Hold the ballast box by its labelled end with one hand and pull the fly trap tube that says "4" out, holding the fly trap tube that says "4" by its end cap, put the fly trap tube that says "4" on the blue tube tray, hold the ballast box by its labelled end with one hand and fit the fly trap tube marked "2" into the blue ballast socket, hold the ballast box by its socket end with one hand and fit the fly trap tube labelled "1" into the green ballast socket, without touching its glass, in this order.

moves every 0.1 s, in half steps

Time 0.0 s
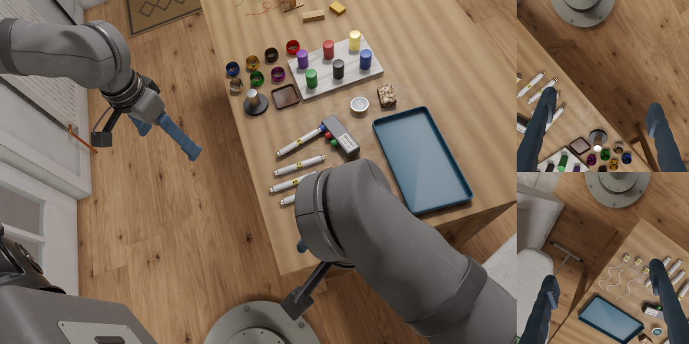C562 R504645277500600500415500553124e554601214 L423650346500600500415500553124e344558338

R500500500500500500460 L500500500500500500460
R502512520501506513460 L508508503505516488460
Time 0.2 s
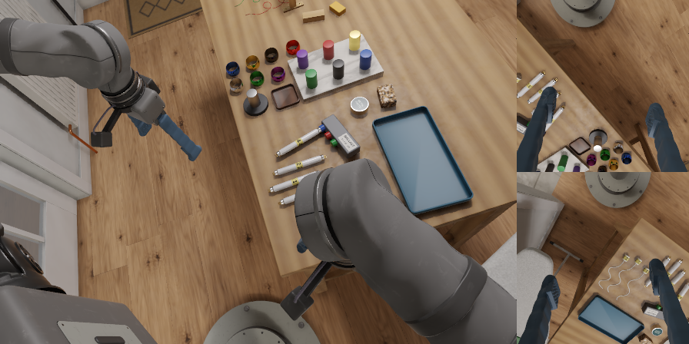C562 R504645277500600500415500553124e554601214 L423650346500600500415500553124e344558338

R506530548503514533460 L522522510514544468460
R510546577500522551460 L535534512524568452460
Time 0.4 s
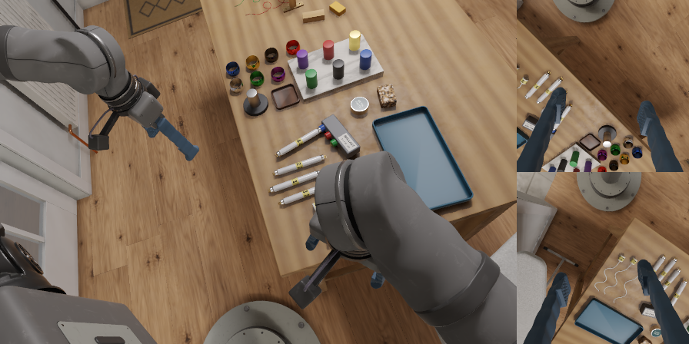C562 R504646280494600500417495555095e555604214 L424651346506600502420503560100e340562339

R512554591501528561460 L543538515530580443460
R513556598501534564475 L546538515537582442460
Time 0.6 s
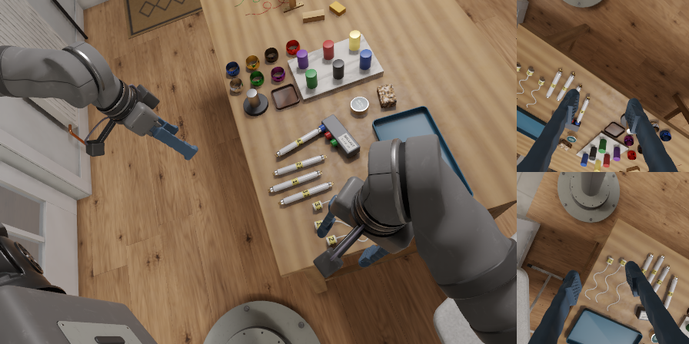C562 R505650287478597501423482561063e555612215 L427655348522597507436509576066e331575341

R513558598498540564500 L546538515545582443461
R515558600495544563500 L546538515555580448500
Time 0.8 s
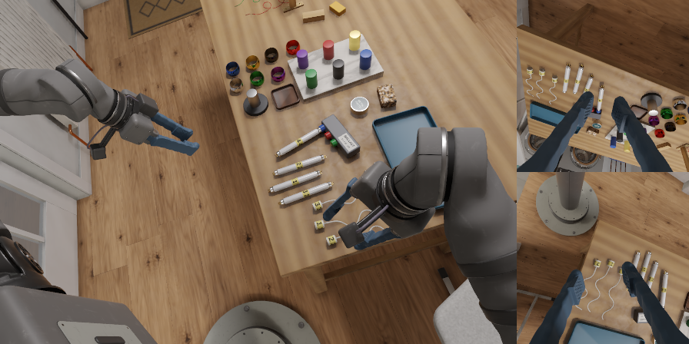C562 R506656297457590504438467571054e554620216 L431658349543590511463507592027e322592342

R515556600491548562500e472604531 L546540515562576449500e430738455
R515556600489552559500 L546540515570572455500e449722438
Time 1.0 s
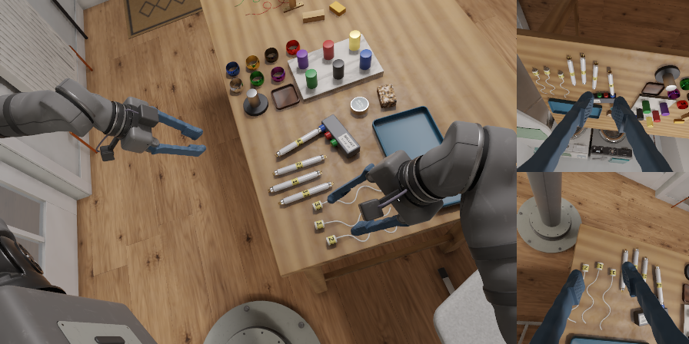C562 R508660305443581508454459579054e552628219 L435662351558580514484494598027e315611339

R516556599485554554500 L544542516577568460500e463708423
R515554597480558550500 L543542518582564466500e479684417
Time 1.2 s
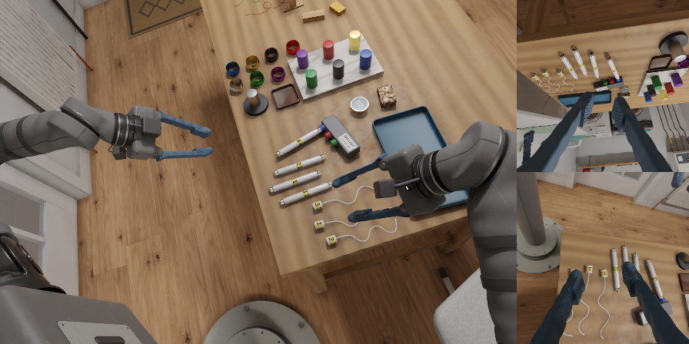C562 R509665313432572514473458586054e549636222 L439665352569570518501474597027e312628334

R516554596479560546500 L544544516588562472500e490660417
R516552596477562543500 L544546516593556481500e501630426
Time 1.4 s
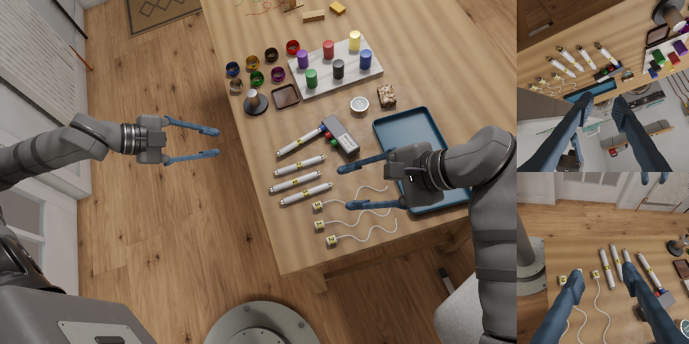C562 R510668319428566519488460591054e546642225 L442667353576562520511457590027e311641327

R518552594474566537500 L544548516597552488500e507600442
R518552594473568533500 L543548518599548497500e513574461
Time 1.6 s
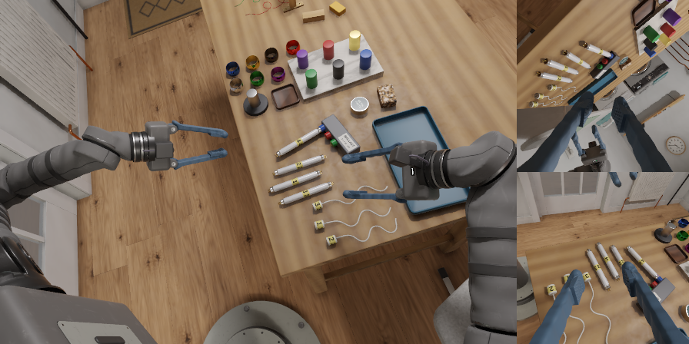C562 R512673328425559530513469594054e543647228 L446672355583550524523430567027e311650322

R519552593473570527500 L543548518600546504500e518556478
R521550592472572523500 L542550516600544512500e524542494
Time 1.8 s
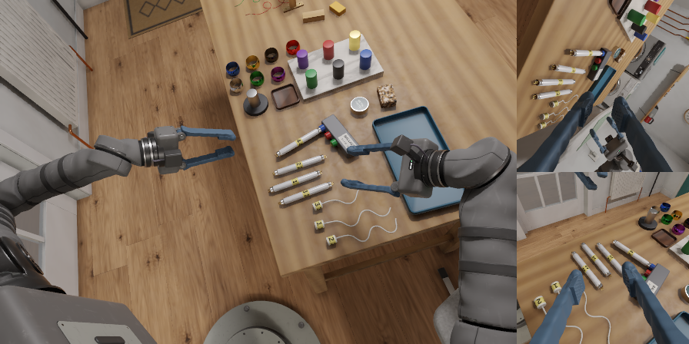C562 R513678336427556539533478592054e539651230 L450676356586544527531415542027e313655320

R522550590474574518500 L542552516601542519500e529532509
R522550590475576514500 L542552516601540528500
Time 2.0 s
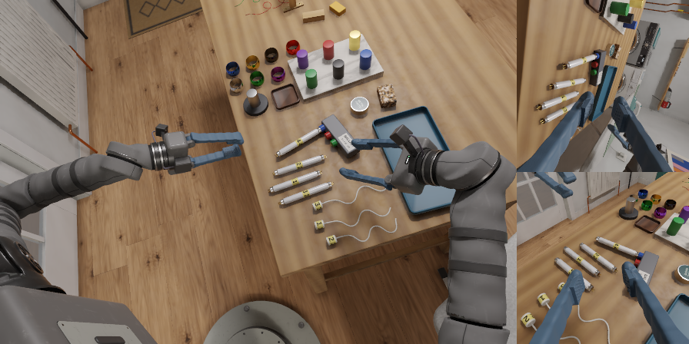C562 R515682343433556549551488585054e537655231 L453680358586541529539409513027e315658320

R524550589477576510500 L539552516599538535500
R521548586478576506500 L539550516596538540500
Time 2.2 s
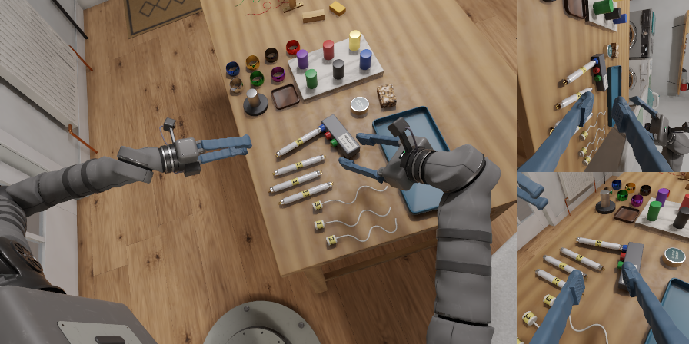C562 R516685348439557556564494577054e534658232 L456683359586541531546412490027e318659323

R519550580480576502500 L536550516593538543500
R512550570486568499500 L536548516591540547500e547500546
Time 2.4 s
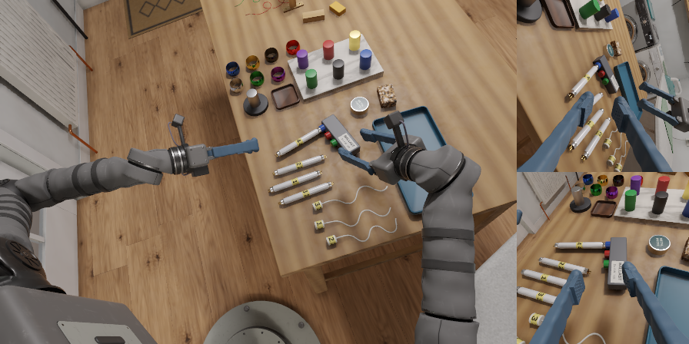C562 R518691356454561564581500558054e531661233 L460688360584543533554428457027e321660326

R505554560490556498500 L533548516589540551500e550500546
R496556549494540497500 L532550517585542552500e553498547
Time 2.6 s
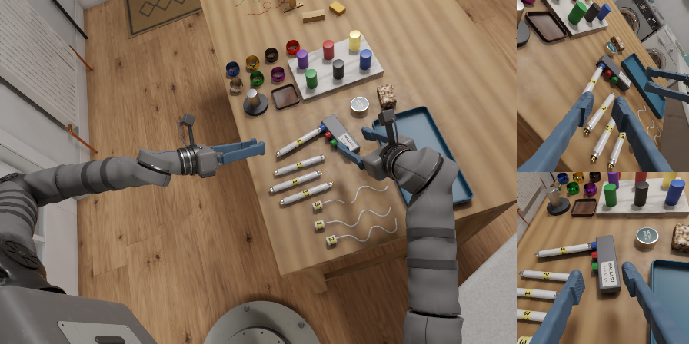C562 R519695361464563569589501545054e528664234 L463692361581546535557450435027e325660330

R491558543497524497500 L530552516581542554500e554498545
R488548532 L529560517568538549500e553506535
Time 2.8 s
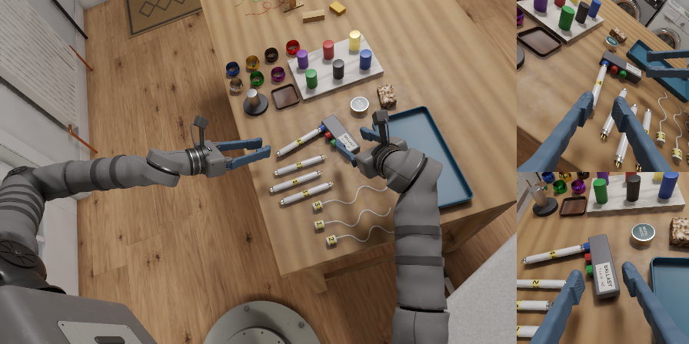C562 R518700364469564570592501540054e525666236 L465696363578550537554475420027e330660334

L532566517553530541500
L526556514535520527500
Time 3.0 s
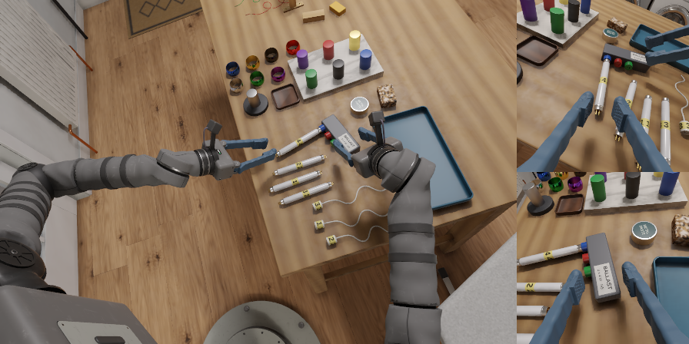C562 R517703365470564571592501539054e523667237 L468702364575553538549493413027e334661336

R500504503 L518536508
hold
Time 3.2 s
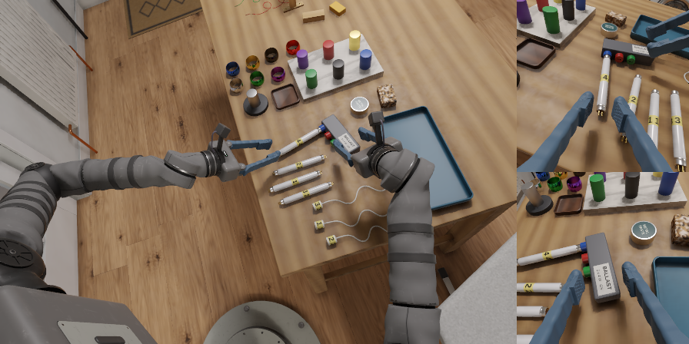C562 R517703365470564571592500539054e523667237 L469704365575554539547499412027e337662336

hold
hold
hold
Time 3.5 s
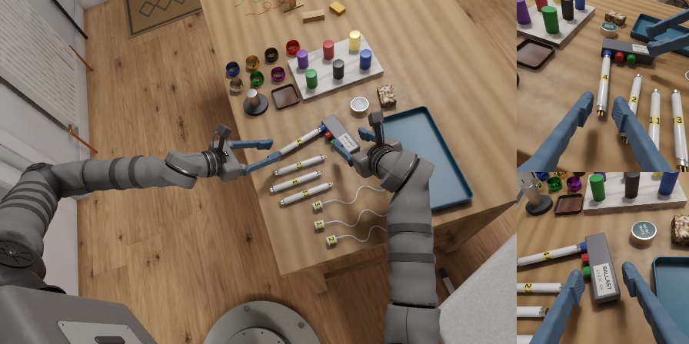C562 R517703366470564571592500539054e523667237 L469705365574554539546500411027e337663337

R498510504 L506510503
R497522508500502500500 L510520505499500501500
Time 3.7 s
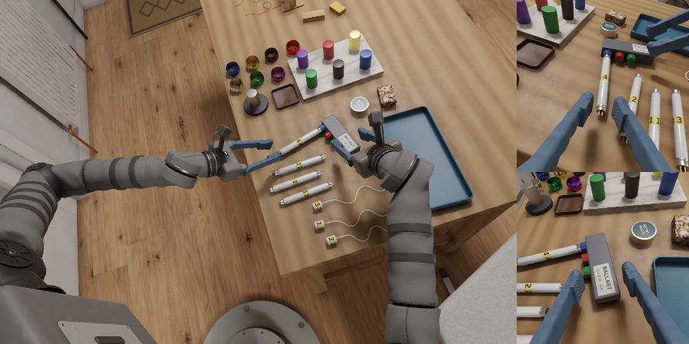C562 R517703366470564571592500539054e522667237 L469705365574554539546500411027e337663336

R495534510 L514526506
R495536507 L515526508
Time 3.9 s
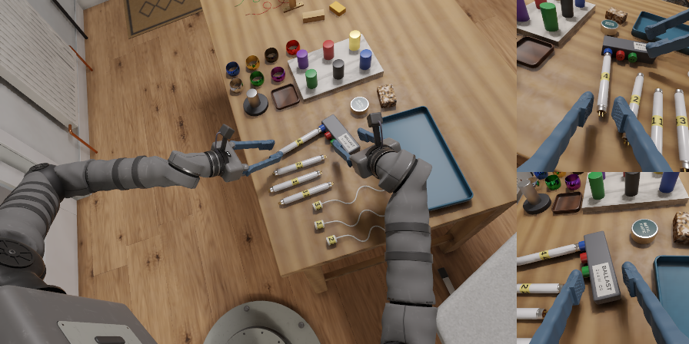C562 R517706367471564571592500538054e521668238 L470707366574555539546500411027e339664336

R497538506 L514524506
R498536504 L511520506
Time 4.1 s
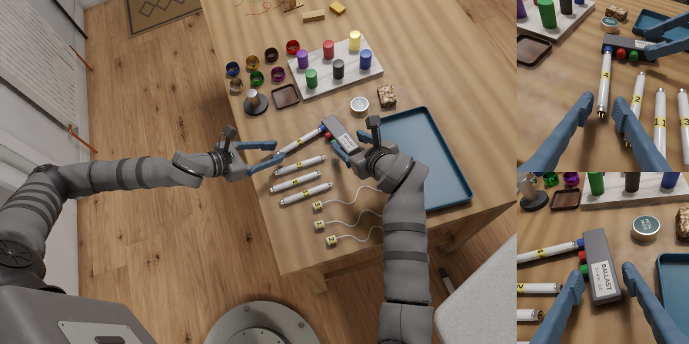C562 R517708367471564571593500538054e520668239 L471709366574555539546500411027e340665336

R500528503 L507512505
hold
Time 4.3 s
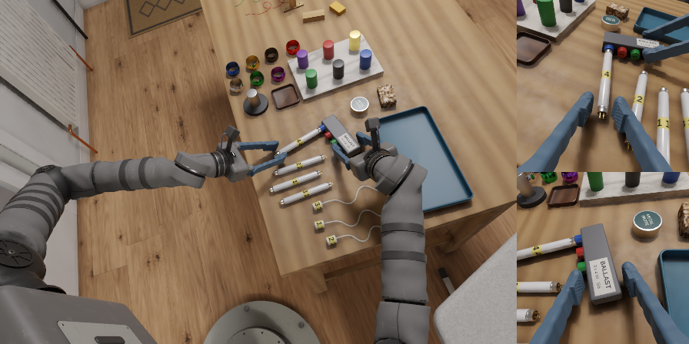C562 R516711367471564571593500538054e519669239 L472711367574555539546500411027e341666336

hold
hold
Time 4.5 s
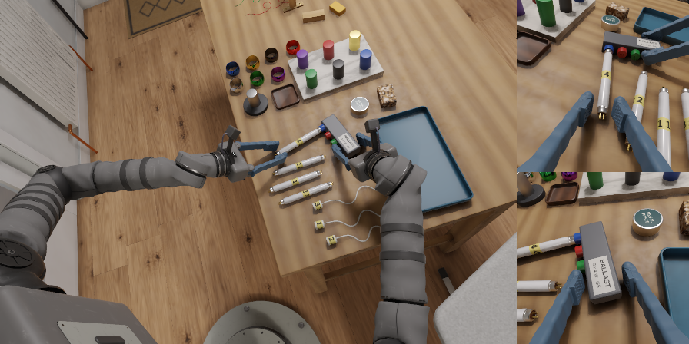C562 R517712367471564571593500538054e519669239 L472711367574555539546500411027e341666336

hold
R500500500499500499460 L500500500500500500473
R500500500499500499460
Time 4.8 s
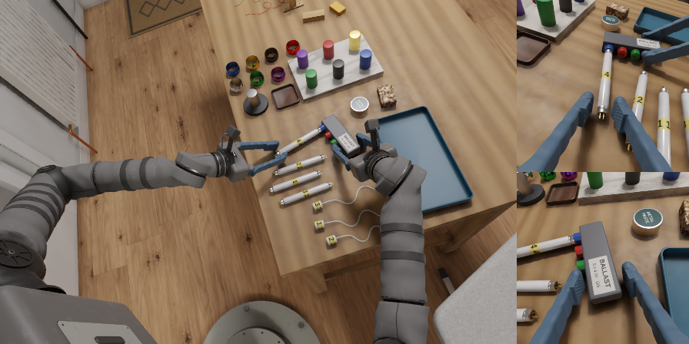C562 R517712367471564571593500538054e519669239 L472711367574555539546500411027e341666336

R500500500500500500460
hold
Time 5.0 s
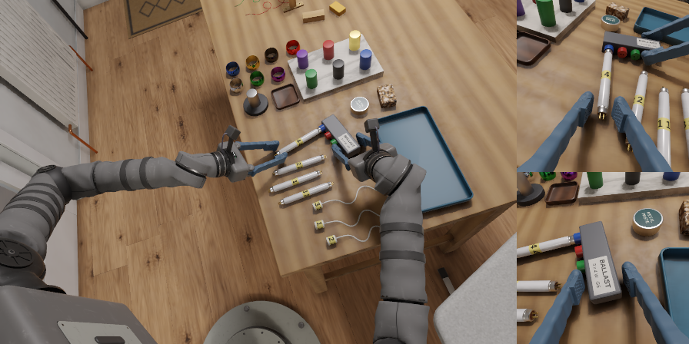C562 R516712367471564571593500538048e519669239 L473711367574555539546500411026e341666336

hold
R500500500500500500460
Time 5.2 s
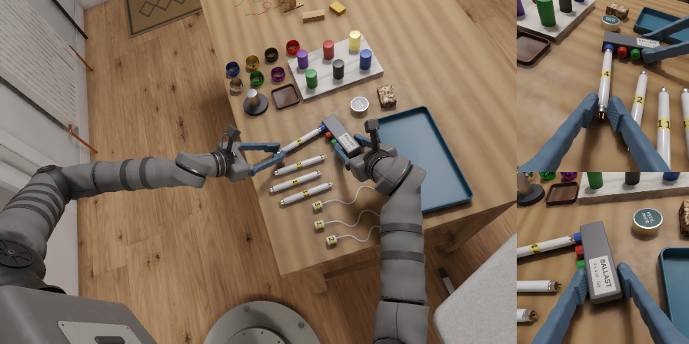C562 R516712367471564571593500538040e519669239 L473711367574555539546500411014e341666336

hold
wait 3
L494500497
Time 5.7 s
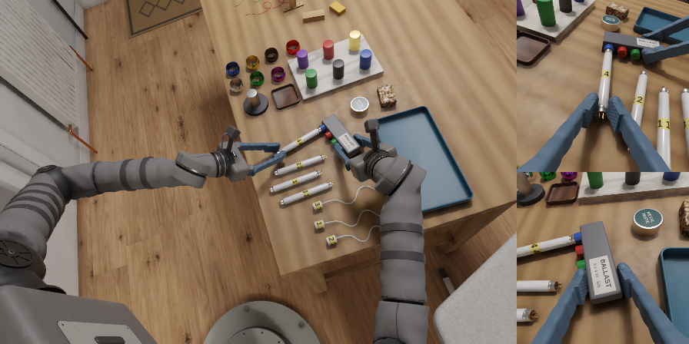C562 R516712367471564571593500538040e519669239 L473711367574555539546500411013e341666336

R503500500501502499500 L488500492
R506500500 L482500489
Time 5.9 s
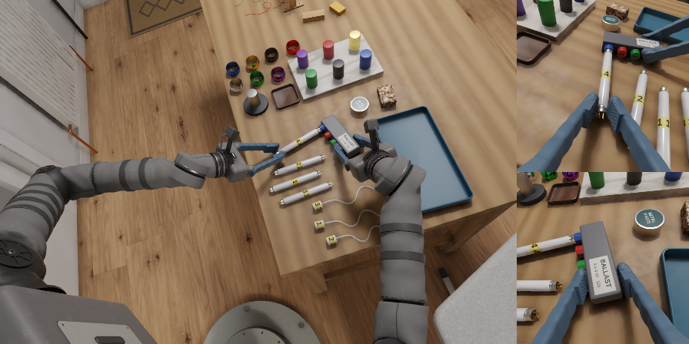C562 R516712367470564571592500539039e519669239 L472711366574555539547500412013e341666336

R510500502 L478500488
L477500486
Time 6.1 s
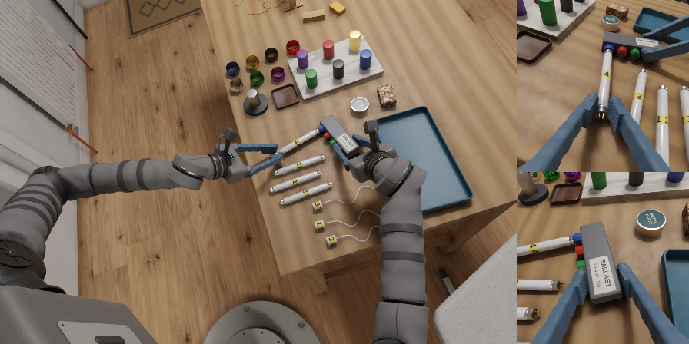C562 R516712367470564571592500539039e519669239 L470710366574554539547500411013e339666335

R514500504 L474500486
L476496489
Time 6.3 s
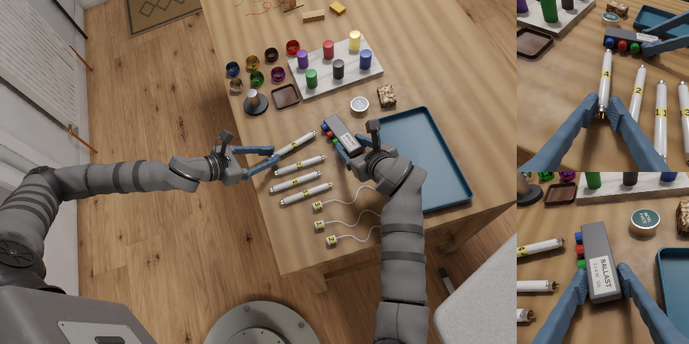C562 R517712367472564571593499537039e519669239 L468710364574555539546500411013e337665335

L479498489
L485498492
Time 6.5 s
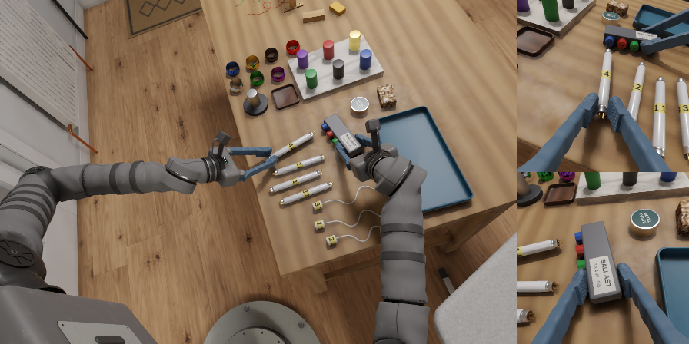C562 R517712368472564572593499537039e519669239 L466710364574555539546500411013e336664335

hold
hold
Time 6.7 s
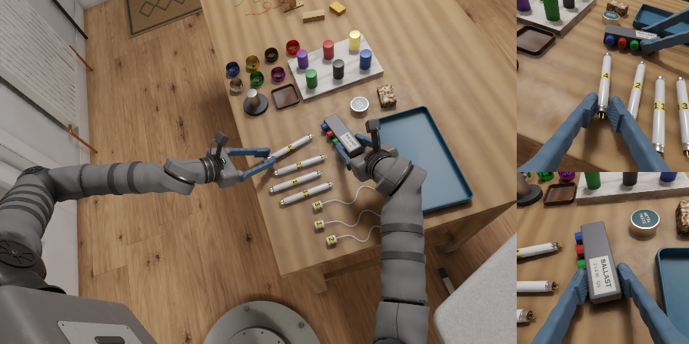C562 R517712368472564572593499537039e519669239 L466710363574555539546500411015e335663335

hold
hold
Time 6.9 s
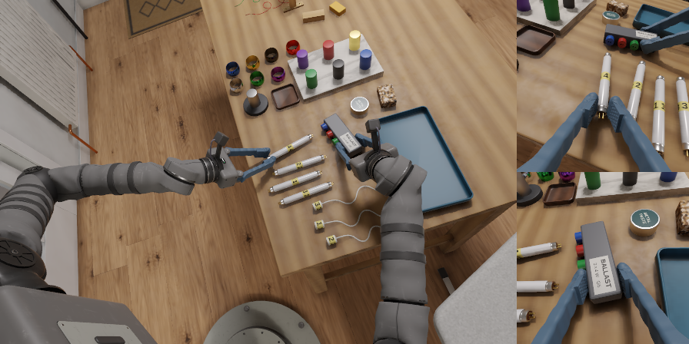C562 R517712368472564571593499537039e519669239 L466710363574555539546500411014e335663335

R500500500500500500515
hold
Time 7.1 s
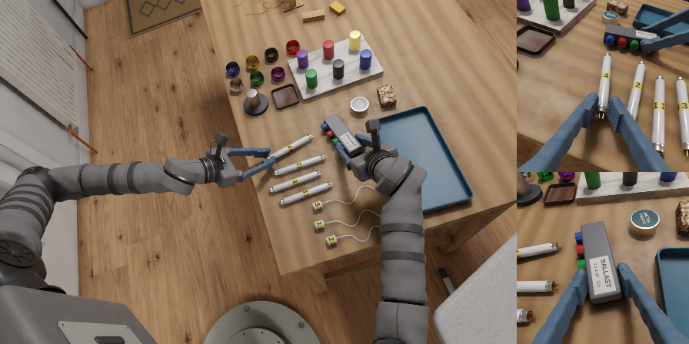C562 R517712368472564571593499537039e519669239 L466710363574555539546500411013e335663335

hold
hold
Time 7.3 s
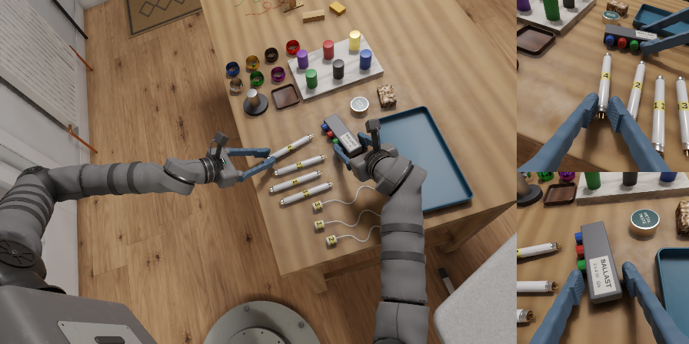C562 R517712368472564572593499537054e519669239 L466710363574555539546500411013e335663335

hold
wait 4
Le502480517
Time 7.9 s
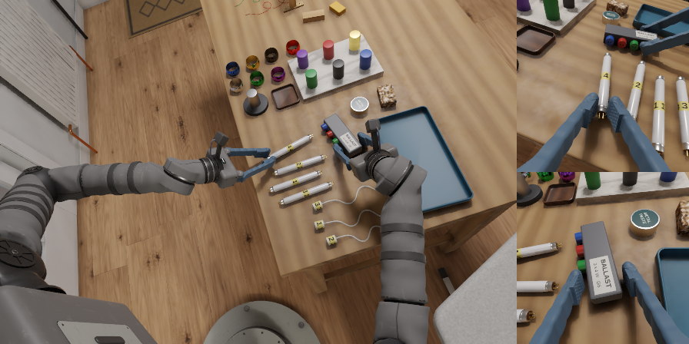C562 R517712368472564571593499537054e519669239 L466710363574555539546500411013e335663335

Le506464530
Le509454540
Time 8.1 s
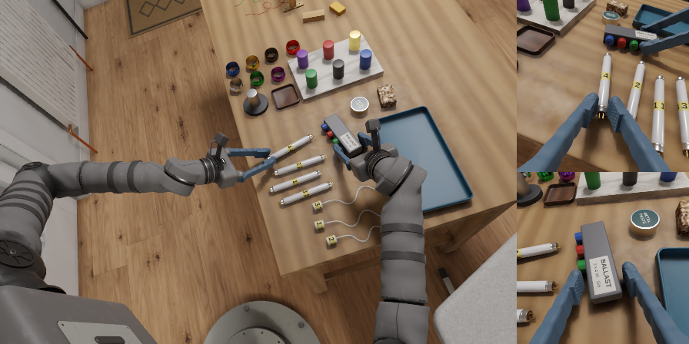C562 R517712368472564571593499537054e519669239 L466710363574555539547500411013e335661336

Le509450540
Le512452537
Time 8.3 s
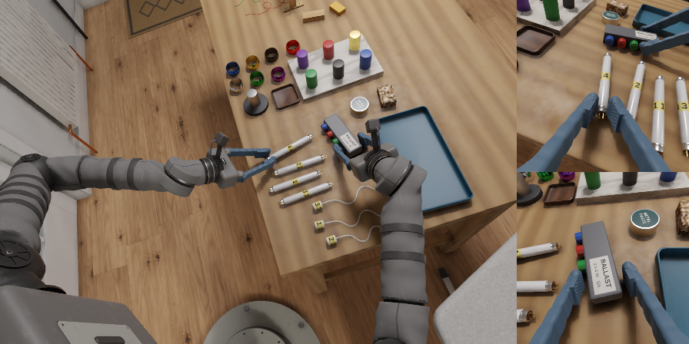C562 R517712368472564571593499537054e519669239 L466710363574555539547500412013e336657340

Le512452535
L500496500e513456532
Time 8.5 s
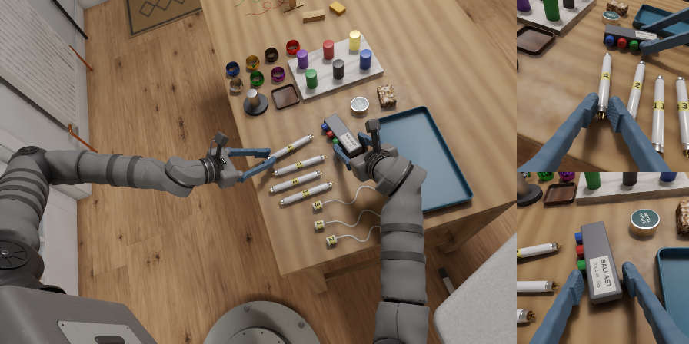C562 R517712368472564571593499537054e519669239 L466710363574555539547500412013e337654342

L501480499e510460526
L509460498499498501500
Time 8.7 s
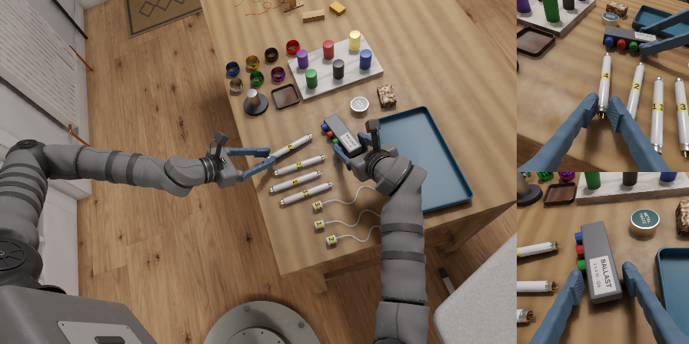C562 R517712368472564571593499537054e519669239 L466709363574555539546500411013e338650345

L524450497500494500500
R500494500e497504500 L547450495500490500500
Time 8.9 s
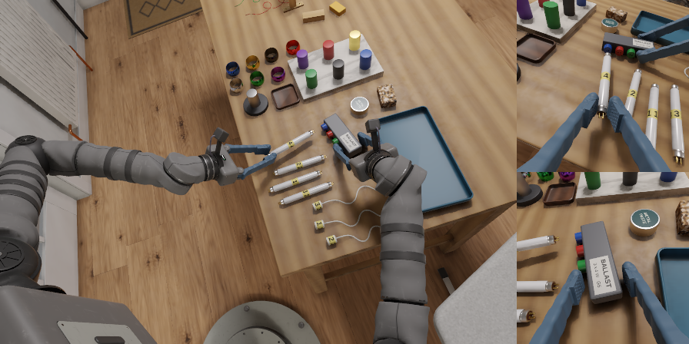C562 R517712368472564571593499537054e519669239 L468704363573555540548500412013e339648346

R503472494e507500493 L578460491501482499500
R506442489e519492488 L605470491501474499500
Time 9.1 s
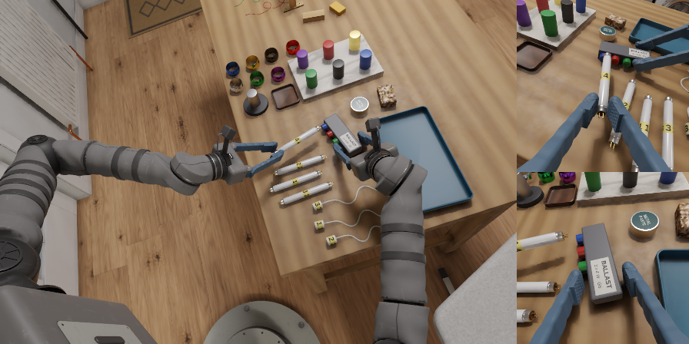C562 R518710367472564572593499537054e519669239 L474701362572555543552500415013e344651347

R516414488 L627482488503464497500
R526392493 L641488486503460497500
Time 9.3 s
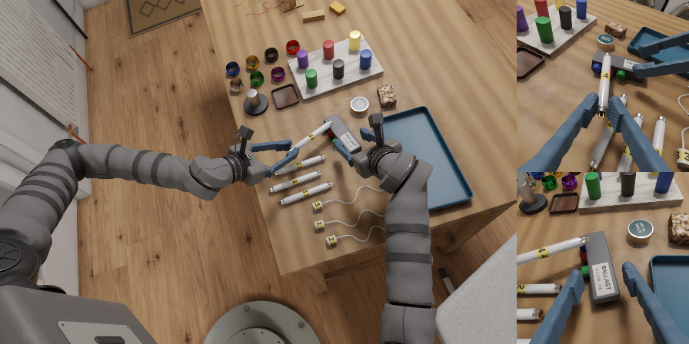C562 R519703366473564572593499537054e521668238 L485700362567554550560499420013e355658348

R534376499 L648494482503456497500
R539364505 L654496482506456497500
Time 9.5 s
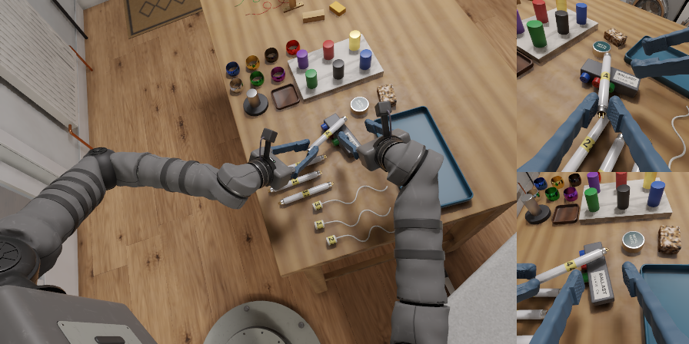C562 R522693366472564572593499537054e525664238 L497700361561553558569499428013e371667345

R542358508 L655496481506454497500
R545354511e535418527 L654498479506456497500
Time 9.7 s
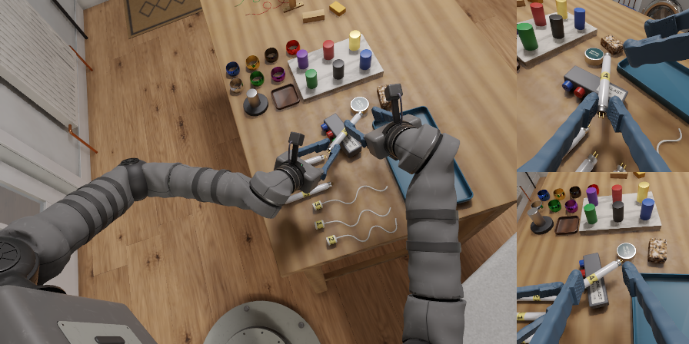C562 R525681367472564572593499537054e529658239 L509699360554552566578500437013e389674339

R545354511e531414531 L654498477503456497500
R545352511e527408532 L653498478503456497500
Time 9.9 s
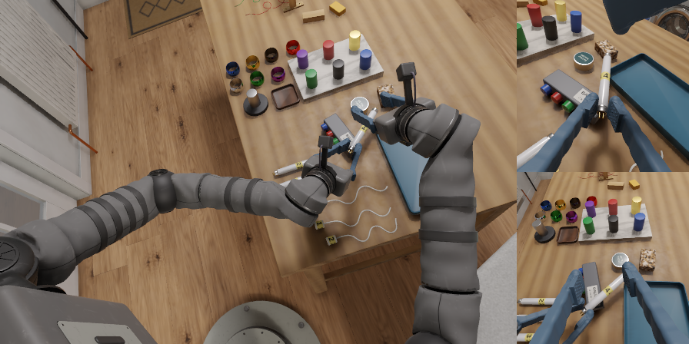C562 R529669368472564571593499537054e531651242 L522699358546551573585500447013e407676331

R543354512e523404531 L647502478503458497500
R542362511e517404531 L640508479503462497500
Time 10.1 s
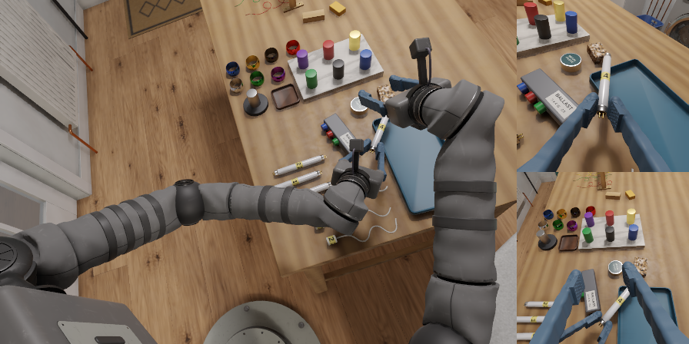C562 R533658369472564571593499537054e533644244 L534699357536551578591500458013e424674321

R531398507 L624516479503472497500
R517442504 L608524483503482497500
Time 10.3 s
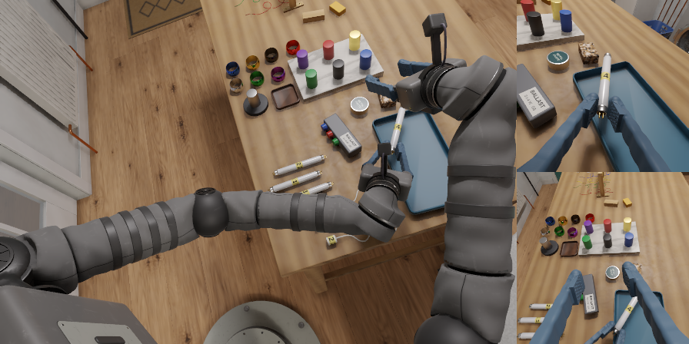C562 R535650369472564571593499537054e534637246 L542700356531550581593500464013e438668312

L580524487501490499500
L547518492
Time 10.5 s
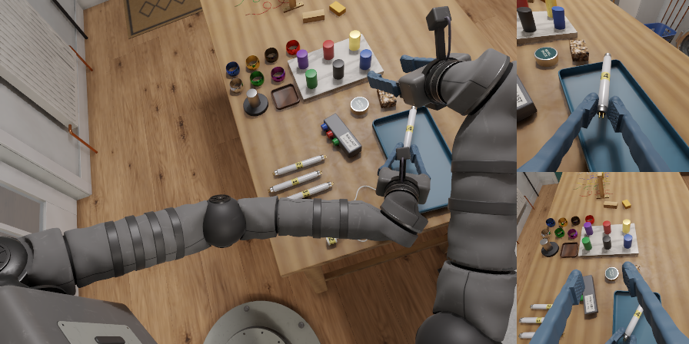C562 R536648370472564571593499537054e535635247 L551703354528549583595500468013e448660304

R500498500
hold
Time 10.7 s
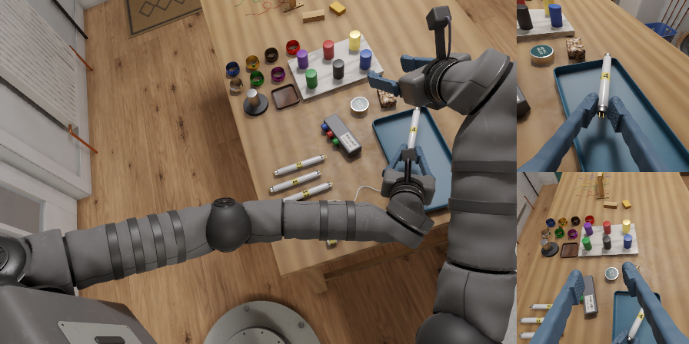C562 R535647370472564571593499537054e535635247 L552703354527549583595500469013e451658301

hold
hold
hold
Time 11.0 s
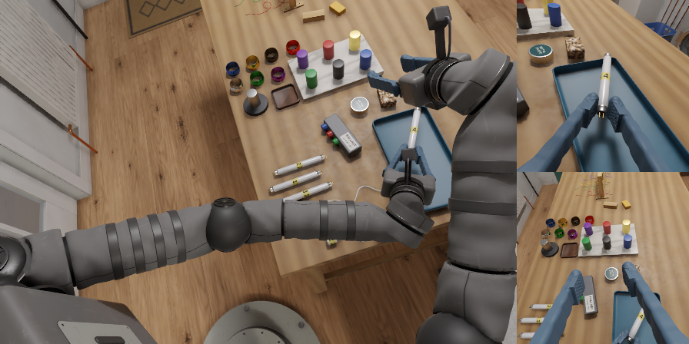C562 R536647370472564571593499537054e535635247 L552703354528549582595500468013e452658301

Le503494506
L500500500
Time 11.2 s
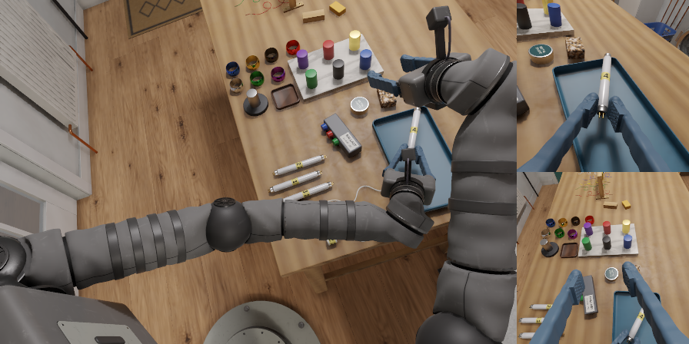C562 R535647370472564572593499537054e535635247 L552704354528549582595500468013e452657302

Le504486513
L500510500
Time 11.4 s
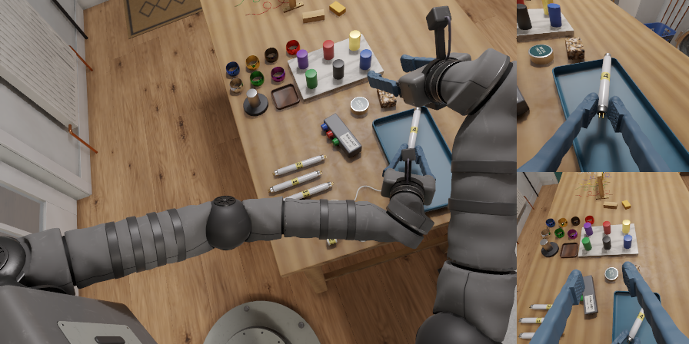C562 R535647370472564572593499537054e535635247 L552703354528549583595500468013e452657302

L500522500501500501500
L501532499
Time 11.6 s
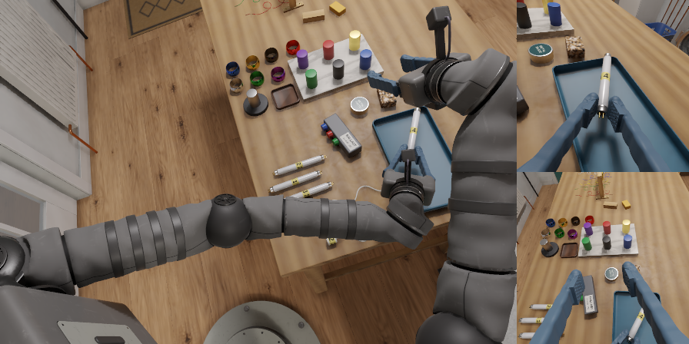C562 R535647370472564572593499537054e535635247 L552705354528549583595500468013e452656302

L502534496
L502530496501500499500
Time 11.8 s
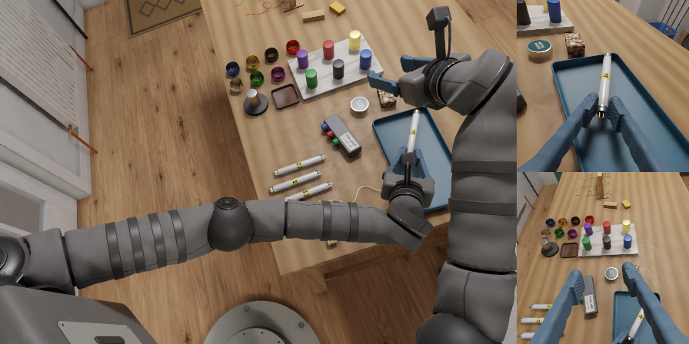C562 R535647370472564571593499537054e535635247 L552707354527549583595500468013e453655300

L500524497
L500516500
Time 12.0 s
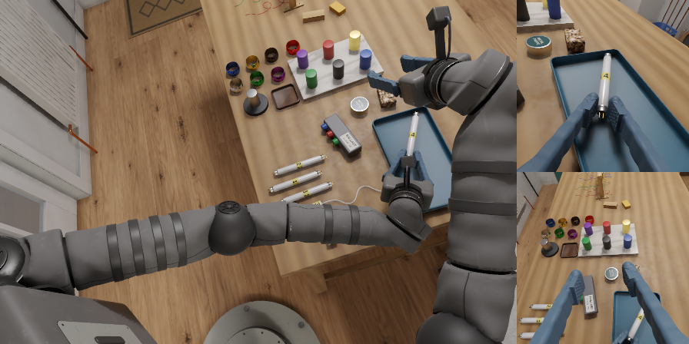C562 R535647370472564571593499537054e535635247 L552710354527548583595500469013e454655298

hold
hold
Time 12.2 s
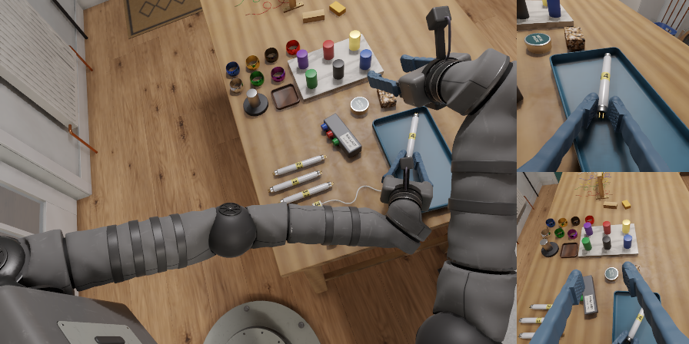C562 R535647370472564571593499537054e535635247 L552711353528548583595500469013e454655298

hold
L500500500500500500511
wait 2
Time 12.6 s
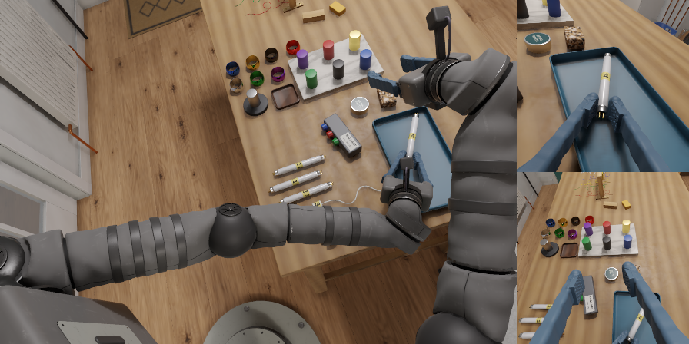C562 R535647370472564572593499537054e535635247 L552711353528548583595500468013e454655298

hold
hold
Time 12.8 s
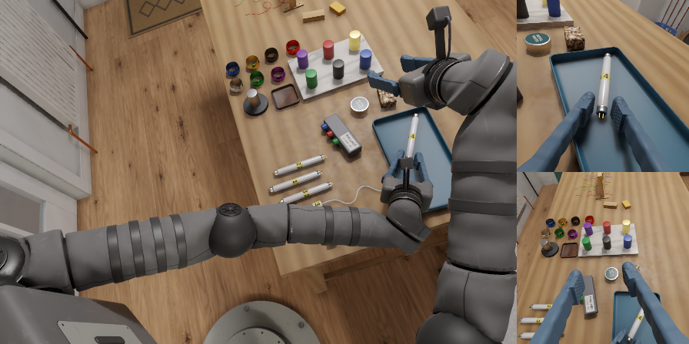C562 R535647370472564572593499537054e535635247 L552711353528548583595500469025e454655298

hold
hold
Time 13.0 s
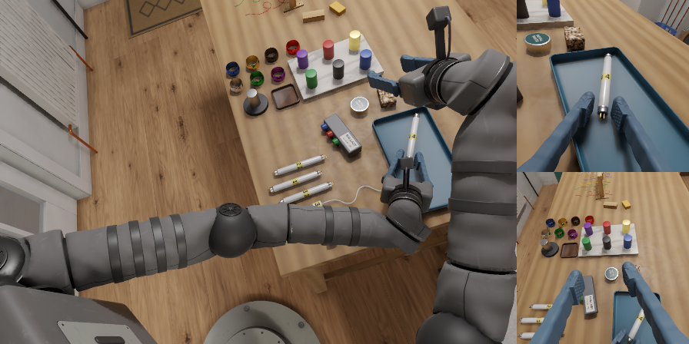C562 R535647370472564572593499537054e535635247 L552711353528548583595500468025e454655298

hold
hold
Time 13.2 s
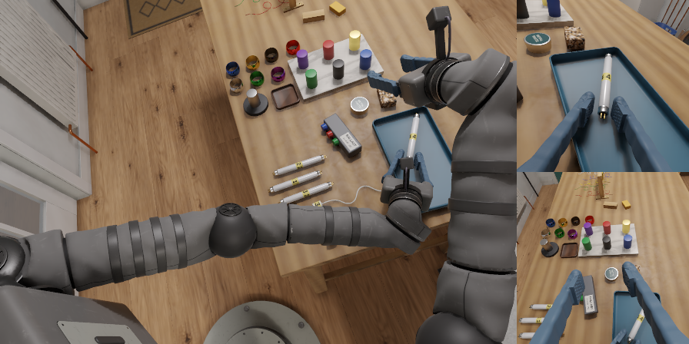C562 R535647370472564572593499537054e535635247 L552711353528548583595500468025e454655298

L497480497
L493460495500502500500
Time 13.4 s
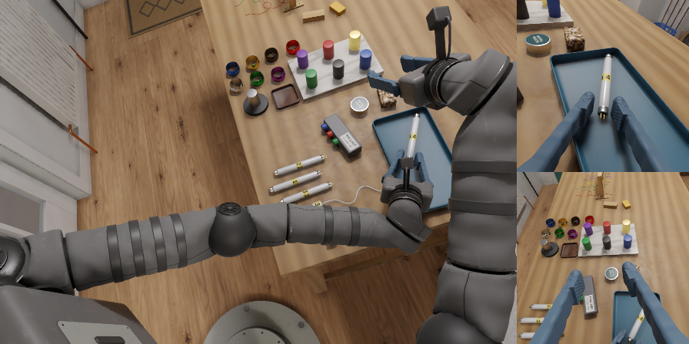C562 R536647370472564572593499537054e535635247 L552710353528548583595500468025e454655298

L478446496499506501500
R499504501 L458446498499514501500e424546595
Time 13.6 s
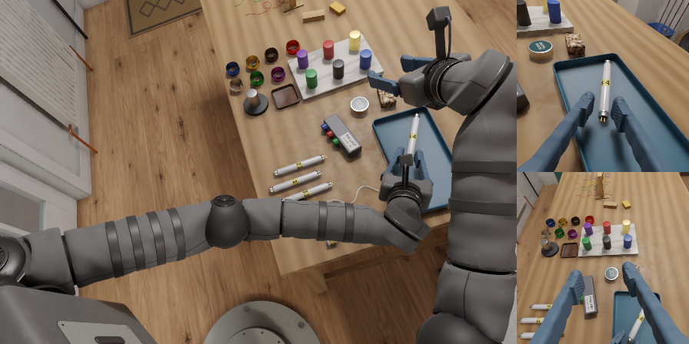C562 R535647370472564572593499537054e535635247 L551706353529548583595500467025e451658303

R492528497500496500500 L431456501499522501500e389560616
R483554493500494500500 L408468502500532503500
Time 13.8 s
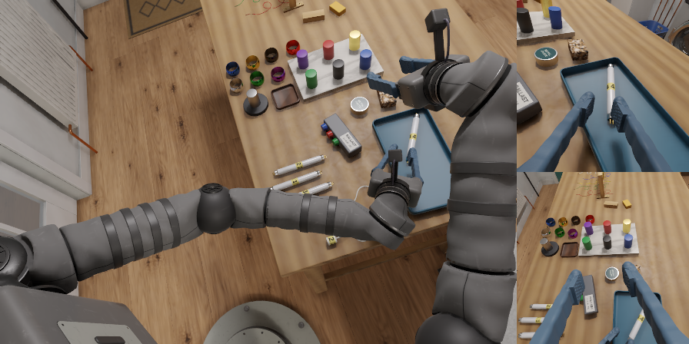C562 R535648370472564571593499537054e535635247 L547702353533549581593500462025e443662312

R476580492500490500500 L387480503500540503500
R472594490500488500500 L365490503500548503500
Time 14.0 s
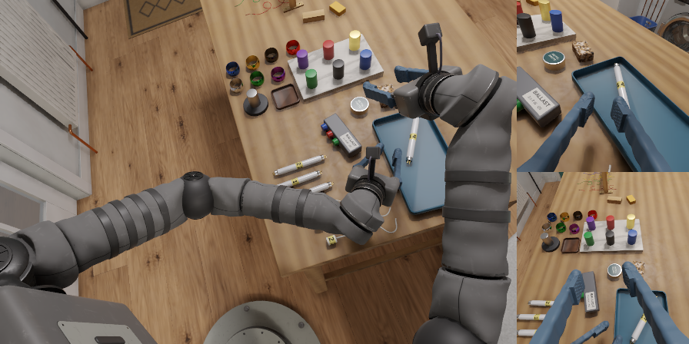C562 R533656369470564570592499540054e534639246 L536700353543549576587501450025e431667322

R469602490500488500500 L350496501498554504500
R468604488499488501500 L342500498498556504500
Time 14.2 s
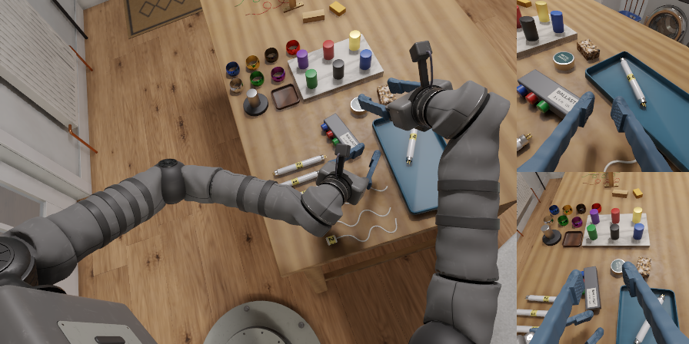C562 R531664368467564569590499543054e533643244 L524699353554550568578501438025e414670333

R468604488499488501500 L340500496496558504500
R468606488499488501500 L337502496496558504500
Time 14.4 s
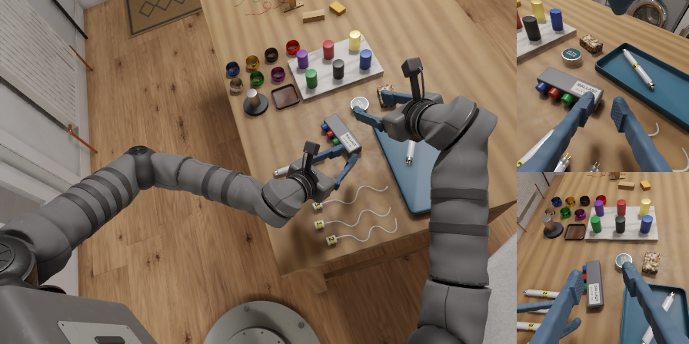C562 R528673367465564568589500546054e532647243 L511699353563551559567501426025e397667342

R468606488500486500500e475552493 L337502496496560504500
R467606487500486500500e472552496 L339504495496560504500
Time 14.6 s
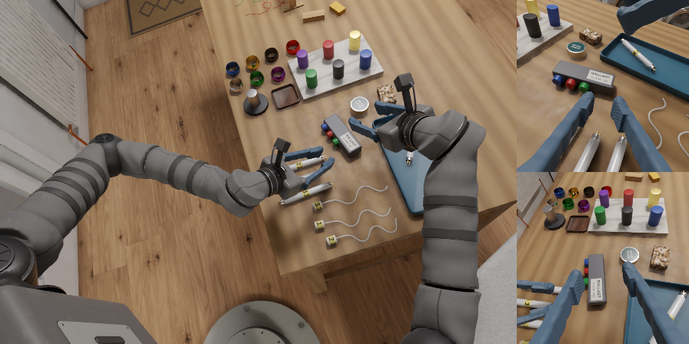C562 R525681366462564567587500550054e530651243 L499699353571552547555502416025e378661349

R468604488500488500500 L344508495496558504500
R469600493500488500500 L353516495496552504500
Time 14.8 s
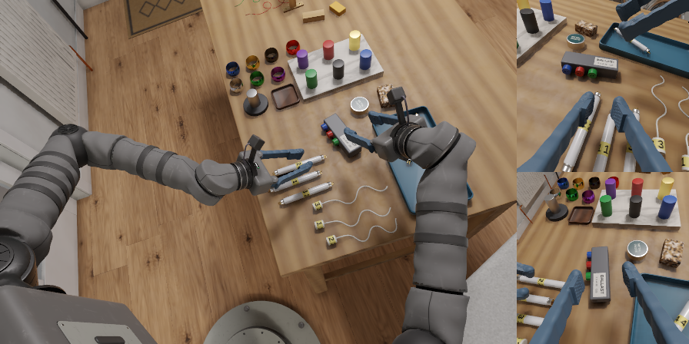C562 R523690365460564565585500553054e528656242 L486700353577553535541501409025e361652353

R472590501 L366528497496542504500
R471578513500494500500 L380540498497532503500
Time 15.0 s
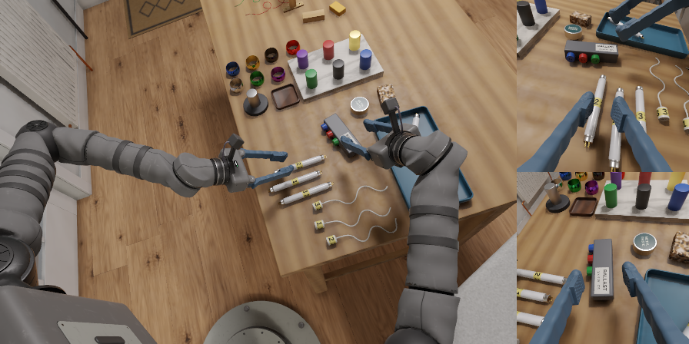C562 R520697365458564564584500555054e526658243 L476702352580554526530501405025e348644352

R477556516 L408538500
R485534511 L443526500
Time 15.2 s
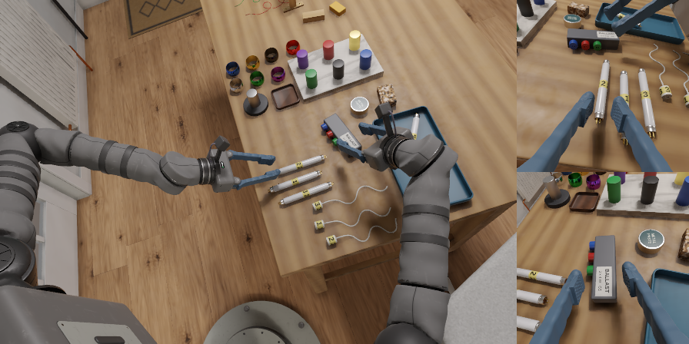C562 R518702367457564564583500556054e523659244 L468705352581555522526501403025e339640350

L475514499497506500500
L492506500
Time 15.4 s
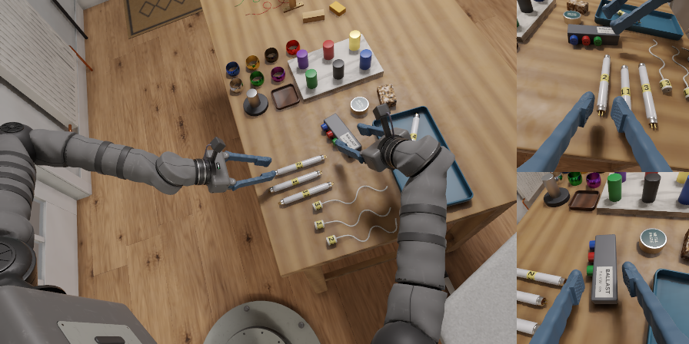C562 R518703367457564564583500556054e522660245 L466706352581555520524500403025e337639349

hold
L499500501500500500500
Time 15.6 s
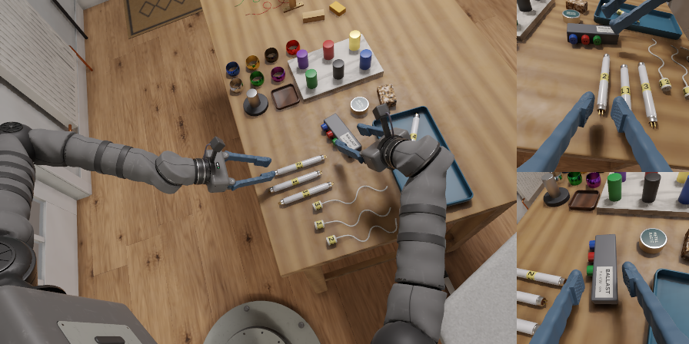C562 R518703367458564564583500556054e522660245 L466706352581555520524500403025e336638349

hold
hold
R498512507 L507510502
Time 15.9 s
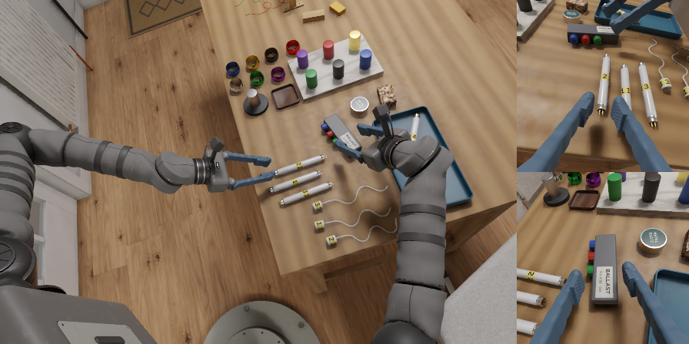C562 R518703367458564564583500556054e522660245 L466706352581555520524500403025e336638349

R495524512499498501500 L515520502500498500500
R494534514 L520526504
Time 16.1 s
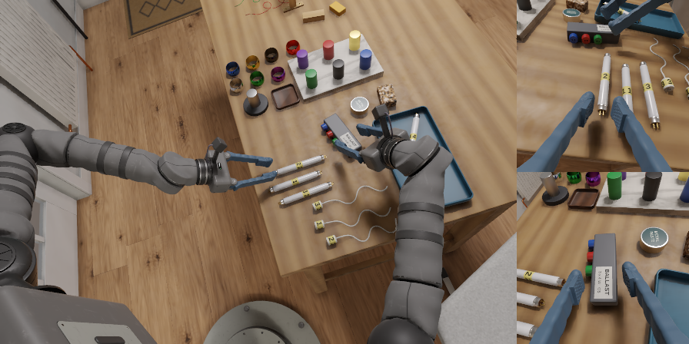C562 R517705368457564563583500556054e521659246 L467708353581555520524500403025e337639349

R494536511 L520526504
R497540506 L517524504
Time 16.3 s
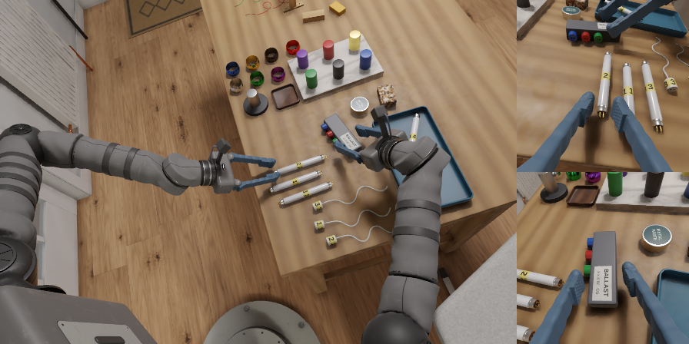C562 R517708369456564563583501556054e520659248 L469710353581555521525500403025e339641350

R496538504 L514520504
R499530501 L510514502
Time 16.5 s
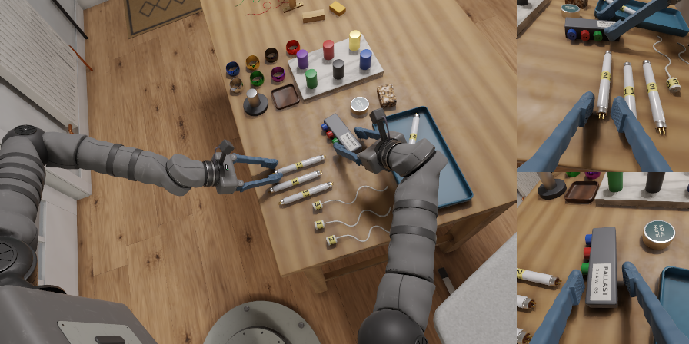C562 R517711369456564563583501556054e518659250 L470712353581555521525500403025e341643350

hold
hold
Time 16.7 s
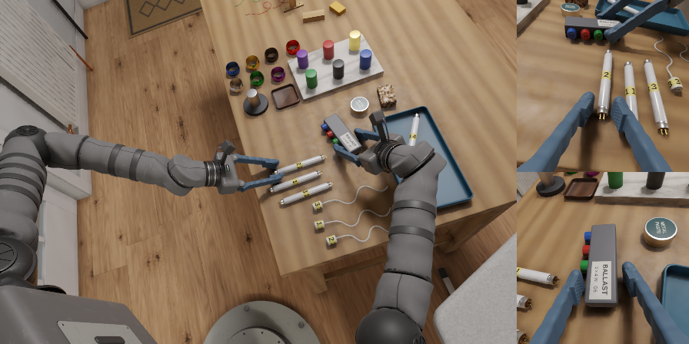C562 R517712369456564563583501556054e518659250 L470712353581555521525500403025e341644350

hold
hold
R500500500499500499460 L500500500500500500476
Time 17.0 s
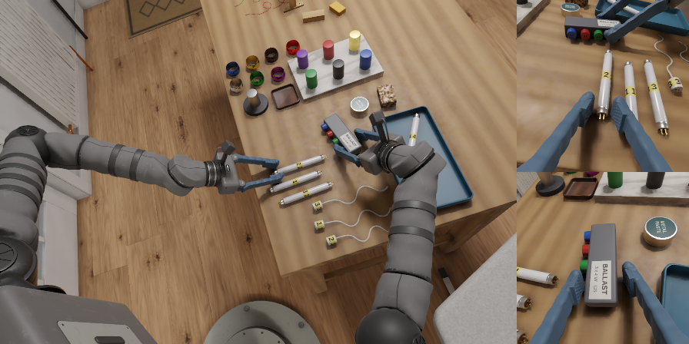C562 R517712369457564563583500556054e517659250 L470712353581555521525500403025e341644350

R500500500499500499460
R500500500500500500460
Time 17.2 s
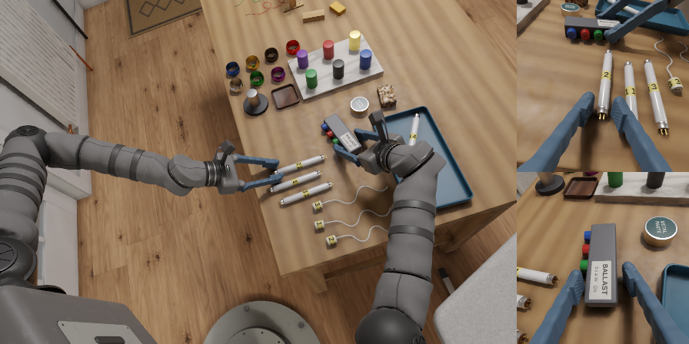C562 R517712369457565563583500556054e517659250 L470712353581555521525500403025e341644350

R500500500
R500500500500500500460
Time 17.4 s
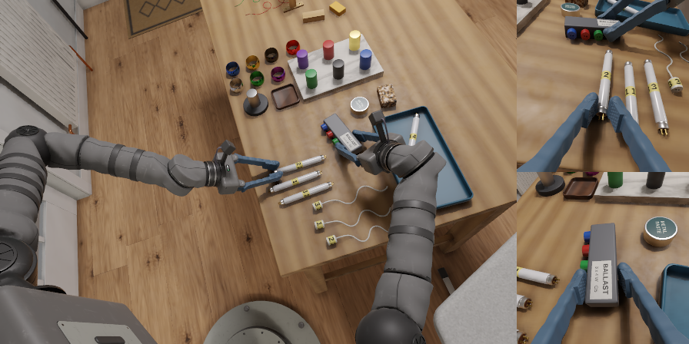C562 R517712369457565563583500556041e517659250 L470712353581555521525500403014e341644350

R500500500500500500490
R500500500500500500490
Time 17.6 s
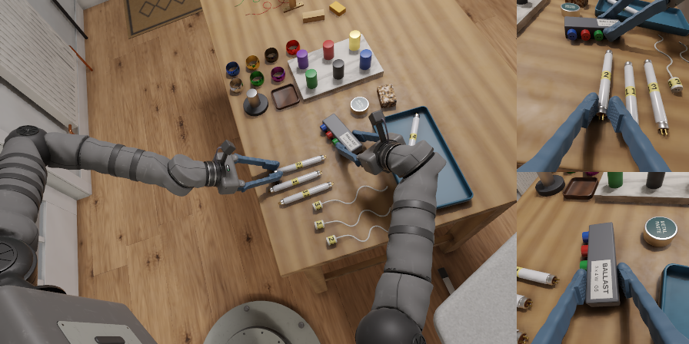C562 R517712369457565563583500556039e517659250 L470712353581555521525500403014e341644350

R500500500500500500490
R500500500500500500490
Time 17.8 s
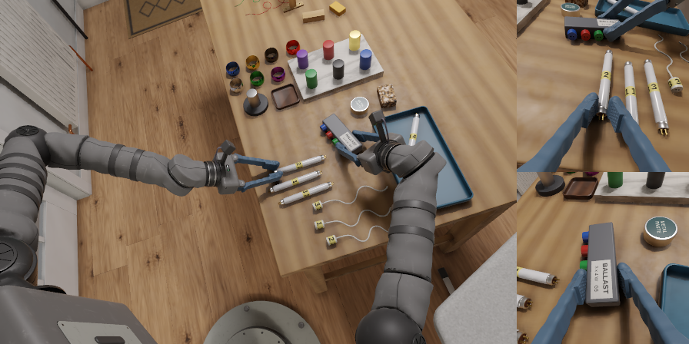C562 R517712369457565563583501556039e517659250 L470712353581555521525500403014e341644350

hold
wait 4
L498484507503492500500
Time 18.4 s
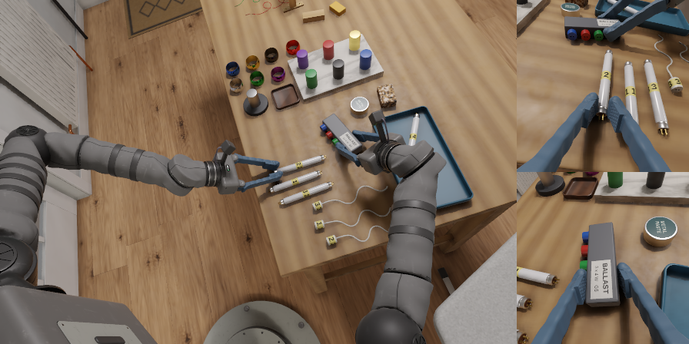C562 R517712369457565563583501556039e517659250 L470712353581555521525500403014e341644350

L496472517506486503500
L494472532508474503500
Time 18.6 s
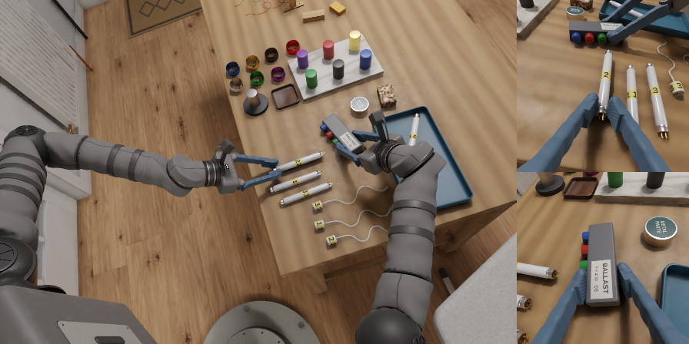C562 R517712369457565563583501556039e517659250 L470710355580555525529502404014e341644350

R500500500499500501500 L494482544511466503500
L495498545511464503500
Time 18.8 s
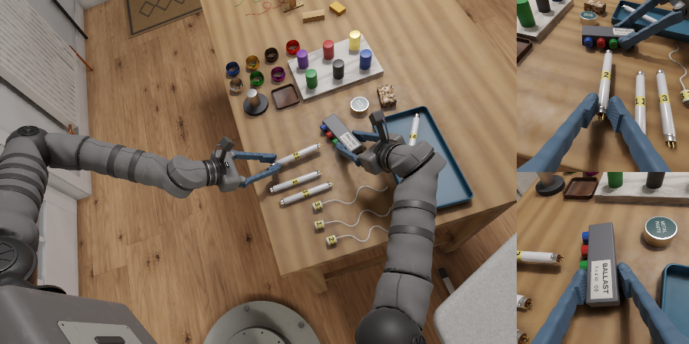C562 R517712369456565563583501556039e517659250 L470709358576555534538505408014e342644350

L499510544511466503500
R500500500499500501500 L507514534508476503500
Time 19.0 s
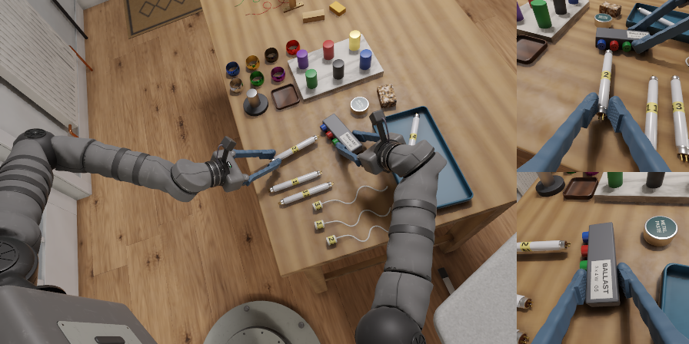C562 R517712369456565562583501556039e517659250 L470710362572554542546508412014e344647349

L513512526506484500500
L512506516
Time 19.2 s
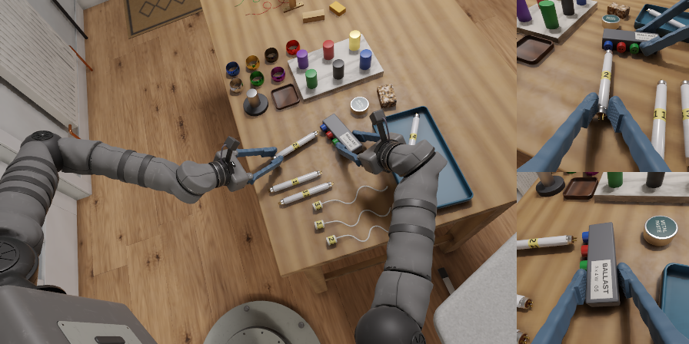C562 R517712369456565562583502556039e517658251 L471710364570554546550509414014e346650349

hold
hold
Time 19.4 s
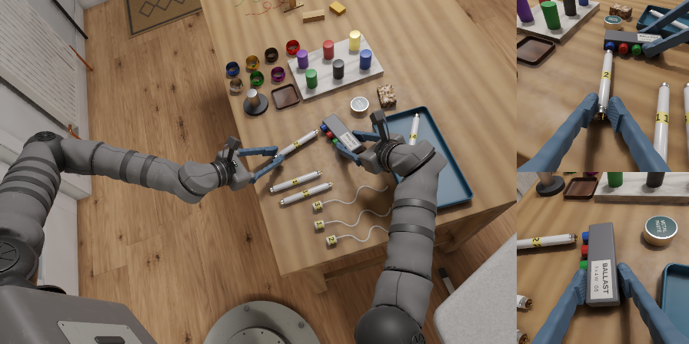C562 R517712369456565562583502556039e517658251 L471711364570554547550509414014e347651349

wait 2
L504504502
L508506503501502499500
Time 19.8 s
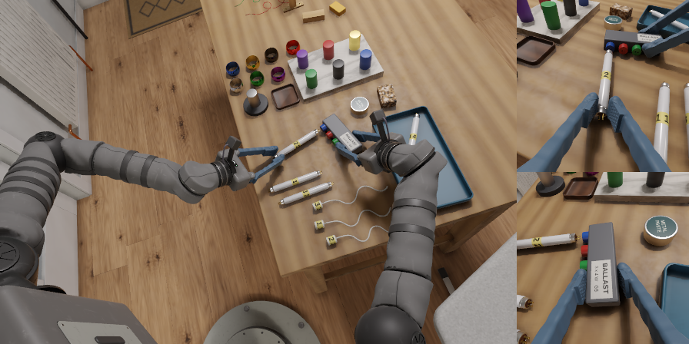C562 R517712369456565562583502556039e517658251 L471711364570554547550509414014e347651349

R496502498500498503500 L514504506
R492502497498496504500 L515500508503500497500
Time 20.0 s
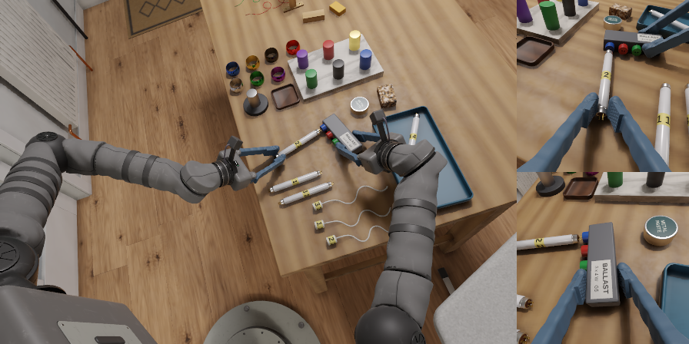C562 R517712369456565562582502556039e517658251 L472711365571553547550509414014e348651349

R489502497498492504500 L515498508
R482502495497488506500 L517496509503500497500
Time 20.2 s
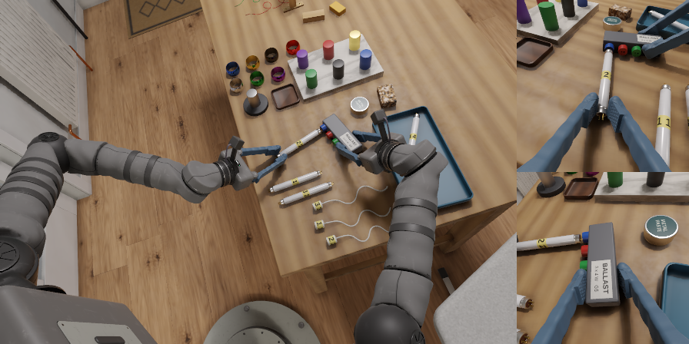C562 R517712369455564562582503556039e517658251 L473711365571553547550510414014e349652349

R479502495497486506500 L518494511
R476502492497486506500 L519494512
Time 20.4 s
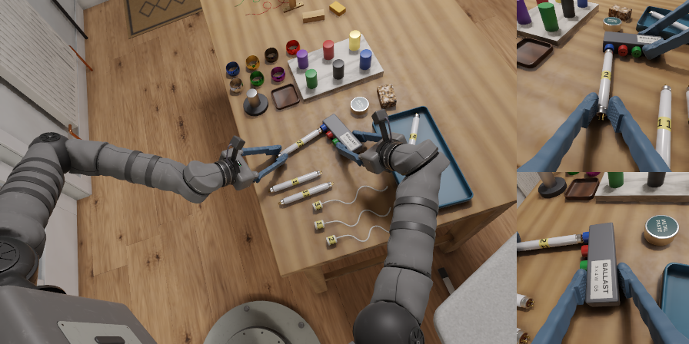C562 R517712369453564561582505557039e517656253 L474711365571553547550510414014e349652349

L518492511
R481502493
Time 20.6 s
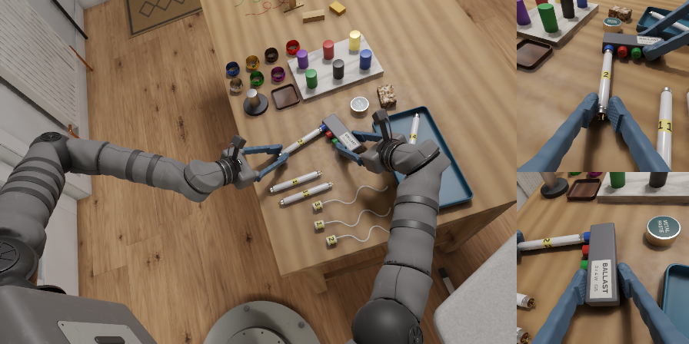C562 R516712369452563561581505558039e516656253 L474711366571553547550510414014e349652349

R485502495497490500500 L510496505
R492502497499492499500 L506498503500500497500
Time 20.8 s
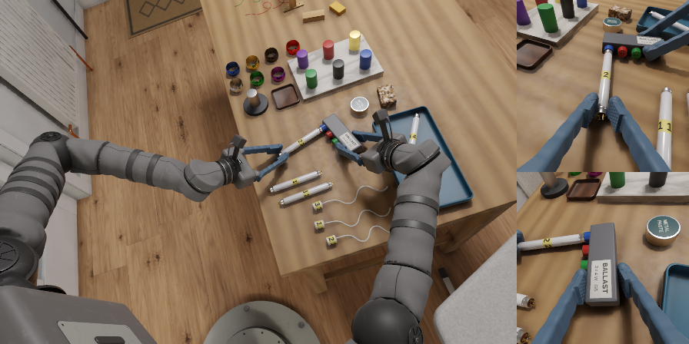C562 R517712369452563561581505558039e516656253 L474711366571553547550510414014e350652349

R499502499499498496500 L504500502
R503502500500504494500 L500502500499500499500
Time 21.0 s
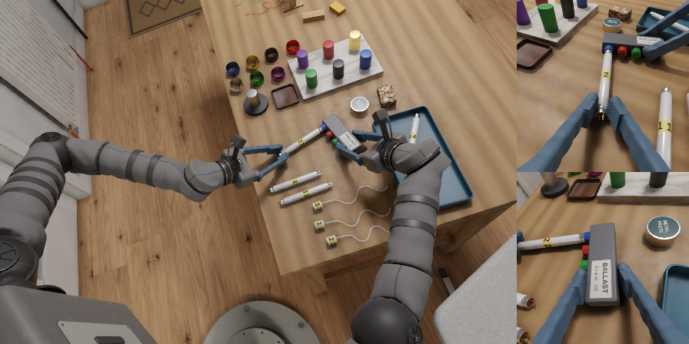C562 R517712369452563561581505558039e516656254 L474711366571553547550510414014e349652349

R504502502
hold
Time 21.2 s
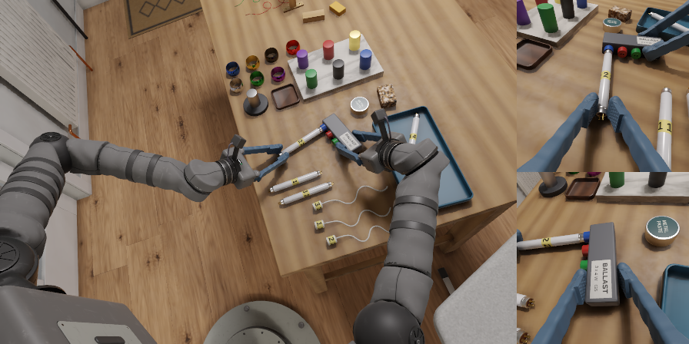C562 R517712369454564561582503558039e517657252 L474711366571552547550509414014e349652349

hold
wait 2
R503502500501502499514 L499500499500500503511
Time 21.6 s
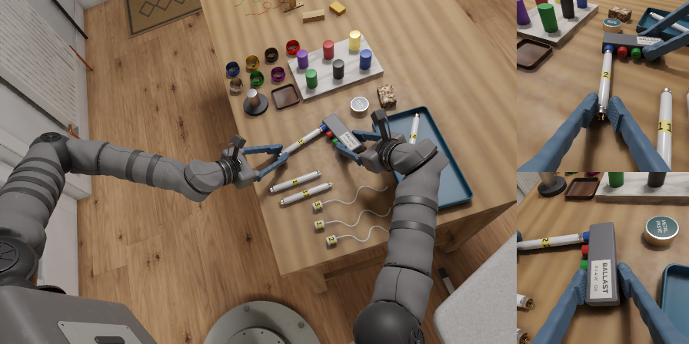C562 R517712369454564561582503557039e517657252 L474711366571552547550509414014e349652349

hold
hold
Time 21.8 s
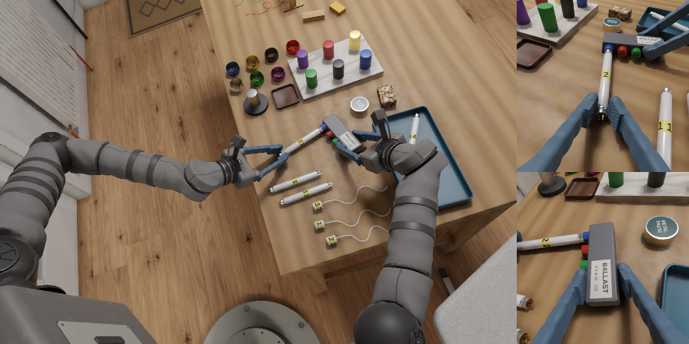C562 R517712369455564562582503557039e517657252 L474711366571553547550509414021e349652349

L500500500500500500500
hold
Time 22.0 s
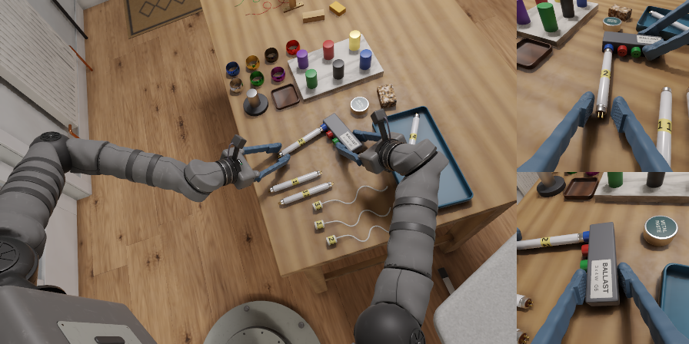C562 R517712369455564562582503557041e517657252 L474711366571553547550510414025e349652349

hold
hold
hold
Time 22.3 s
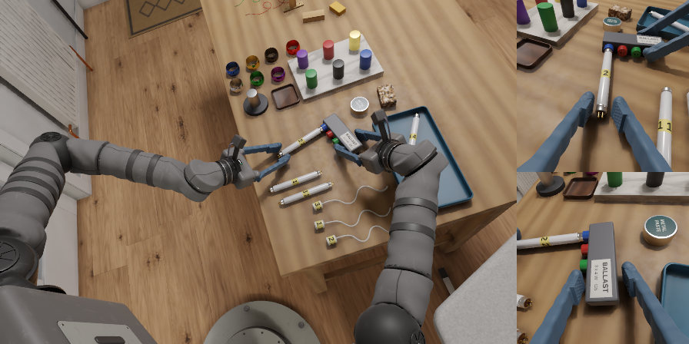C562 R517713369455564562582503557053e517657252 L474711366571553547550509414025e349652349

R500478500 L486490488499502499500
R500460503500502500500 L472482474499504499500
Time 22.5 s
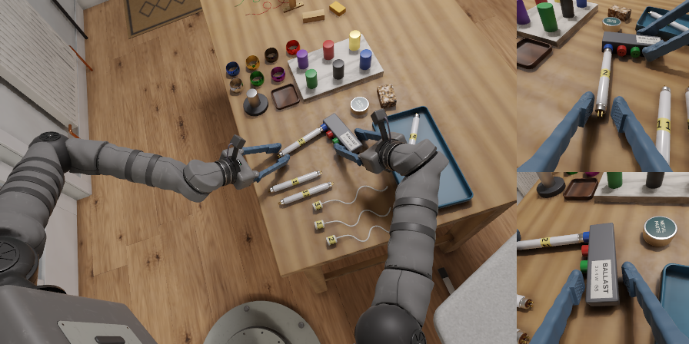C562 R517711369455564562582503557053e517657251 L473711365571553546550509414025e349652349

R495450512497508503500 L461478451496510498500
R486454526495518507500 L459478434494518500500
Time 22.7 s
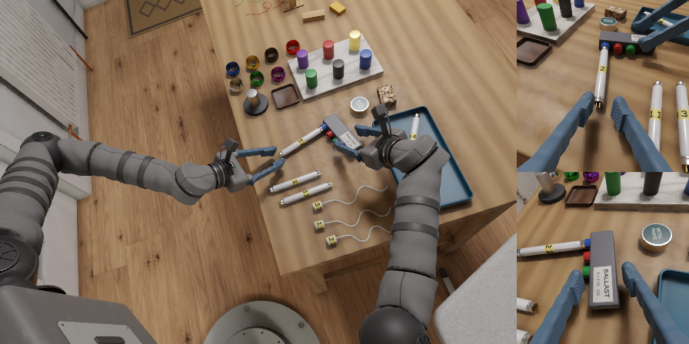C562 R517707370456565563584504555053e519657250 L470709361573553544547508412025e346650349

R473464548489532512500 L462482416492524500500
R464476565488544516500e460498533 L464484403490528498500
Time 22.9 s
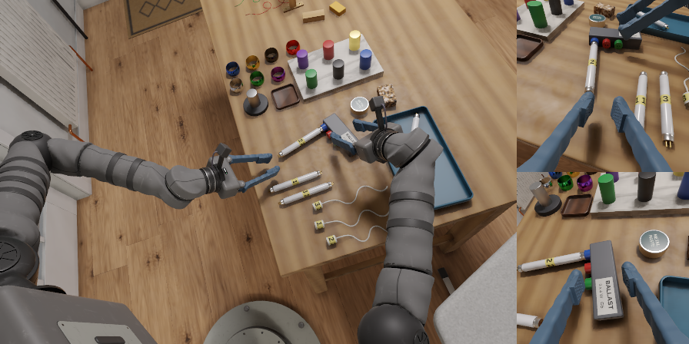C562 R515704374460565565588508547053e518657251 L467707354575554538541506409025e341647348

R461486576486552518500 L468490402489530497500
R462496575486552518500 L475494410489530497500
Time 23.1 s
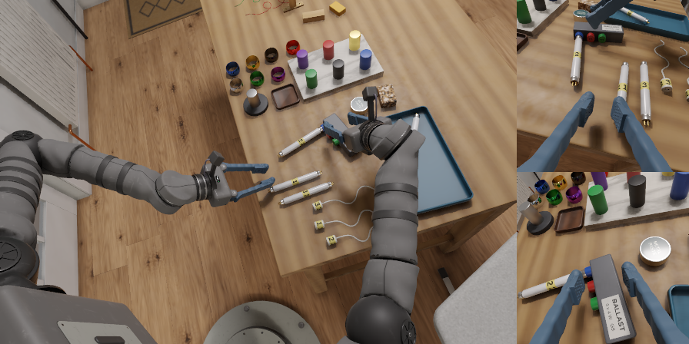C562 R512703379464566566592513537053e514656255 L465707348578554532536504407025e338645347

R473500554489540512500 L483498437492522497500
hold
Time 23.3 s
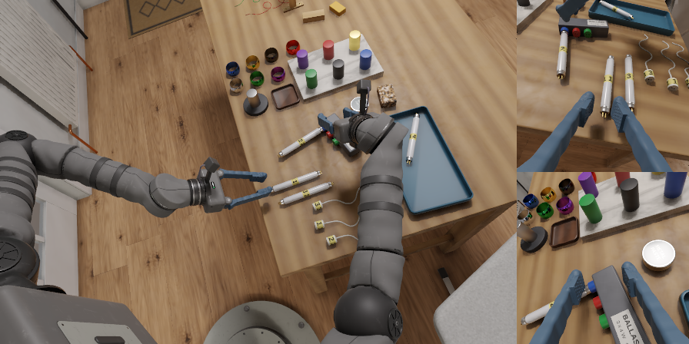C562 R509703385471567569596519522053e510655258 L463706341581554524528501404025e335643347

L496500487497506500500
hold
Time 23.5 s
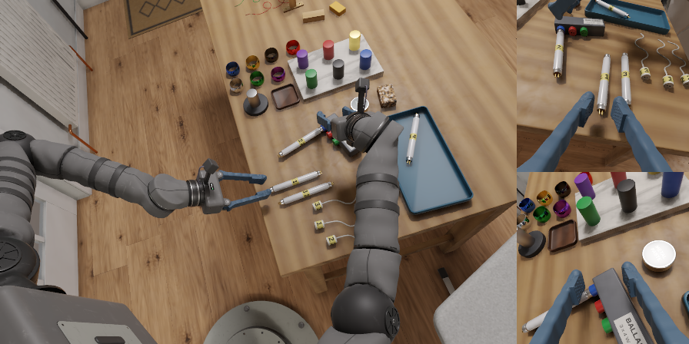C562 R509703385472567569596520520053e509655259 L463706340581554523527500404025e334642347

hold
hold
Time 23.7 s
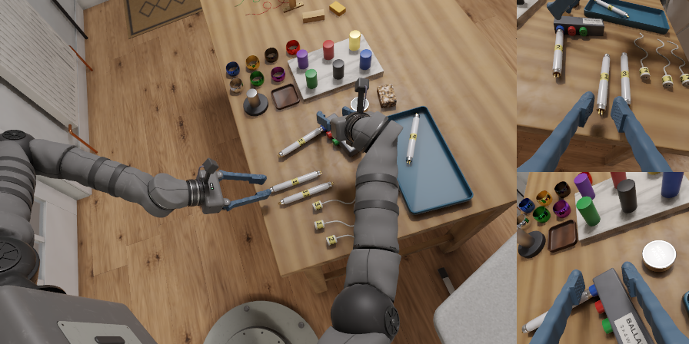C562 R509703385472567569596519520053e509655259 L463706340581554522526500404025e334642347

R500508506 L507510502
R498518510500500503500 L514518504
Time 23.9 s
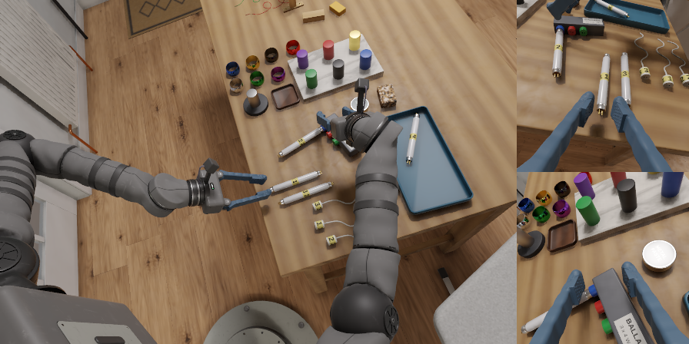C562 R509704386472567569596519520053e509655259 L463707340581554522526500404025e334642347

R497522511 L518524505
R497522511 L518526505
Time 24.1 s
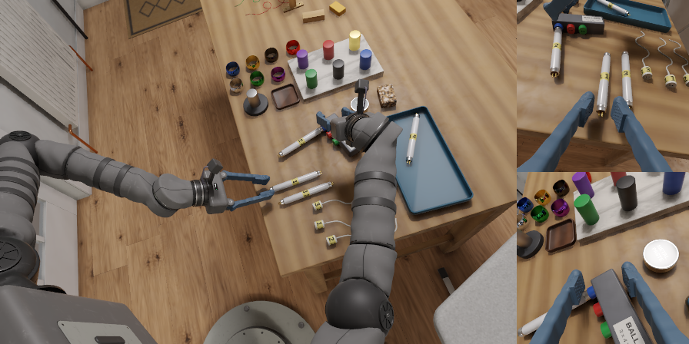C562 R508706387471567569596521520053e507654261 L465709341581554522526500404025e336644347

R497520508 L515522505
R500518506 L514520504
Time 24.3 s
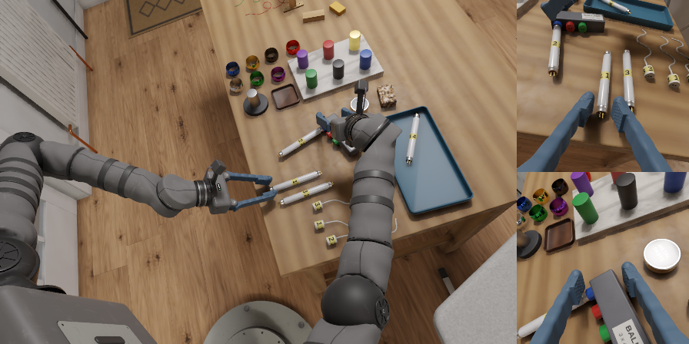C562 R508707387471567569596521520053e506653262 L466711341581554522526500404025e337646347

hold
R500508500
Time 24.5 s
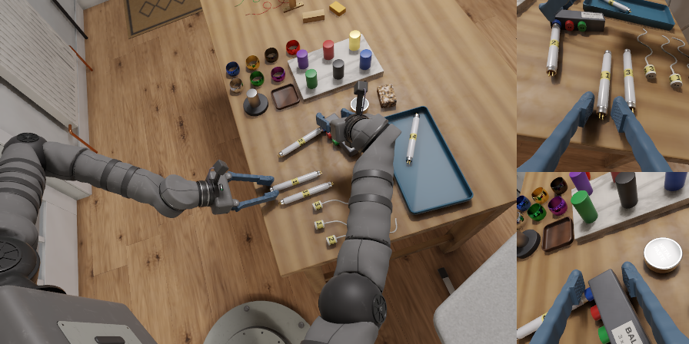C562 R508708388471567569596521520053e505652263 L467712341581554522526500404025e338647347

hold
hold
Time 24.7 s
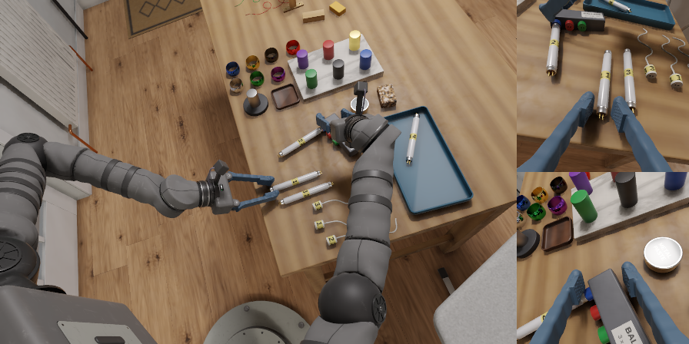C562 R508709388472567569596521520053e505652263 L467712341581554522526500404025e339647347

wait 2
R500500500500502500460 L500500500500500500475
R500500500500502500460
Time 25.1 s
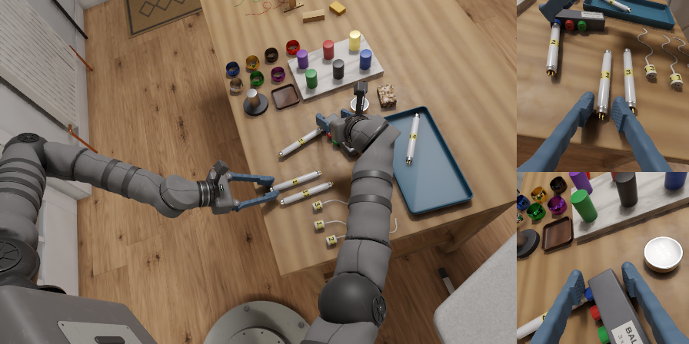C562 R508709388472567569596521519053e505652263 L467712341581554522526500404025e339647347

R500500500500500500460
hold
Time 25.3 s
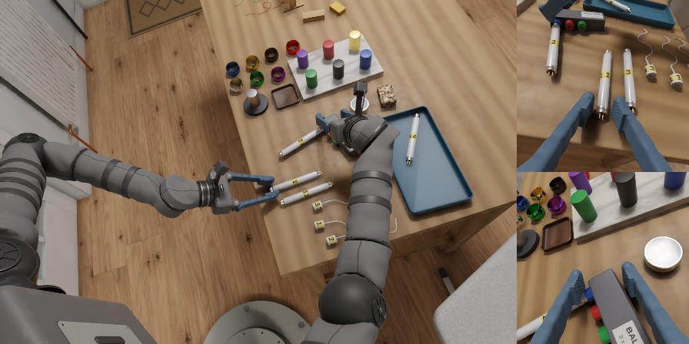C562 R508709388472567569596521519052e505653263 L467712341581554522526500404023e339647347

R500500500500500500460
R500500500500500500490
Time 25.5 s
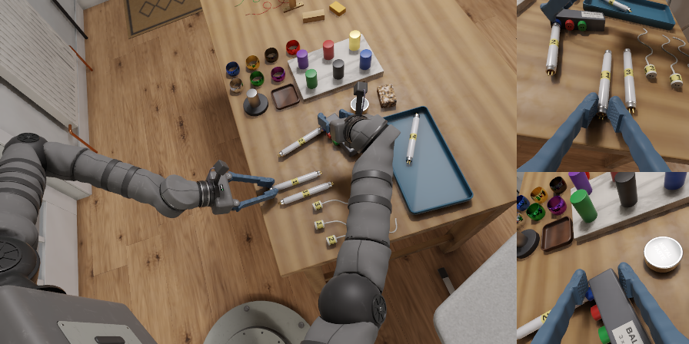C562 R508709388472567569596521519043e505652263 L467712341581554522526500404014e339647347

R500498500500500500490
R500500500500500500490
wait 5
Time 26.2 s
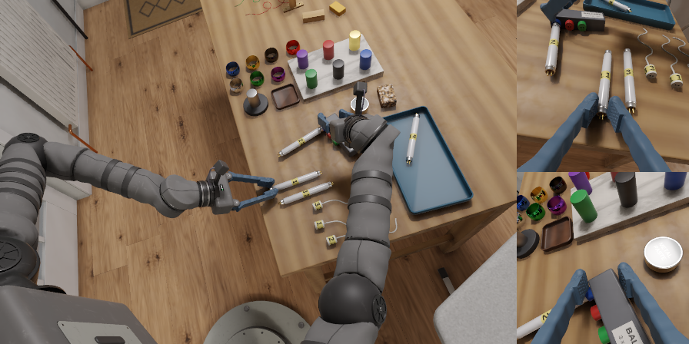C562 R508709388472567569596520519043e505653263 L467712341581554522526500404013e339647347

L508484509492494497500
L516472521481488493500
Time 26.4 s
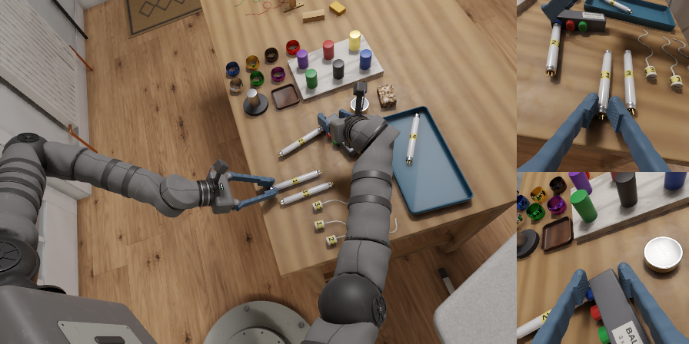C562 R508709388472567569596520519043e505653263 L467712341581554522527499404013e339647347

L527470535467480487500
L533480548454474482500
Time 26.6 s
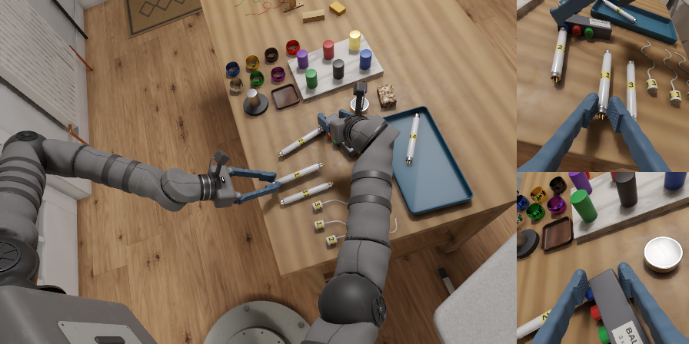C562 R508709388472567569596520519043e505653263 L470709345582554522533487406013e339646348

L537496550451472479500
L536508549456474481500
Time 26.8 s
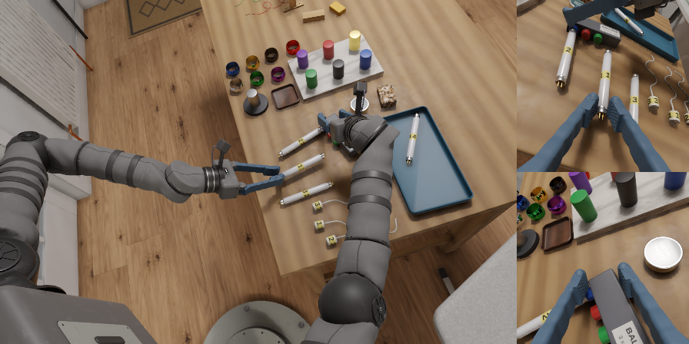C562 R508709388472567569596520519043e505653263 L473708349583552521539472412013e340647348

L535514539469480487500
L530514530482488492500
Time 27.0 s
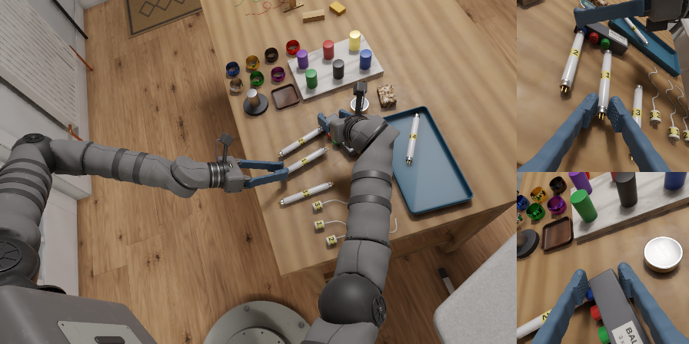C562 R508709388472567569596520519043e505653263 L475710352584550521542463417013e342649347

L522510518492494497500
hold
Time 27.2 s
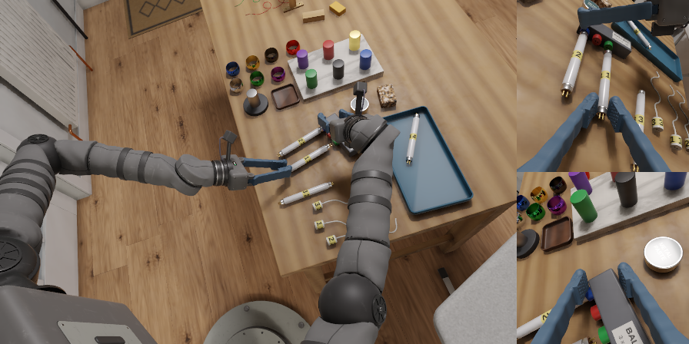C562 R508709388472567569596520519043e505653263 L477710353584550521543461418013e343650348

hold
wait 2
L504500502497498500500
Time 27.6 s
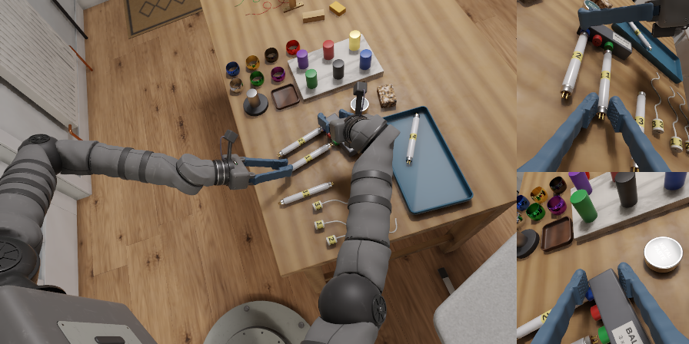C562 R508709388472567569596520519043e505653263 L477710354584550521543461419013e344651348

L508502503
R497500500499500501500 L512500505
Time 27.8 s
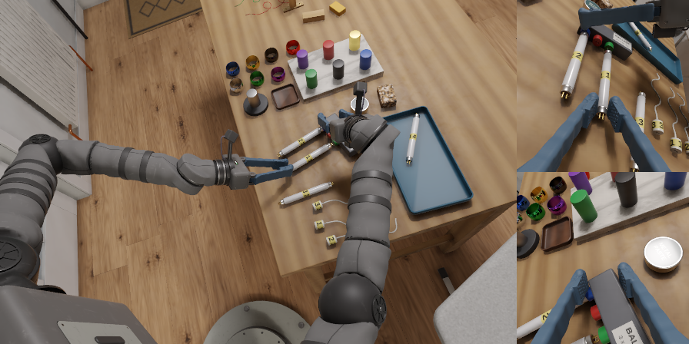C562 R508709388472567569596520519043e505653263 L478710354584550521544460420013e344651348

R493500498498502504500 L512500508
R489500497 L514498509501500499500
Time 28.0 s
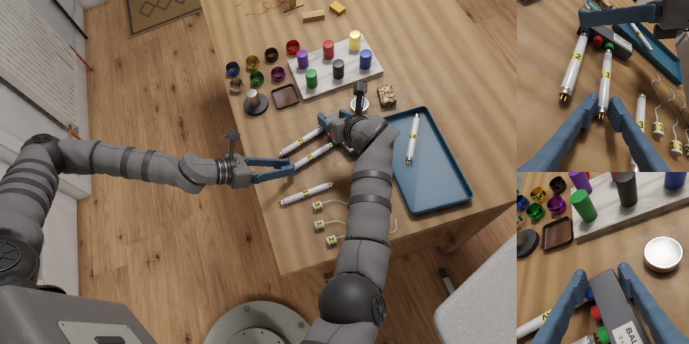C562 R508709388472567569596520519043e505652263 L479711354584550521544460420013e345651348

R486500496497504506500 L514496509
R483502496 L518496511
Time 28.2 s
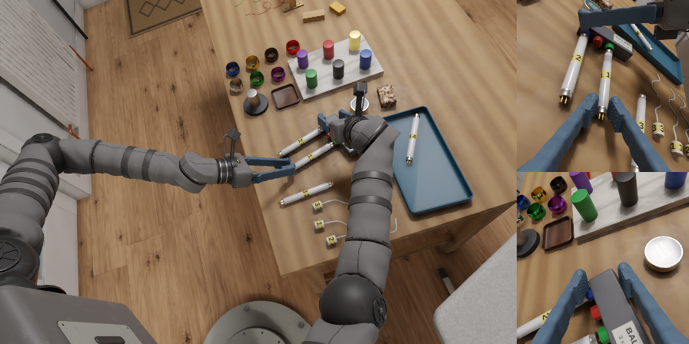C562 R508709387472567569596521519043e505653262 L479711354584550520544460420013e346651348

R482502498 L519494512
R483502499497504506500
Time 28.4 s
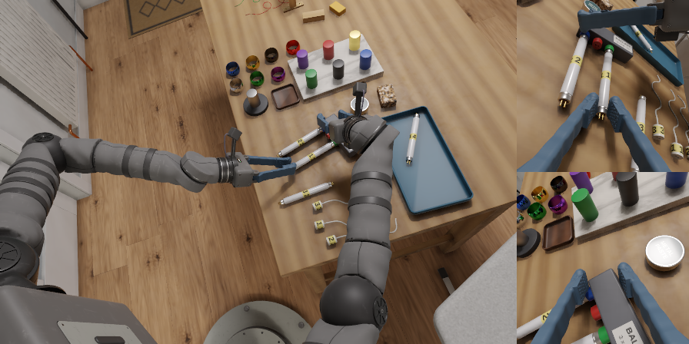C562 R508709387472567569596520519043e505653262 L480711355584551520544460420013e346651349

R485502498 L514496509
R490500501497506506500 L511498509
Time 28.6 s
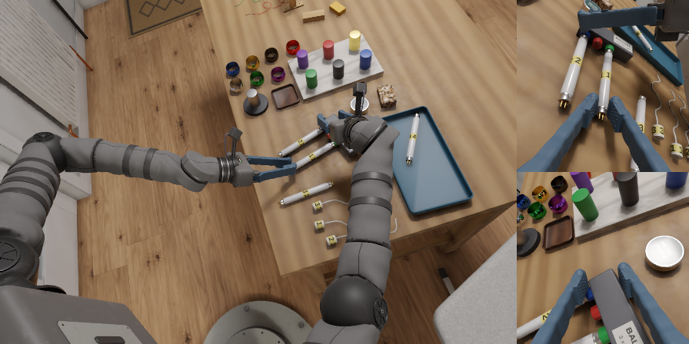C562 R508709387472567569596520520043e505653262 L480711355584551520544460420013e346651349

R497500503497504503500 L508498506
R501500504500504500500 L504500504
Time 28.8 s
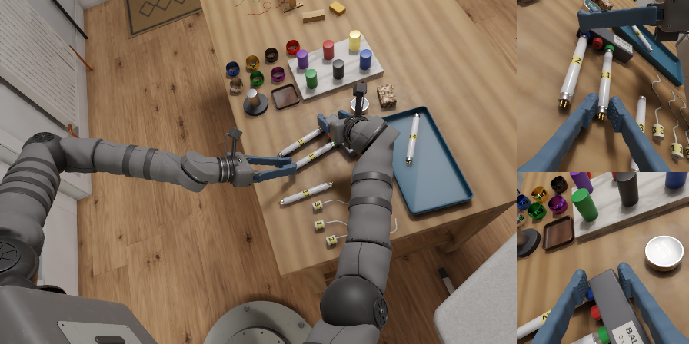C562 R508709387472567569596521519043e505653262 L480711355584551520544460420013e346651349

R504498504500502500500 L501500501
R506498503 L501502499499500499500
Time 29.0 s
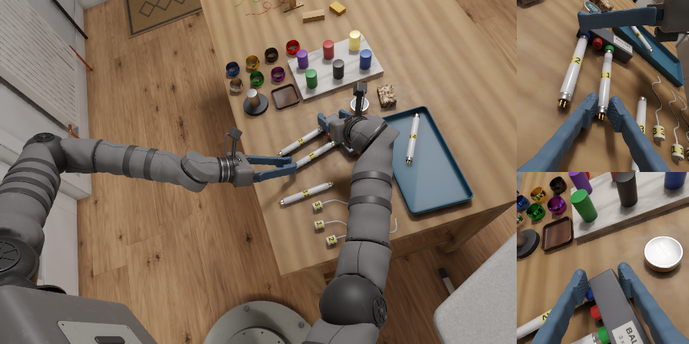C562 R508709388472567569596520519043e505653262 L480711355584550521544460420013e346651348

R504498502499500499500 L501500499
hold
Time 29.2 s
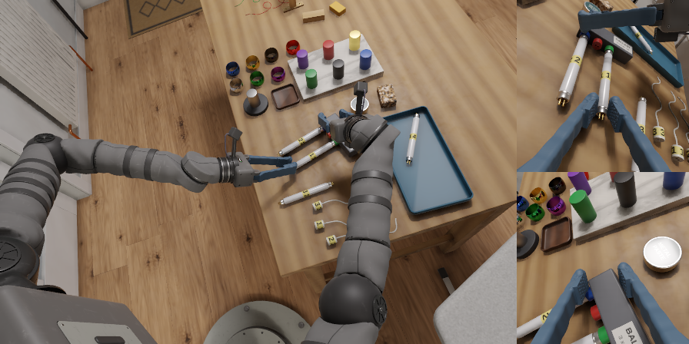C562 R508709388472567569596520519042e505652263 L480711355584550521544460420013e346651348

hold
hold
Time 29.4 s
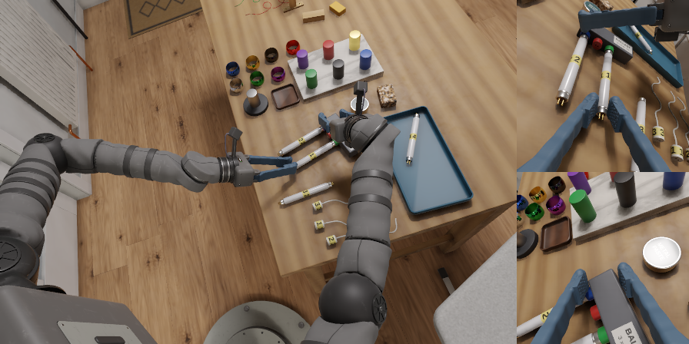C562 R509709388473567569596520519042e505652263 L480711355584550521544459420013e346651348

hold
R501500501501500501511 L499500499500500500510
L499500499500500500508
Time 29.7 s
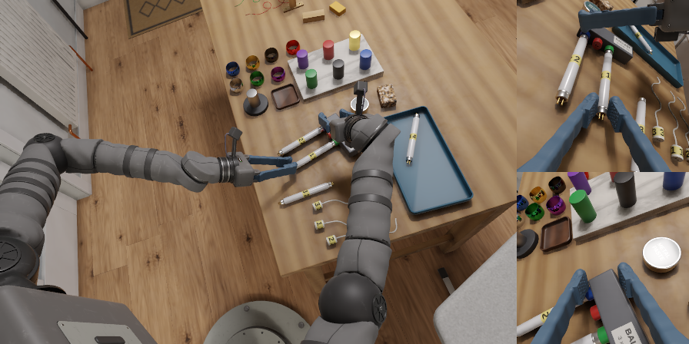C562 R509709388472567569596520519042e505652263 L480710355584550521544459420013e346651348

hold
R500500500
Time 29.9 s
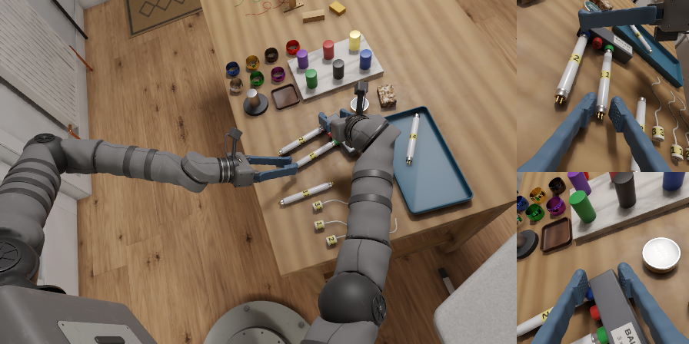C562 R509708388472567569596520519049e505652263 L480711355584550521544459420022e346651348

hold
hold
hold
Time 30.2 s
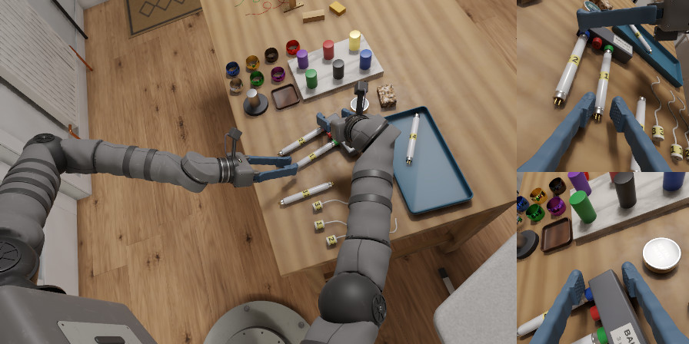C562 R509708388472567569596520519053e505652263 L480711355584550521544459420021e346651348

hold
R502478496 L483484493
R503454492 L468464486
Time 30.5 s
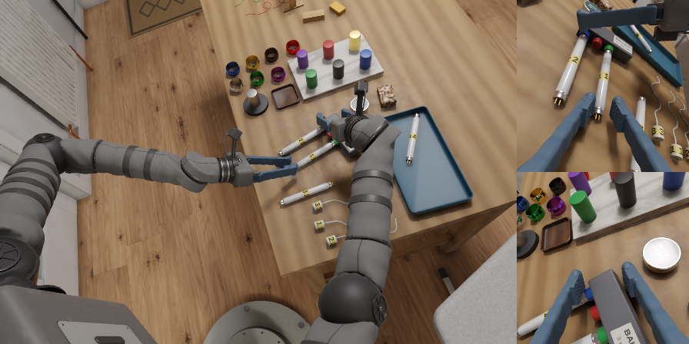C562 R509708388472567569596520519053e505652263 L480710355584550521544459420021e346651348

R508424482 L453432481
R510406475e550510463 L450406480
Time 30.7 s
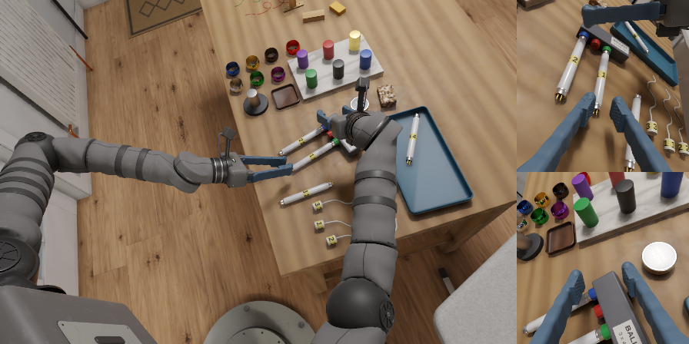C562 R509703387472567569596520519053e508653260 L476706353584550521544459420021e342648348

R512392468 L448384485
R512388465500500500500 L451376485
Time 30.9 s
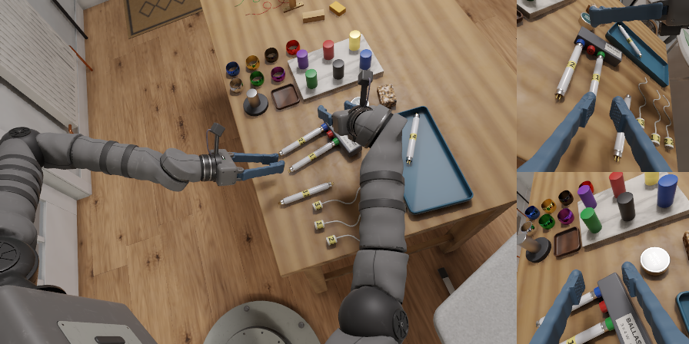C562 R510694384472567569596520519053e513654257 L472697352584550521544459420021e337641349

R510414472 L462406488
hold
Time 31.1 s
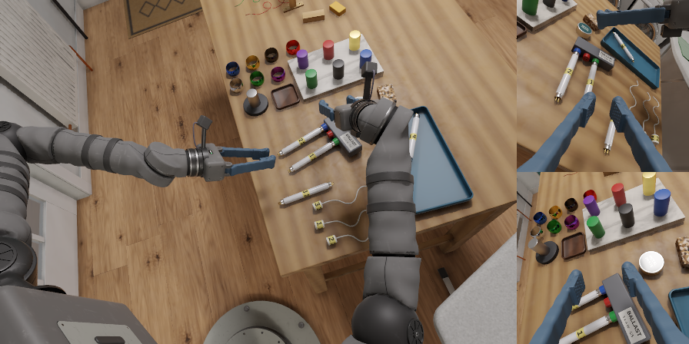C562 R511686382473567570596520518053e517653254 L468688351584550521544460420021e333635349

hold
hold
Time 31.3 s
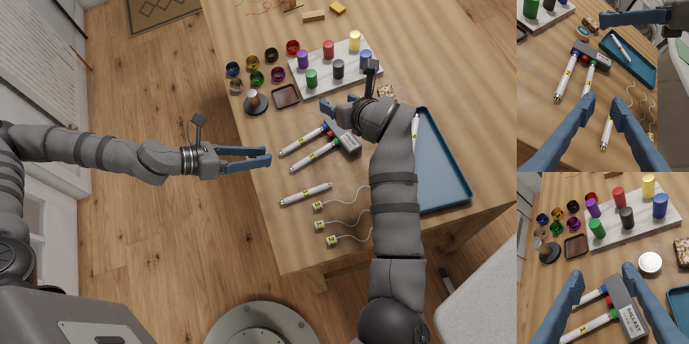C562 R511684381473567569596520519053e518653254 L467685350584550521544459420021e332633348

hold
hold
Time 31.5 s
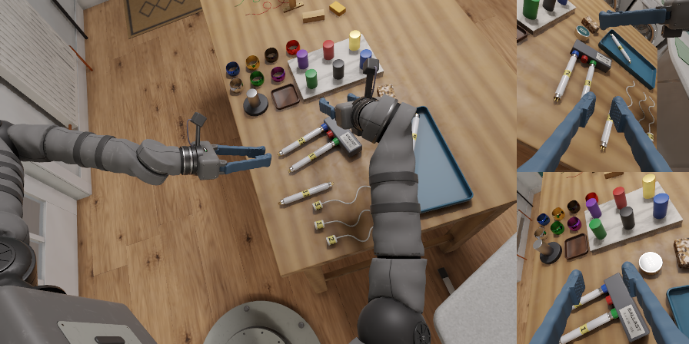C562 R511684381473567569596520519053e518653254 L467685350584550521544459420021e332633348

hold
hold
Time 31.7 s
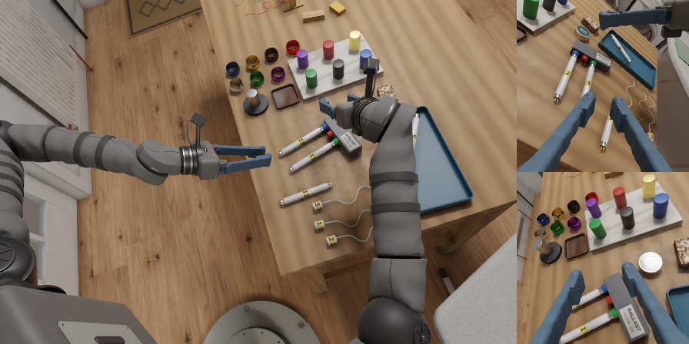C562 R511684381473567569596520519053e518653254 L467685350584550521544459420021e332633348

hold
hold
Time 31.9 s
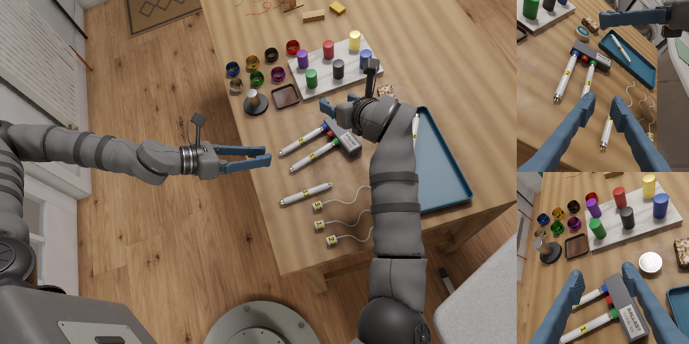C562 R511684381473567569596520519053e518653254 L467685350584550521544459420021e332633348

hold
hold
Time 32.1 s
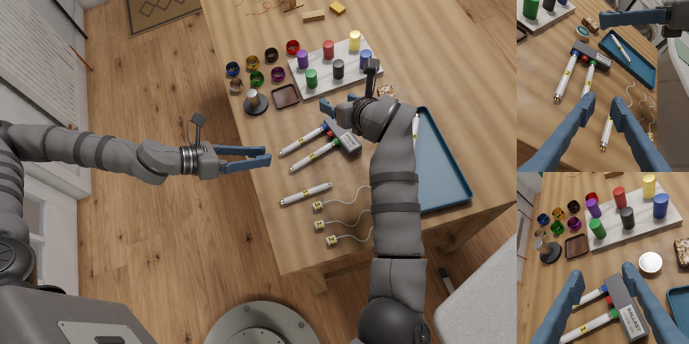C562 R511684381473567569596520519053e518653254 L467685350584550521544459420021e332633348

done
